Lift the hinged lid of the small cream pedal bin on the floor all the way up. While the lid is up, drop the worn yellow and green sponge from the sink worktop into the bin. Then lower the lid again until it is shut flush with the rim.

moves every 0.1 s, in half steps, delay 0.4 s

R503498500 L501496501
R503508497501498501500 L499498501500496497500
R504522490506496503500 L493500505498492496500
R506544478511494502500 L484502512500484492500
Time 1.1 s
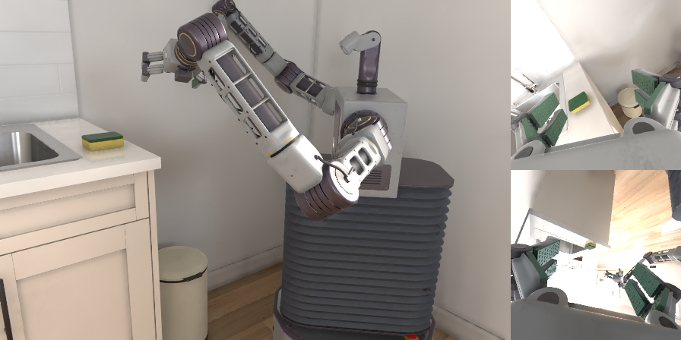C518 R451511680474558423591489461112e538546741 L449524525455541579589516543112e540576469

R505564467514490502500 L473504518499478489500
R506582460516488503500 L463508520499472486500
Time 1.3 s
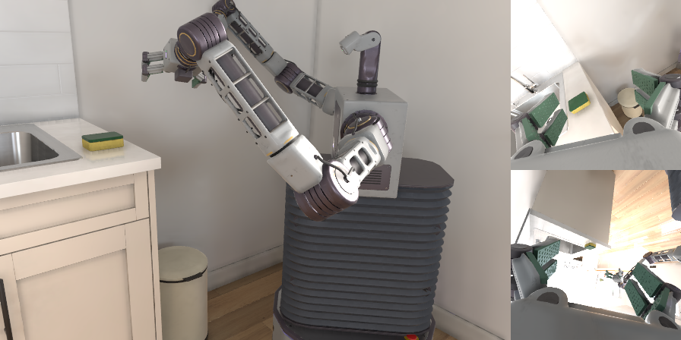C518 R451512680474558423591489461112e538546741 L449524525455541579589516543112e540576469

R508592456519486503500 L459508522499468483500
R508594453519486503500 L457510523500466482500
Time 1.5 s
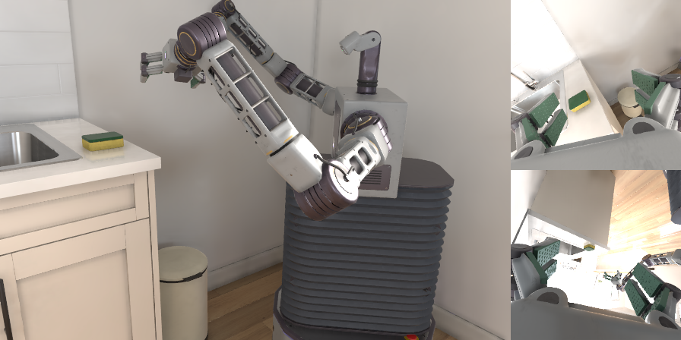C518 R451515678475560424592491462112e538547742 L448524526453543577588514546112e540575469

R509594451519486503500 L457510523498466482500
R508596453520486505500 L457510521498466482500
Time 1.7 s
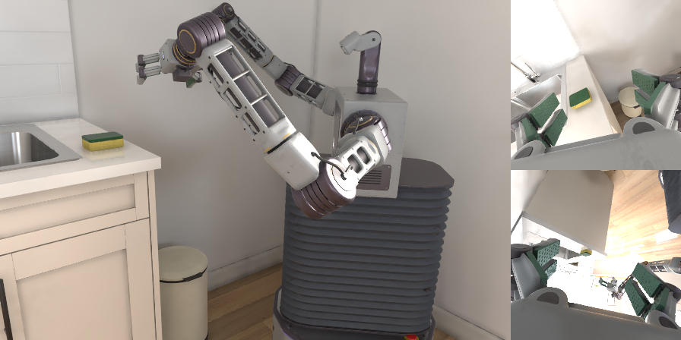C518 R452522674477564427594494466112e538549742 L444525527448545573584510554112e539575470

R509596451521486503500e491514495 L459510522499464483500
R509596451521486503500e488512492 L461512519499464483500
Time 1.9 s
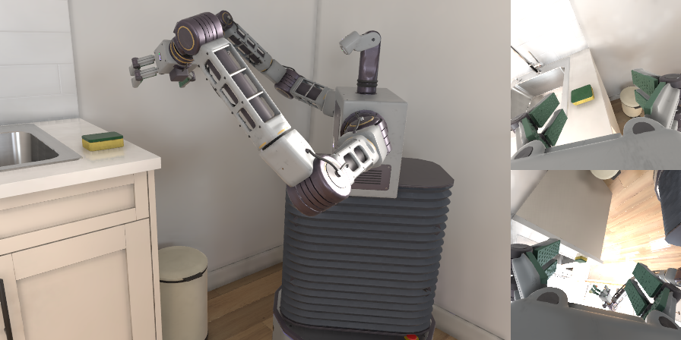C518 R452533669480569430595498470112e538552743 L439526529443549566577504563112e536574471

R508594453523484505500 L463512517498466482500
R509596451523484505500 L463512517499466480500
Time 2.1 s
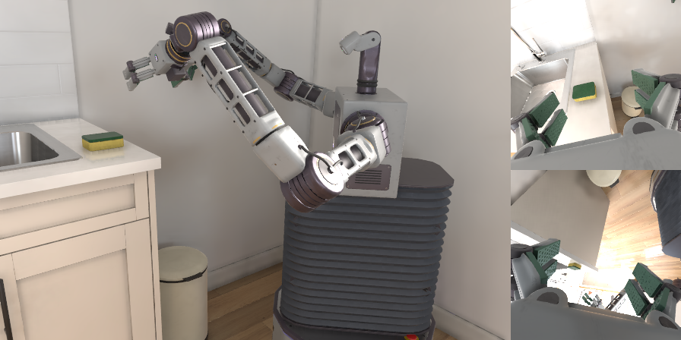C518 R453543664482573434597501475112e538555743 L434528531439553559569500572112e533572473

R508594453523484505500 L464514519499466480500
R508596453523484505500 L465514517499466483500
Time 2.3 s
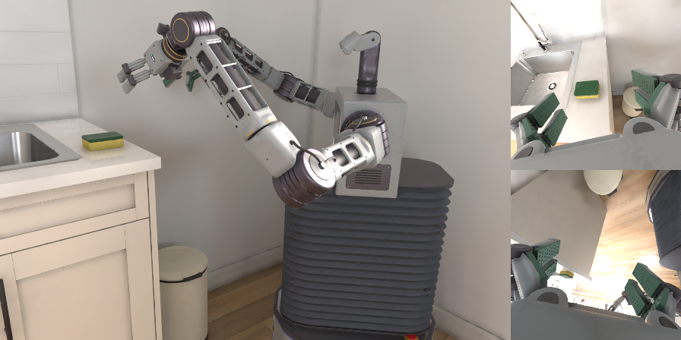C518 R453551660484577438598503479112e537557743 L431529533436556553562496578112e529571475

R507596450524484506500 L465512517499466483500
R507596450524484506500 L467514516498464482500
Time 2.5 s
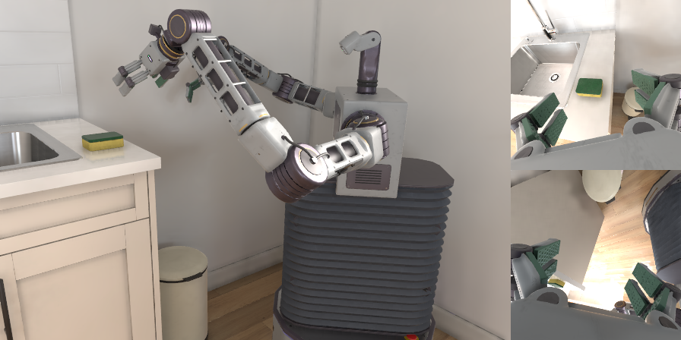C518 R454561655486581443599506484112e535558742 L427530534434561545551493585112e525569478

R508594453524482506500 L470514516498466482500
R508594453524482506500 L471514514498466482500
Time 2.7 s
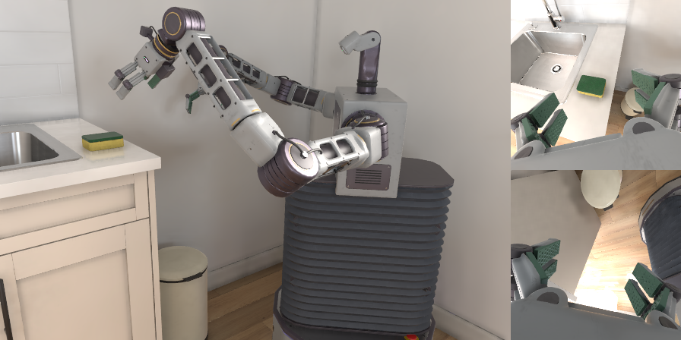C518 R455571650488585449599509491112e533560740 L422532536434565537540489591112e521567482

R508592453527482506500 L472514513498466482500
R509594451527482506500 L472514513498466482500
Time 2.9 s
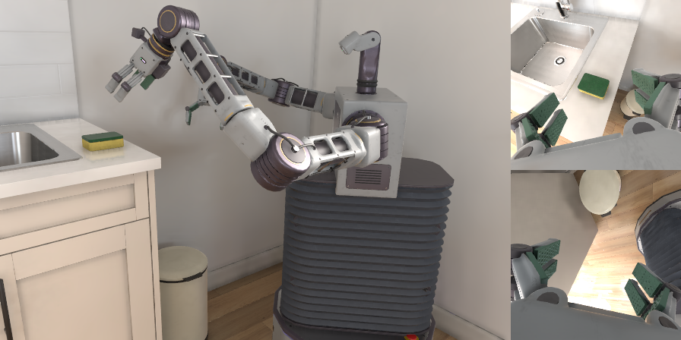C518 R456584643489590458599512499112e530562737 L418534538435571527525486596112e517565486

R507594450529480507500e459508444 L474516511499466483500
R505592453529480507500e459506438 L476516511499466483500
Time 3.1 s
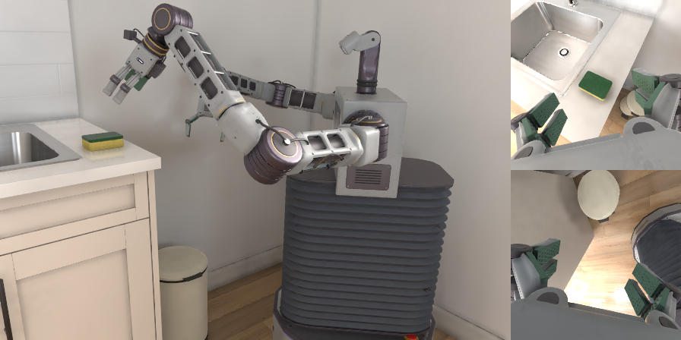C518 R456595638490593465599514507112e527564734 L414536539437575519512485598112e513563490

R506592452531478507500 L476516511498466482500
R506592454531480507500 L476516511498466482500
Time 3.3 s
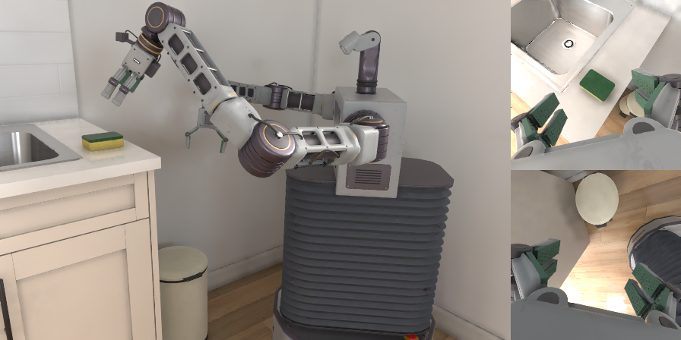C518 R457605633490596474598514515112e523565730 L411538540441580511498485599112e509560495

R508588453530480508500 L478516510498466482500
R508588453526480507500 L482514508498470485500
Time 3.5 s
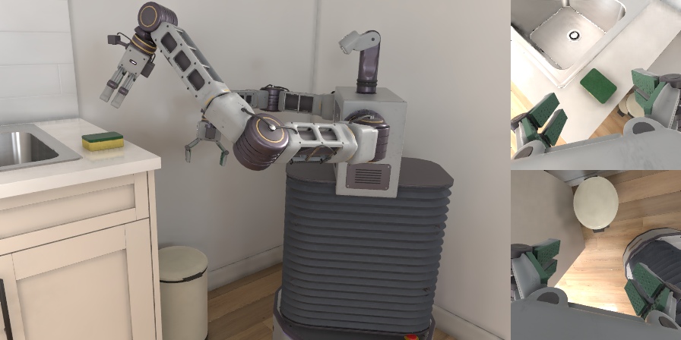C518 R458615628489598483596515524112e519567724 L408540541445584504485486598112e506558500

R509592451524482506500 L488512508498474487500
R506594454524484506500 L492508506498480490500
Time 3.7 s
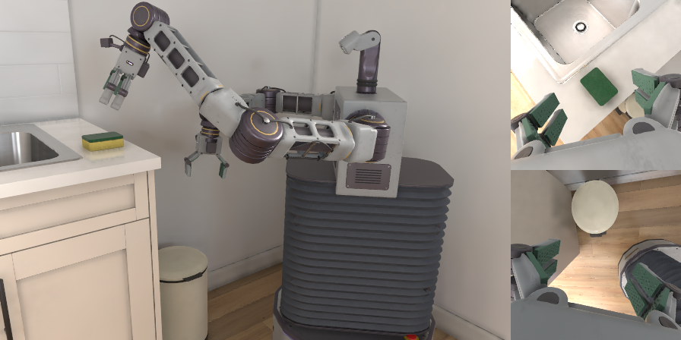C518 R458625623488599494593513533112e515567717 L405542542451587497472488595112e503555505

R503594455524484506500 L493504505500484492500
R502596459524482506500 L497502503500490494500
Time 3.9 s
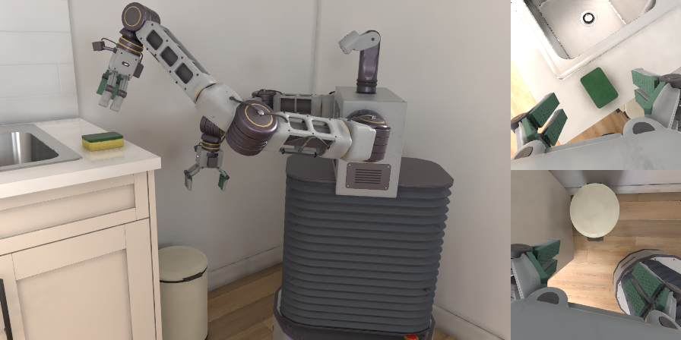C518 R459634618486599503590512541112e511569709 L402544543458590491460490591112e500552512

R501598466523482507500 L497502503500494497500
R499604475522484506500 L500500503500496500500
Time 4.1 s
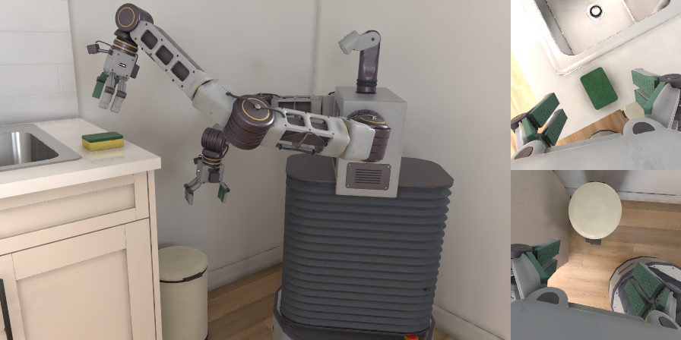C518 R459642614484598509588510546112e508571701 L401546543462592488454492588112e499550517

R495604482519486506500 L500498503
R494604489513490504500
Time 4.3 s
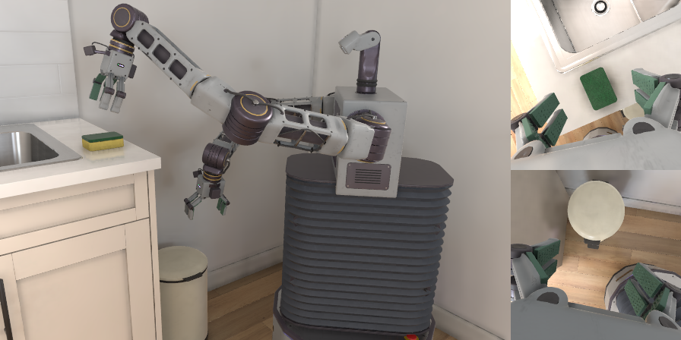C518 R460655608481596519584506554112e506575692 L400547543467593486447494585112e498548521

R491604495
R489594503499500501500
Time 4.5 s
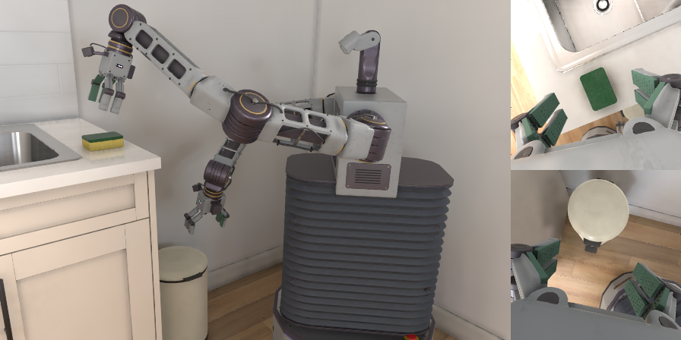C518 R460666605477594526580503560112e506579682 L399547544468594485446495584112e497547522

R489582509
R492560509 L503496503
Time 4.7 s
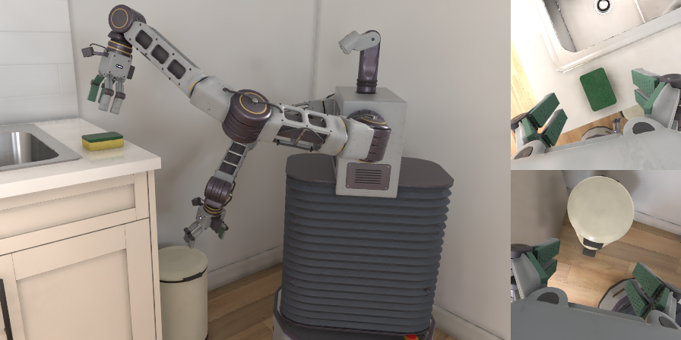C518 R459677603475592531577500563112e506584674 L399547544468594485445494583112e497547523

R493540510
R496526507
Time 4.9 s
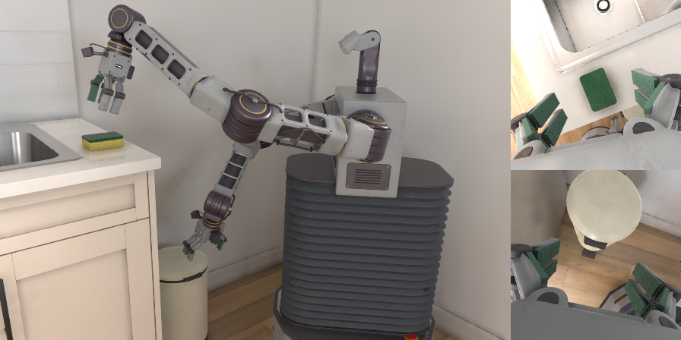C518 R458688602474591532577499564112e508589669 L399547544468593485445494583112e497547523

R497516506
R500508503
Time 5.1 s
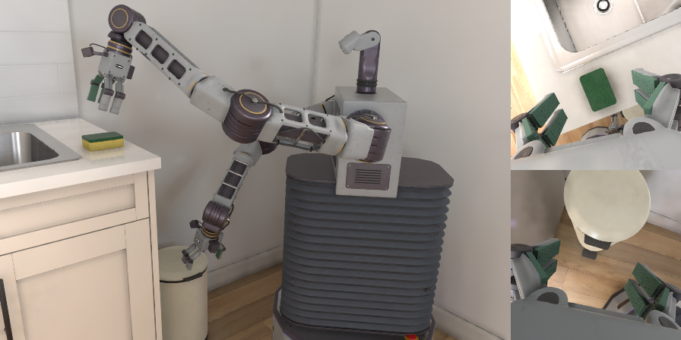C518 R457696603474591532577499564112e509594666 L399547544468593485445494583112e497547523

R500504503
R500502503
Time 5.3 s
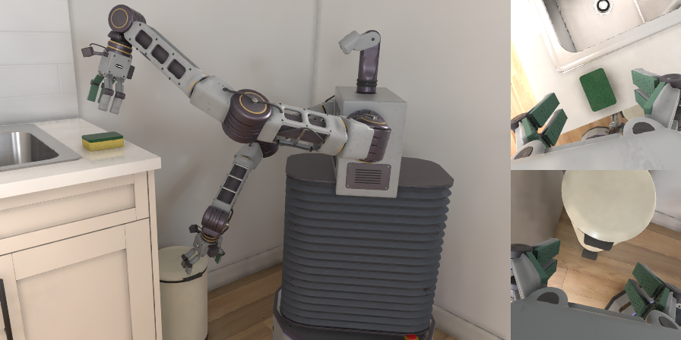C518 R456700604474591532577500564112e511597665 L399547544468593485445494583112e497547523

hold
hold
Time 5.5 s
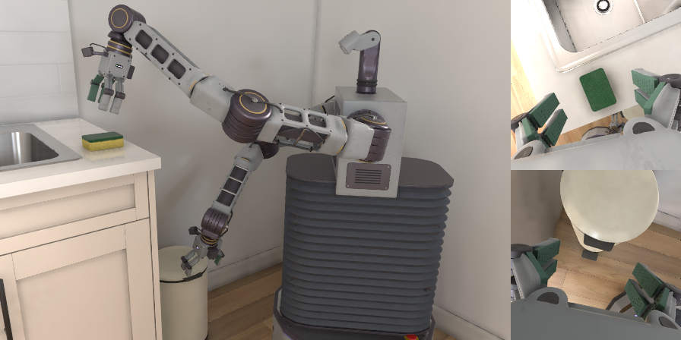C518 R456702604474591532577500564112e511598664 L399547544468593485445494583112e497547523

hold
hold
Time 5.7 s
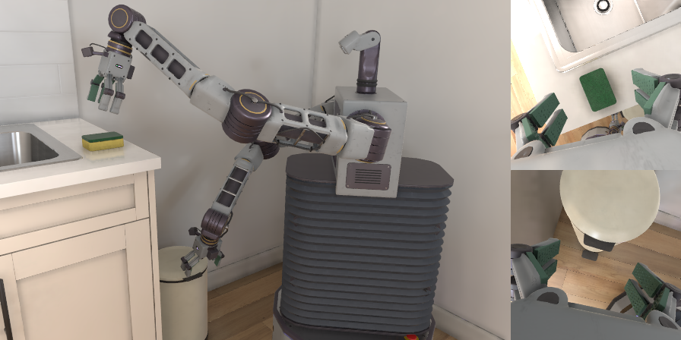C518 R455702604474591531577500564112e511599664 L399547544468593485445494583112e497547523

hold
R503494503 L506494503
L507494504
R501494501
hold
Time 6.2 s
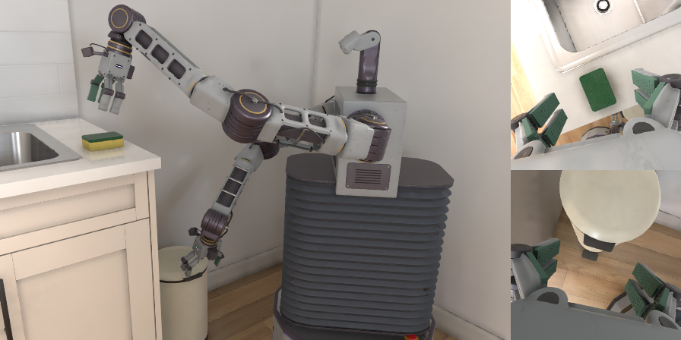C518 R455702605474591531577500564112e511599664 L399547544468593485445494583112e497547523

hold
R499510507500500500497 L500510500499498499500
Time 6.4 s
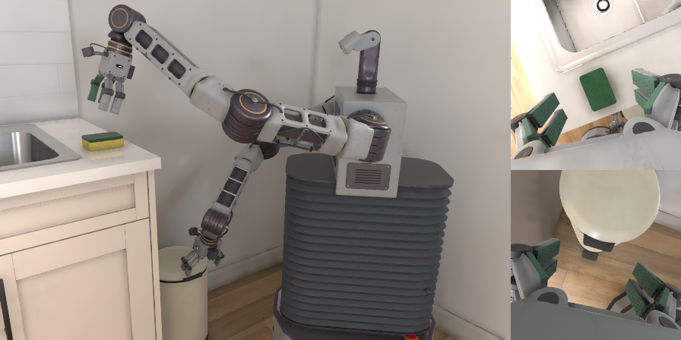C518 R455702605474591531577500564112e511599664 L399547544468594485445494583112e497547523

R495524512 L499526499499498499493
R490542518500502500494 L494548497
R484548521500502500491 L493560496500498500491
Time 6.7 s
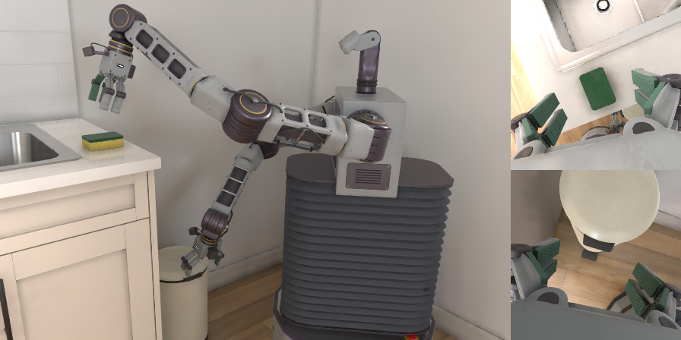C518 R455702605474591531577500564112e511598665 L400547544468593485445494583112e497547523

R487548520 L494562497
R490542518499500501497 L497554500500498500497
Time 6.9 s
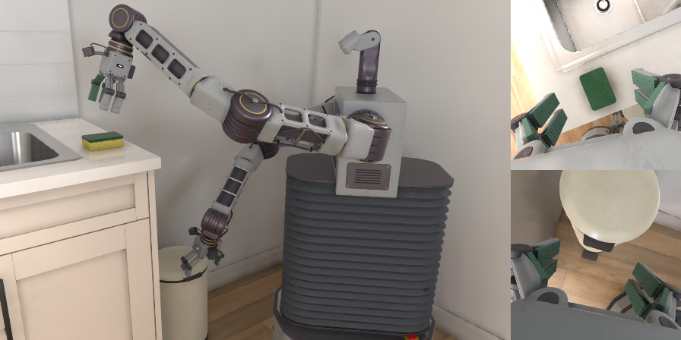C518 R455703605474591531577500564110e511599664 L399548544468594485445495583112e497547523

R492532515 L501542501500500500500
R494526513 L503530503
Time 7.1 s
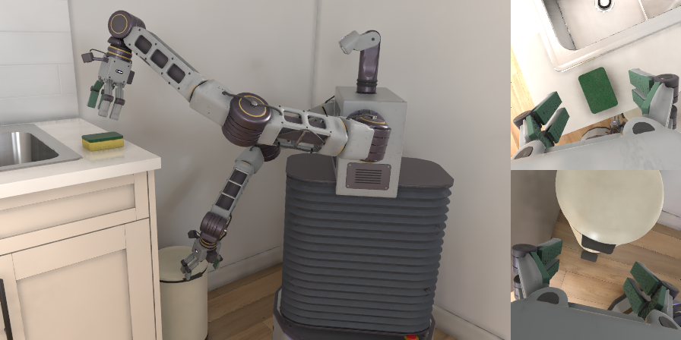C518 R454707607474591532577500563105e513601663 L399552543468594484444495583105e497550521

R496512507 L503514503
hold
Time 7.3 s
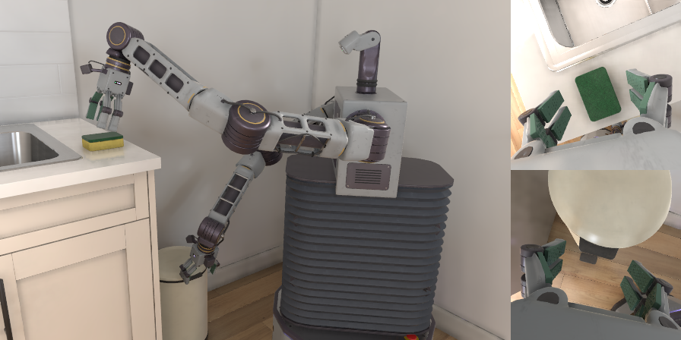C518 R452713609475591532578499563100e514605661 L397560543469594484444495582101e497554519

hold
R501496501500500500467 L503496503500500500460
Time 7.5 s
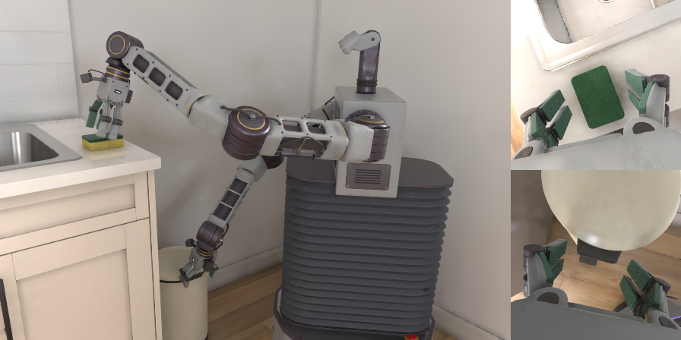C518 R451717610475591532578499563098e516607659 L397564543469594484443495582098e497557518

L503498503500500500460
L503498503500500500460
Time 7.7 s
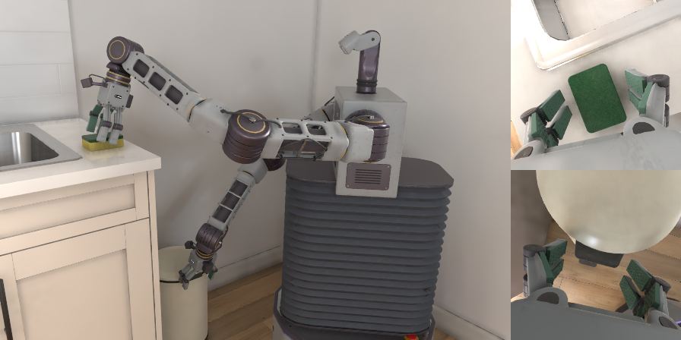C518 R451719611475591532578500563098e517608658 L397567543469594484444495582098e497559517

L503496500500500500460
hold
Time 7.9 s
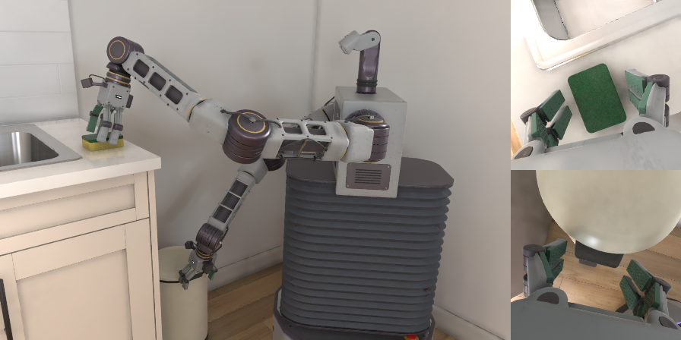C518 R451719611475591532578500563098e517608658 L397567543469594484444495582098e497559517

hold
hold
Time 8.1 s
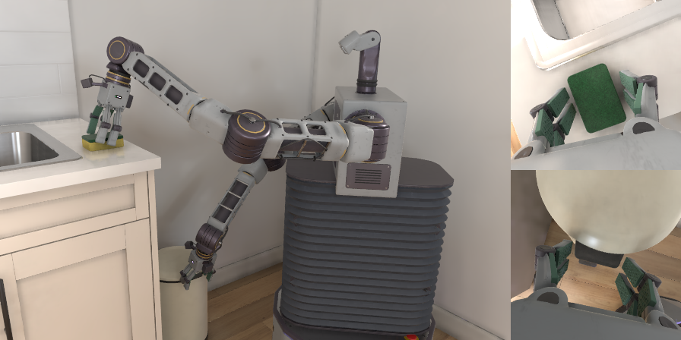C518 R451719611475591532578500563077e517608658 L397567543469594484444495582076e497559517

hold
R501480501 L506484505500502500496
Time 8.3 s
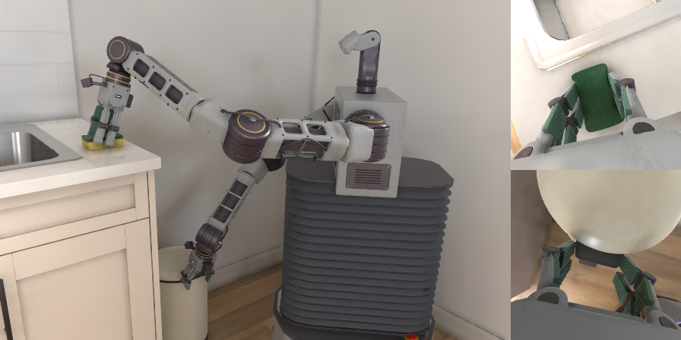C518 R451719611475591532578500563076e517608658 L397566543469594484444495582051e497559517

R500464503 L512468514501504501500
R499442504499502499500 L524452533503510506500
R498428509497502497500 L538446553505518510500e503504494
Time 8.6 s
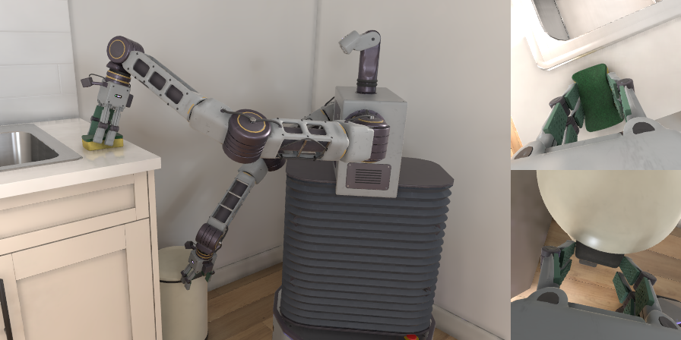C518 R451719611475591532578500563076e517608658 L397566543469594484444495582049e497558517

R492412515497502497500 L552456571508526510500
R487404520496502496500 L561474585507528507500e506502481
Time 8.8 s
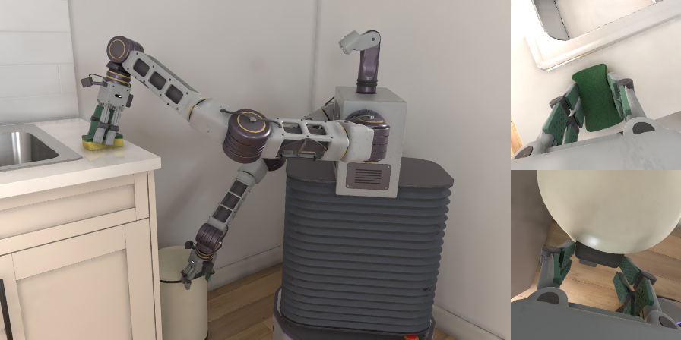C518 R451719611475591532578500563076e516608659 L397566543469594484444495582048e497558517

R480400528494502497500 L563496589504526501500e512492478
R476402535496502499500 L564516587504524498500e506500484
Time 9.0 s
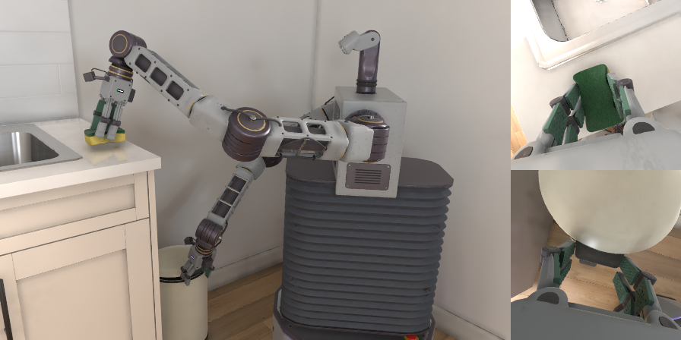C518 R450713611475592531578500563076e514604663 L399561546467593486447493584048e498557517

R471408541497502497500 L556542581504522496500
R467410546497502497500 L550562573503518494500
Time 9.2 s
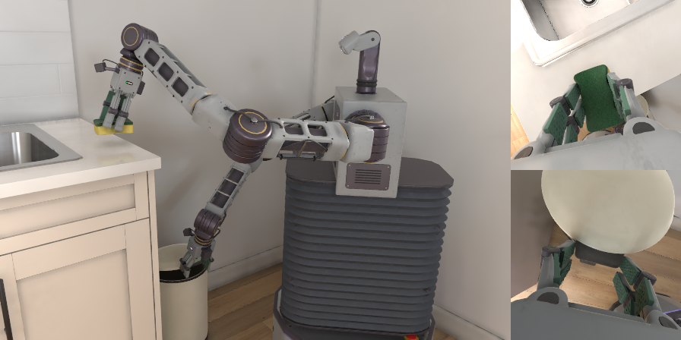C518 R450705612476593530578500563076e511599668 L404557553462592492455489588048e498558515

R463418550494502497500 L540582563503514494500
R459422557496502499500 L533590556503512494500
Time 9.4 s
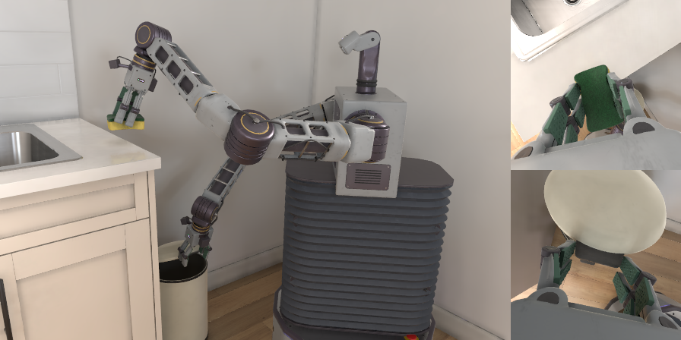C518 R447695615478594528578500563076e508593675 L410556562460591496463488592048e499557512

R454428563496502499500 L528594547503510497500
R454434566496504499500 L523596543503510497500
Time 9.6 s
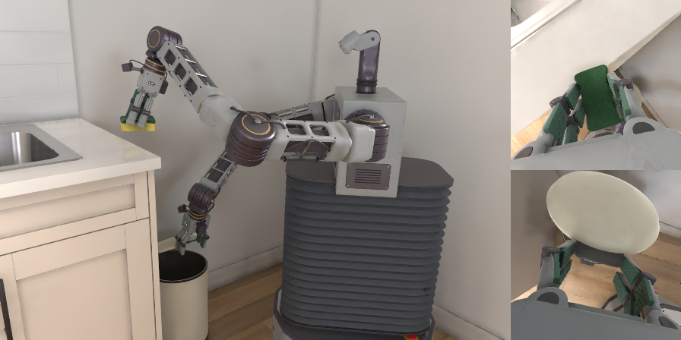C518 R444685619479594526577500563076e507587680 L416560571460592501471487595048e500559511

R448440572496504499500 L519598539501508499500
R446448575497504497500 L516600539501508499500
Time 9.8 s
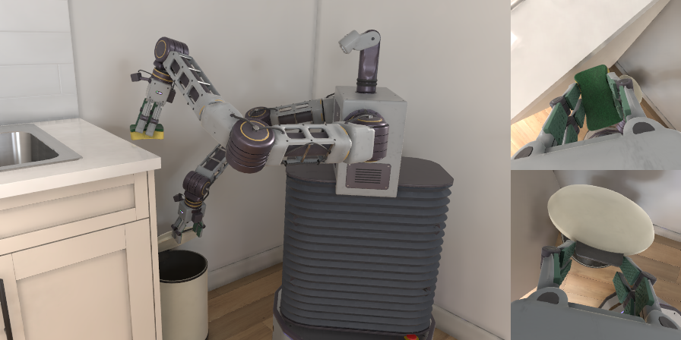C518 R440677624480595524577500564076e507583686 L420568577462592503475487596048e500564510

R443456578496502496500 L516598536503508500500
R445464579496502499500 L514598535503508500500
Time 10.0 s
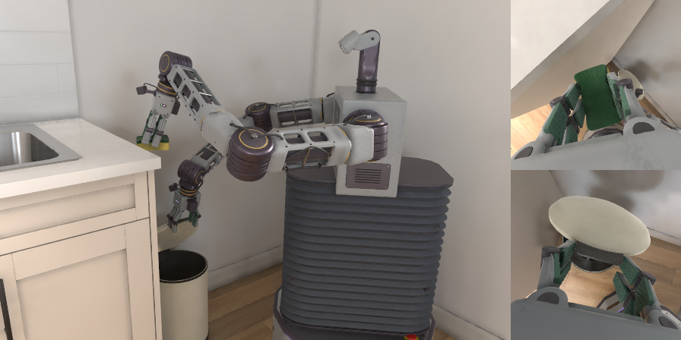C518 R435670630481596523577500564076e507579690 L422578582463593505479486597048e500569510

R446472578496502499500 L513598533503508500500
R448480572 L512600535501508499500
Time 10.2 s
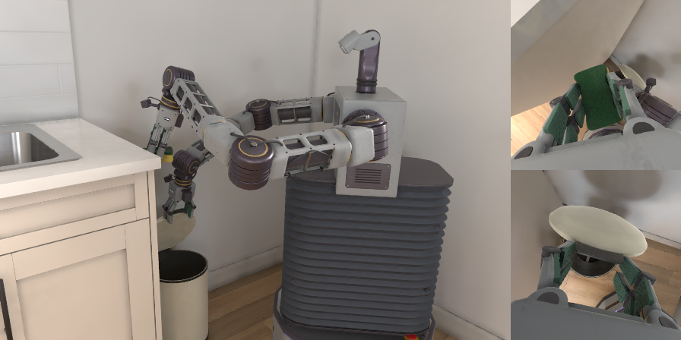C518 R430664637483596521577500564076e507577694 L424589586464593507482486597048e501574509

R456486560499500499500 L510600533503506500500
R468492547 L510600533501506501500
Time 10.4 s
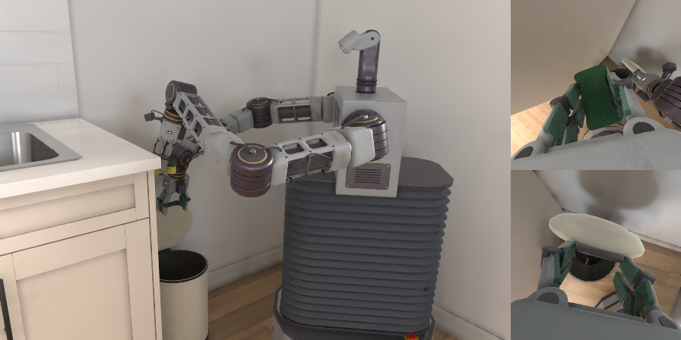C518 R423660644485597519577499563076e507576696 L425600590465593508485486598048e501579509

R476494535499500501500 L510600533501506501500
R484492526 L509598535501508501500
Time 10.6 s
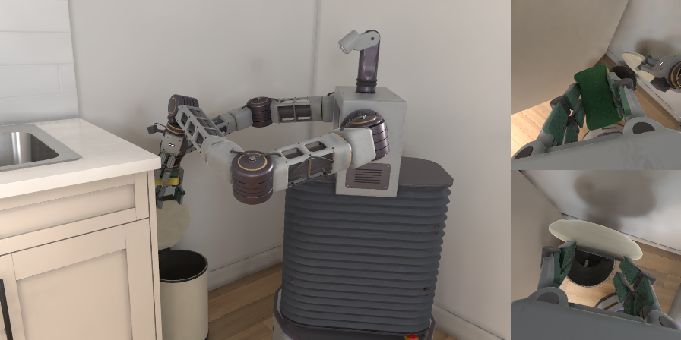C518 R418657652486597518578500563076e507575696 L426611594465593510487485598048e502583509

R492492517 L509598538501508501500
L510600539501508501500
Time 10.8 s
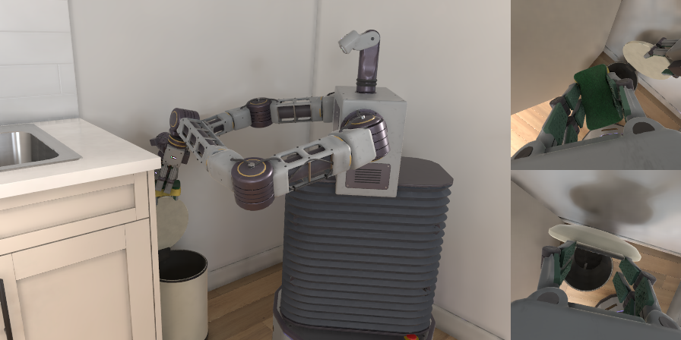C518 R413657657487598517578500562076e507576695 L427619596466593511489485598048e503588510

L509596541501508501500
L506596541501508501500
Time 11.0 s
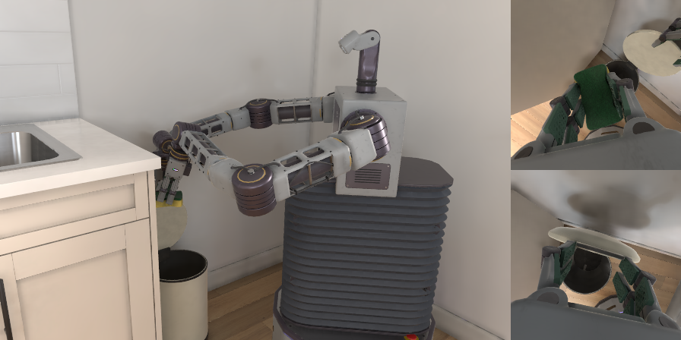C518 R410656662488598516578500563076e507576694 L428632601466593512492484598048e504592512

R501492501 L506594544501508501500
L508594548501508501500
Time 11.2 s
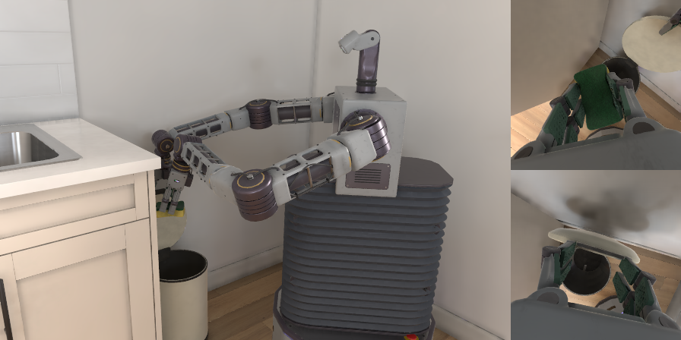C518 R408656664488598515578500562075e507577693 L428643605467593514495484599048e504596514

L507590549501508501500
L505590551501508501500
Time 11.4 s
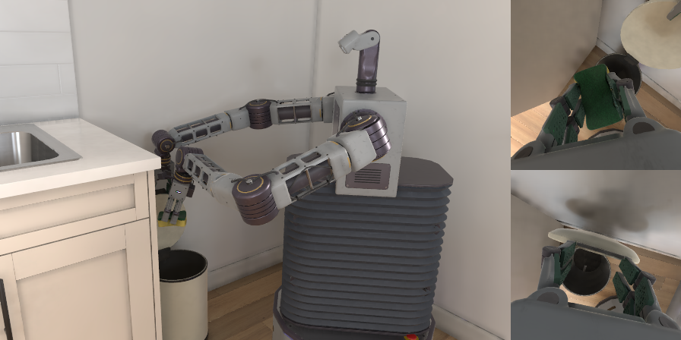C518 R408656664488598516578500562075e507577693 L429654609467593515498483599048e505601517

L504592552500508503500
L503590554500508503500
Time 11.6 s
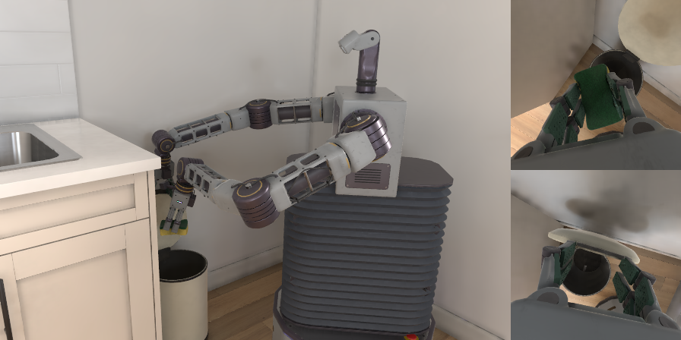C518 R408656664488598516578500562075e507577693 L429664614468593516501483599048e505605522

L501590555500508503500
L500588551501508501500
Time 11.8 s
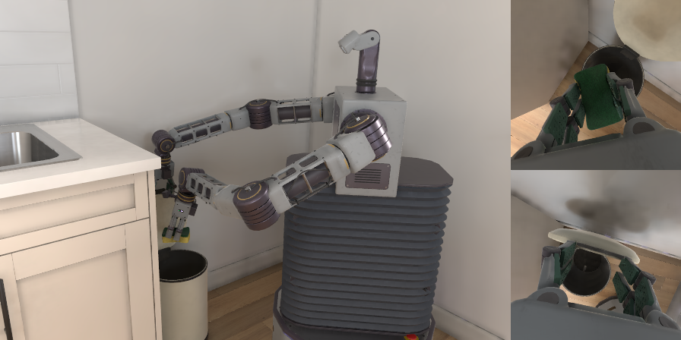C518 R408656664488598516578500562075e507577693 L430674619468593518503483598048e505608527

L498582544501506501500
L496572534500504503500
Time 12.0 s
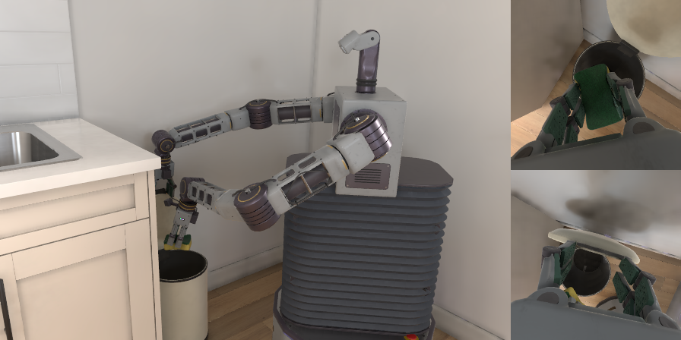C518 R408656664488598516578500562075e507577693 L430682623469593518506483598048e506612533

L494554522
L495536512500502503540
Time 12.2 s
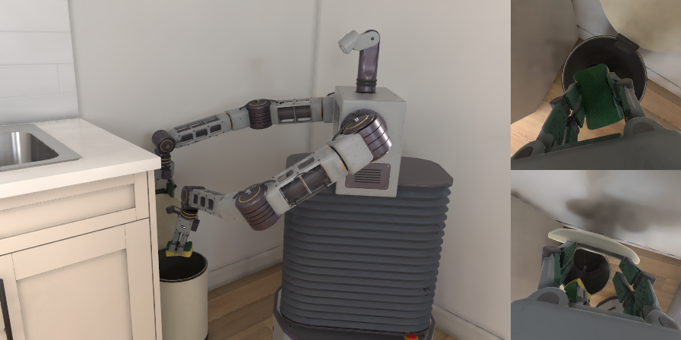C518 R408656664488598516578500562075e507577693 L430694630469593519509483598048e507615541

L496516502
hold
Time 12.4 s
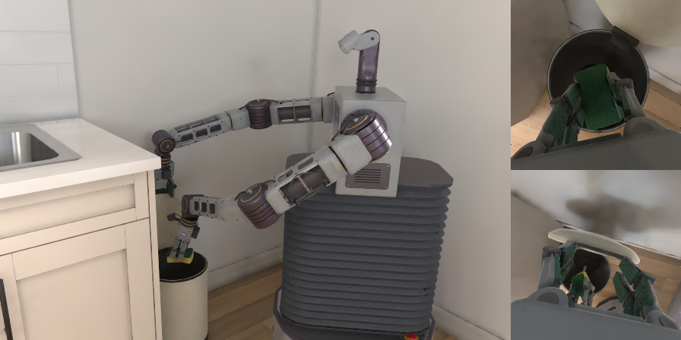C518 R408656664488598516578500562075e507577693 L429701634470593520511483598048e508617550

hold
hold
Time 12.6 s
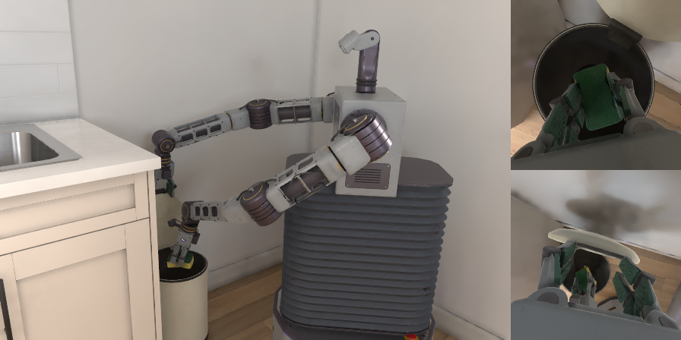C518 R408656664488598516578500562075e507577693 L429710638469593520513483598048e510619557

hold
hold
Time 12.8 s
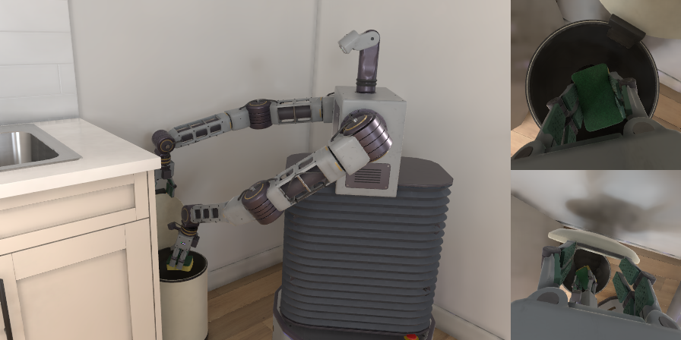C518 R408656664488598516578500562075e507577693 L428713638469593521514483598053e510619560

hold
hold
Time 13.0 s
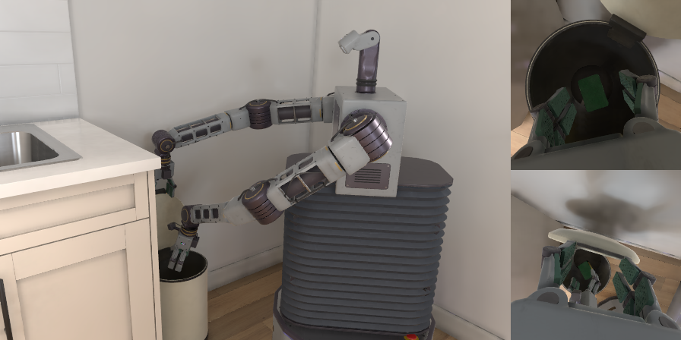C518 R408656664488598516578500562075e507577693 L428713638469593521514483598087e510619560

hold
L501494499
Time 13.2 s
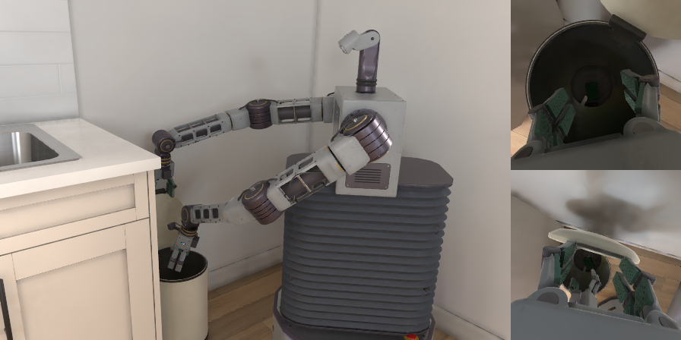C518 R408656664487598516578500562075e507577693 L428713638469593521514483598088e510619560

L500494497
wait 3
L505480494500498500500
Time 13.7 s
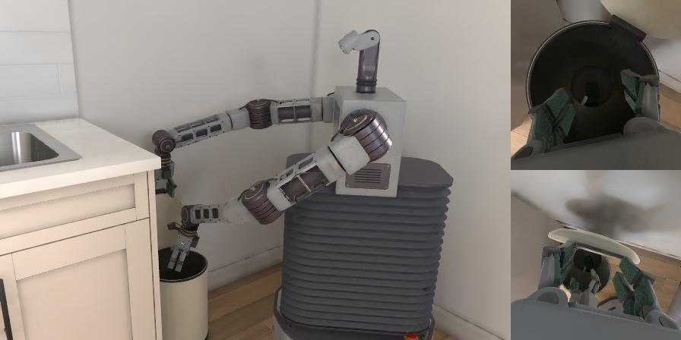C518 R408656664487598516578500562075e507577693 L428713638469593521514483598088e510619560

L509462487500498500504
L511440473500498500500
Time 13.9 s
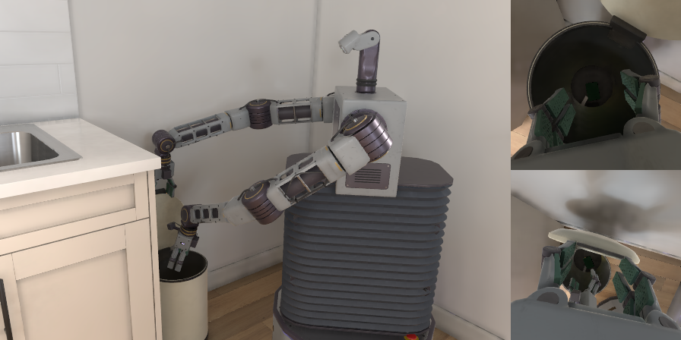C518 R408656664487598516578500562075e507577693 L428713638469593521514483598088e510619559

L513430458500496500505
L511420443501492501500
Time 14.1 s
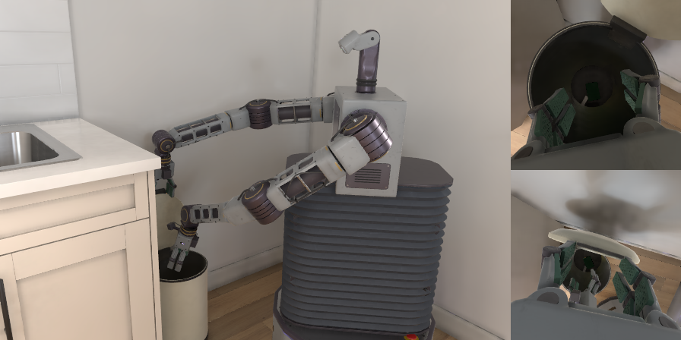C518 R408656664487598516578500562075e507577693 L428713638469593521514483598088e510619559

L511416434501490501500
L511416429500490500500
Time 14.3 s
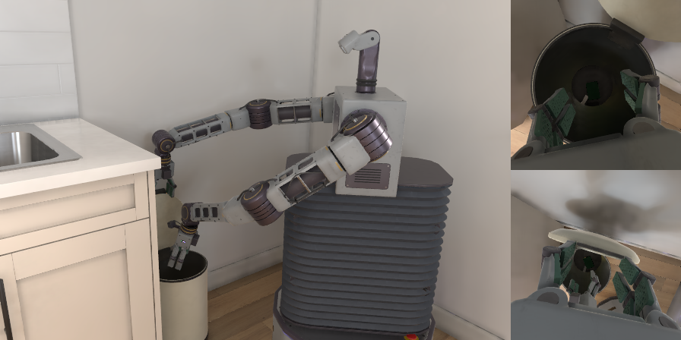C518 R408656664487598516578500562075e507577693 L428709637468593520513483598089e509618555

R506492497 L512418424499490501504
R512492487503500503500 L512422422499490501500
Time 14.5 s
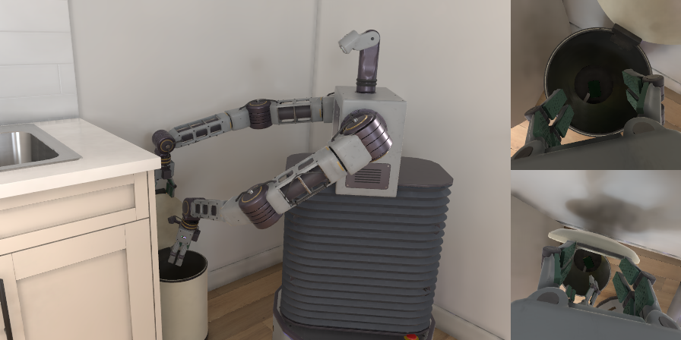C518 R408656664487598516578500562075e507577693 L429705634468593520512483598093e508617547

R520492475 L510422420499488501500e503468422
R533492460503500503500 L510422420500488500500
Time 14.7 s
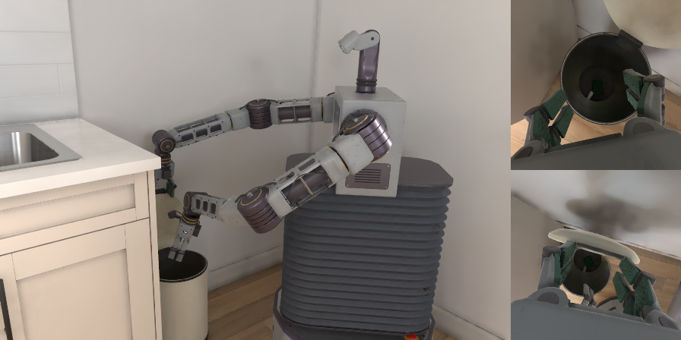C518 R408656664487598516578500562075e507577693 L431696628466592520509482598093e508616536

R544496445503498503500 L510422420500488500504
R555502434503498503500 L511424419497486500500
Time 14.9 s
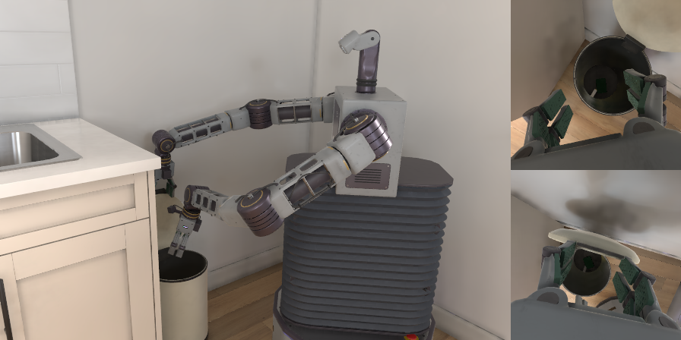C518 R408656664487598516578500562075e507577694 L432686619465592518505482598097e508613527

R560510425503498503500 L511424419497486500500
R563520422506498503500 L511424419497486500500
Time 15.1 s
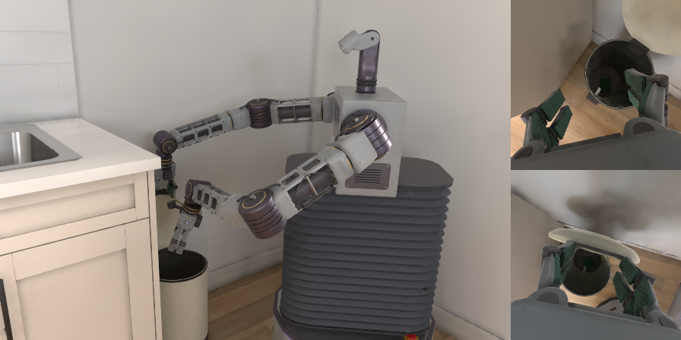C518 R410656662486598517578500562075e507576695 L433678611463591517501483598097e509610518

R564528420506498503500 L511422419497486500504
R560538425504498504500 L511424419499484499500
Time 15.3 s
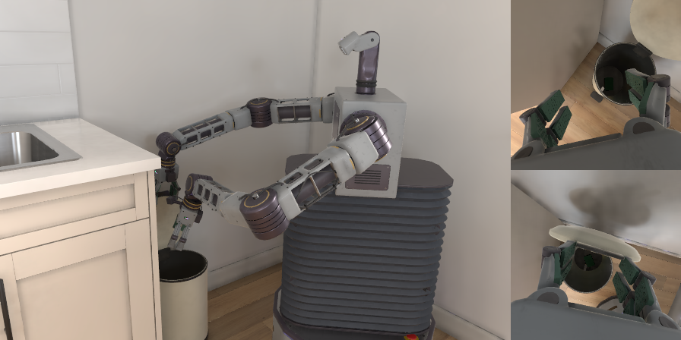C518 R414657656485597518578500562075e508575697 L434670602462591515497482598101e511607510

R559546429504498504500 L511424419499484499504
R556554432 L513422420497486500500
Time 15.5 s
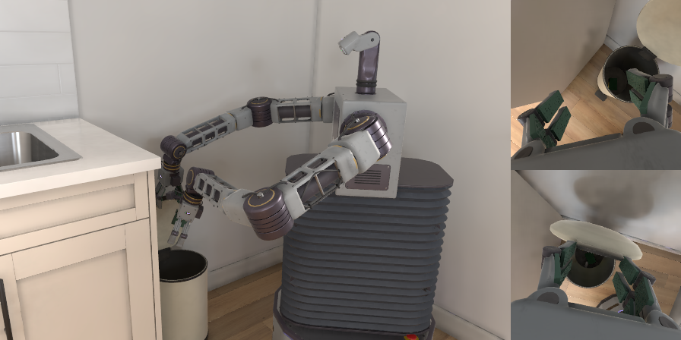C518 R420658649484597519578500562075e508575697 L436663594461591512492483598101e513603503

R551560438504498501500 L513424423497488500500
R548568444506498503500 L512428430499490499500
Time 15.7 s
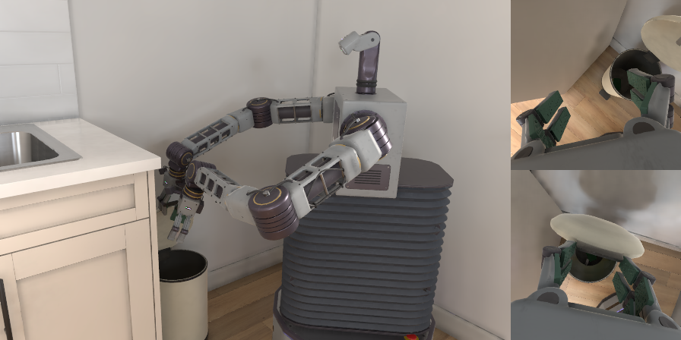C518 R427661641483596521578500562075e507576695 L437655586460591510487484598105e516600496

R544574448504498504500 L510438441499494499503
R539580454504500504500 L508452456
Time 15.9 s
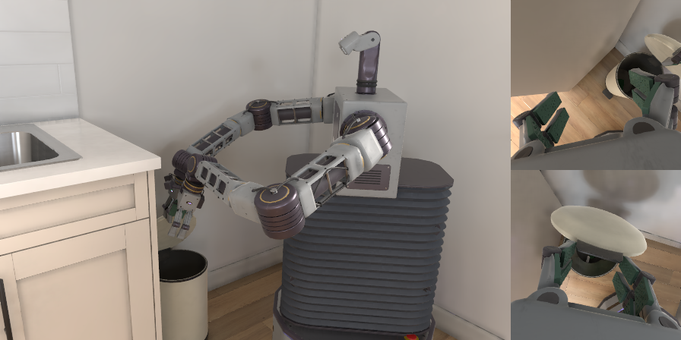C518 R433666633481596523578500562075e507578692 L438647577459591508481484597108e519596491

R536586460504500504500 L506466470499498499500
R530590467504500504500 L502482486
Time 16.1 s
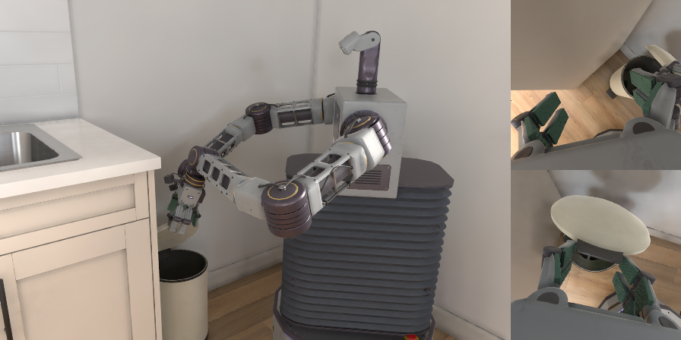C518 R438673627481595524578500562075e507581688 L440640569458591505478484596109e523592485

R524592473503498503500
R518588484503498503500 L501496501
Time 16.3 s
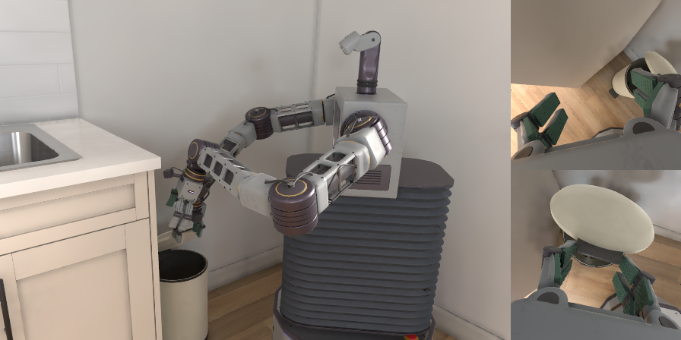C518 R442681621479594526578500563074e507585683 L441634563459591504475484596112e526589481

R512582489503498503500
R508568497503498503500
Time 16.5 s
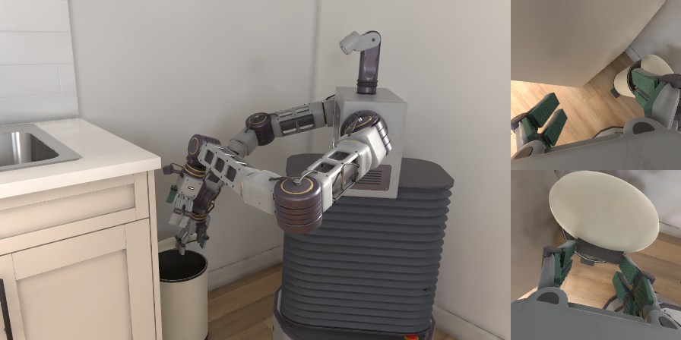C518 R446690616478593528578500562074e508591677 L442630559459591504475485596112e527587479

R504552501
R502538504501500501500
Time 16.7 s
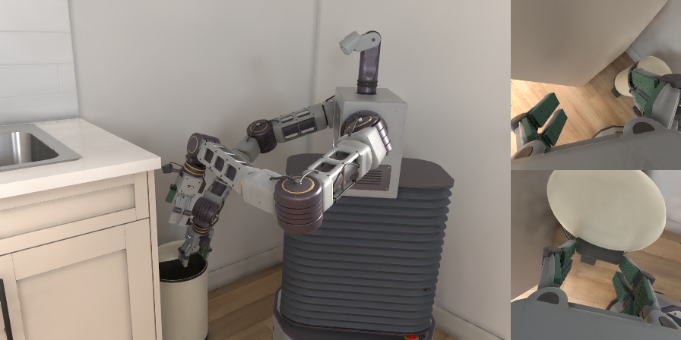C518 R449700613476593530578500562074e510596671 L442629559459591503474485595112e528587479

R500530506501500501523
R499516507
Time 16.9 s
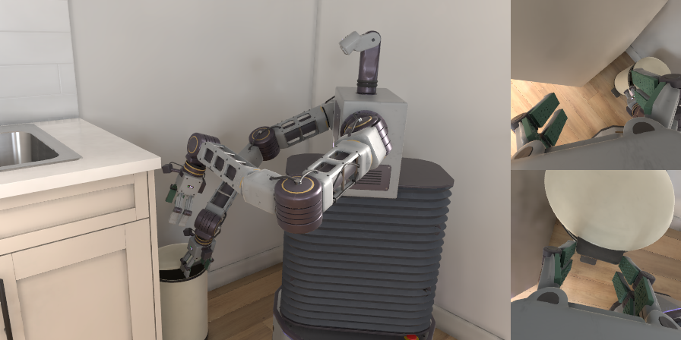C518 R450706611476592530578500563074e512602665 L442629559459591503474485595112e528587479

hold
hold
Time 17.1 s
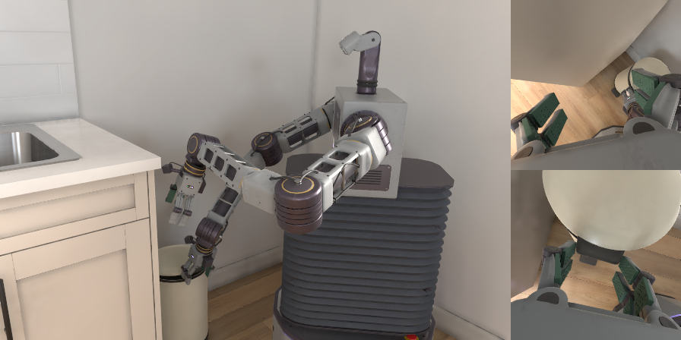C518 R451713610475592531578500563074e515606661 L442629559459591503474485595112e527587479

hold
hold
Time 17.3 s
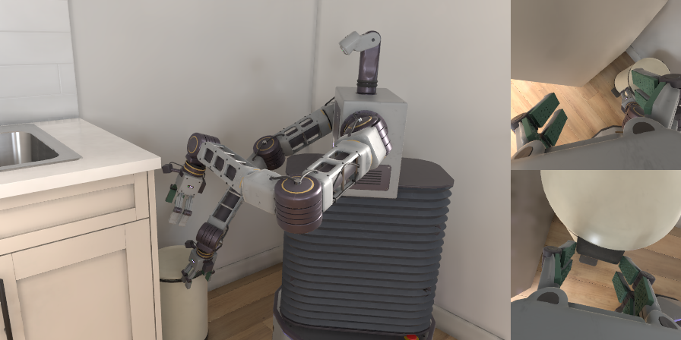C518 R451718610475591532578500563075e517608658 L442629559459591503474485595112e527587479

L501496501
hold
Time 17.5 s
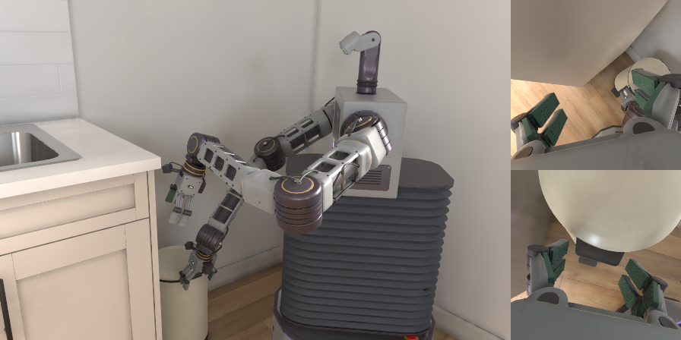C518 R451719611475591532578500563097e517609658 L442629559459591503474485595112e527587479

hold
L502498504
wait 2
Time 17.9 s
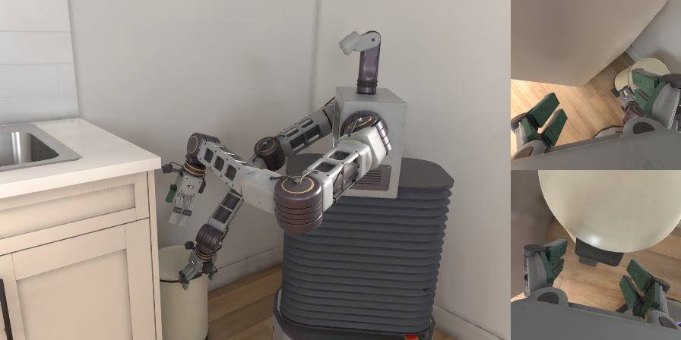C518 R451719611475591532578500563097e517609658 L442629559459591503474485595112e527587479

hold
R506482497499500501503
R511466491499500501506
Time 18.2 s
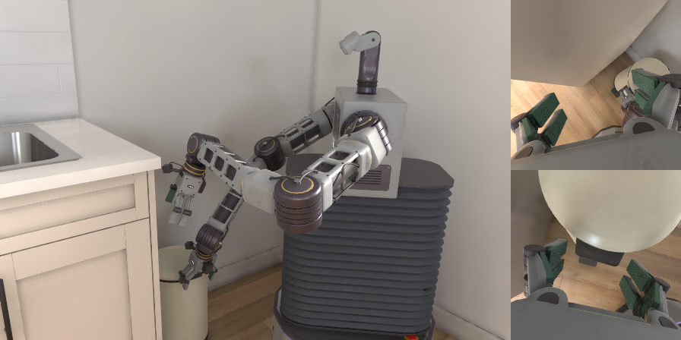C518 R451719611475591532578500563097e517609658 L442629559459591503474485595112e527587479

R513444485
R516428479500500500505
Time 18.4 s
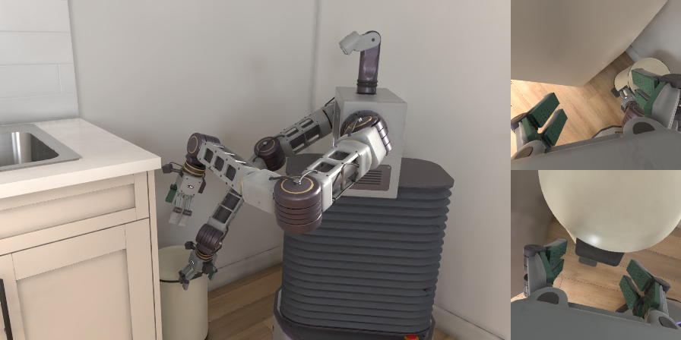C518 R451719611475591532578500563097e517609658 L442630559459591503474485595112e527587480

R517412481
R519404479501500499504
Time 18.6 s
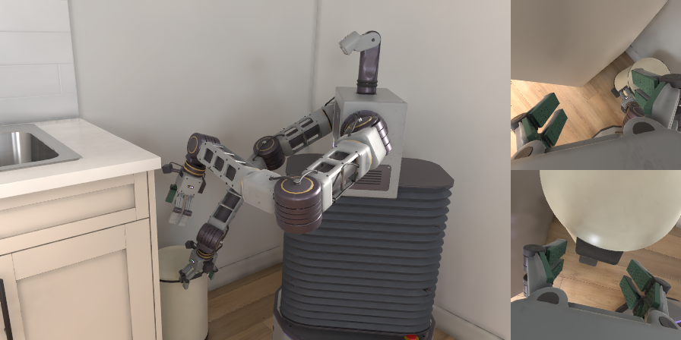C518 R451717610474591532578500563101e516608659 L442630559459591503474485595112e527587479

R516408482
R515420484
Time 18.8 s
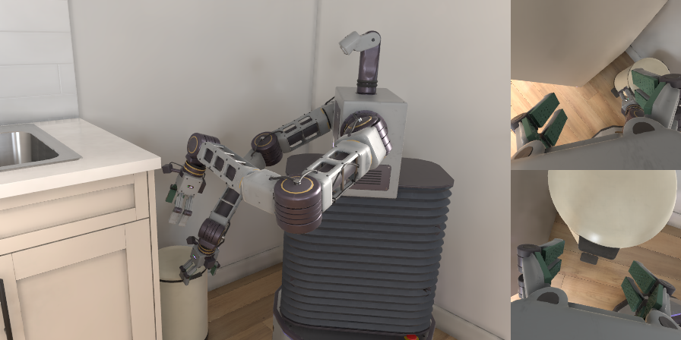C518 R452713609474591531578501563103e514605662 L442630559459591503474485595112e527587479

R511442491
R507460493
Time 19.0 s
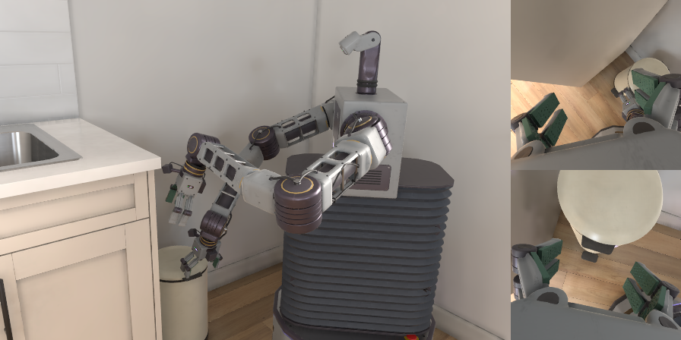C518 R455702606474591531578501563109e511600665 L442630559459591503474485595112e527587479

R504480498
hold
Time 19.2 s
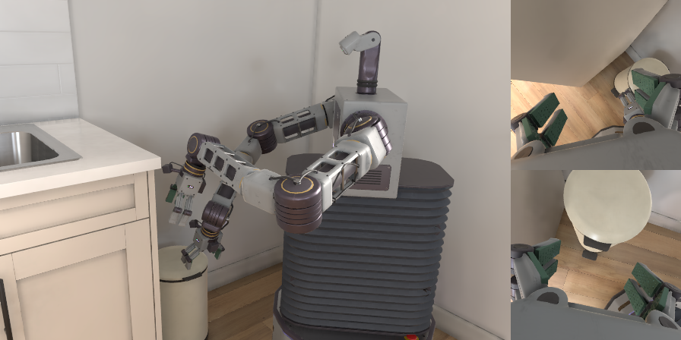C518 R456693604474591532577500563111e509594667 L442630559459591503474485595112e527587479

hold
hold
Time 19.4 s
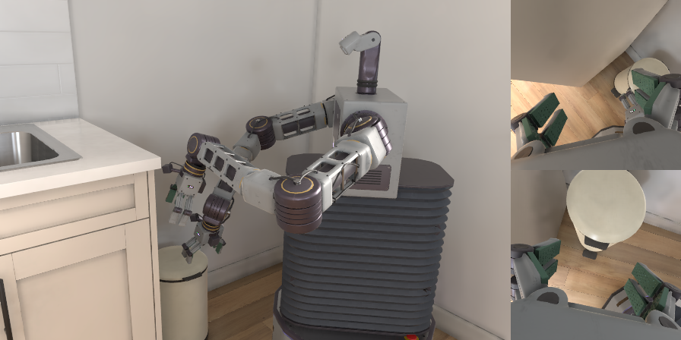C518 R457689603474591532578500563111e508591668 L442630559459591503474485595112e527587479

hold
hold
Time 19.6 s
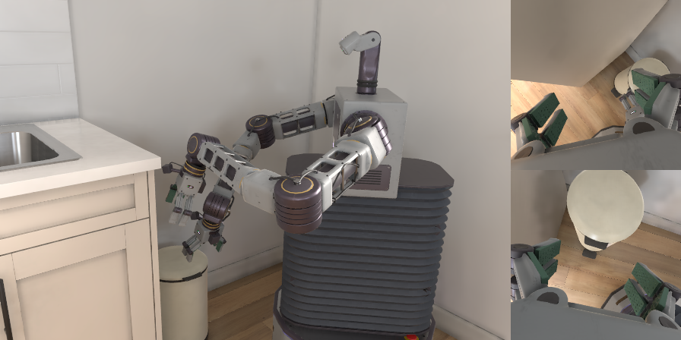C518 R457686603474591532578500563111e508590669 L442630559459591503474485595112e527587479

hold
hold
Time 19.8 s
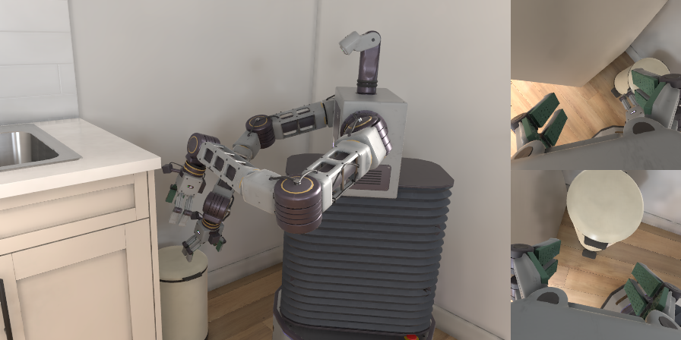C518 R457686603474591532578500563111e508590669 L442630559459591503474485595112e527587479

hold
hold
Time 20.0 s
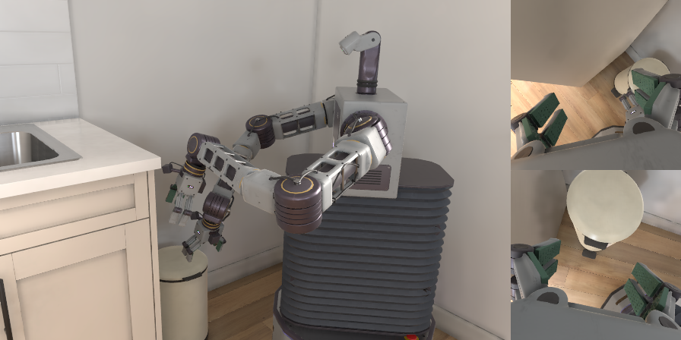C518 R457686603474591532578500563111e508590669 L442630559459591503474485595112e527587479

hold
hold
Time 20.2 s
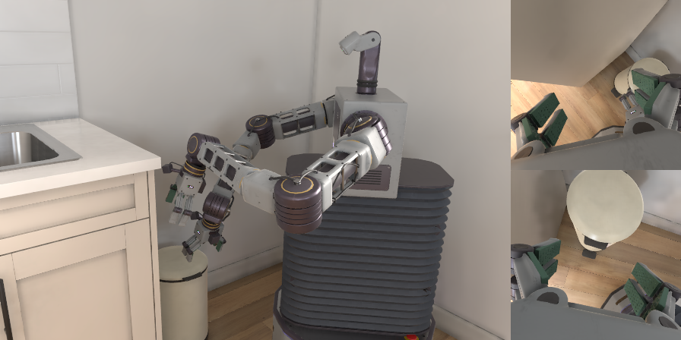C518 R457686603474591532578500563111e508590669 L442630559459591503474485595112e527587479

hold
hold
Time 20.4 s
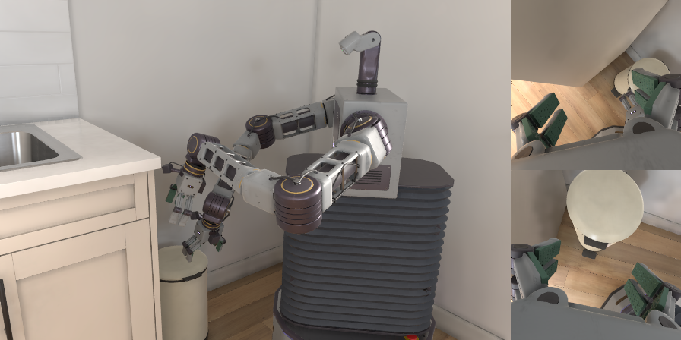C518 R457686603474591532578500563111e508590669 L442630559459591503474485595112e527587479

done
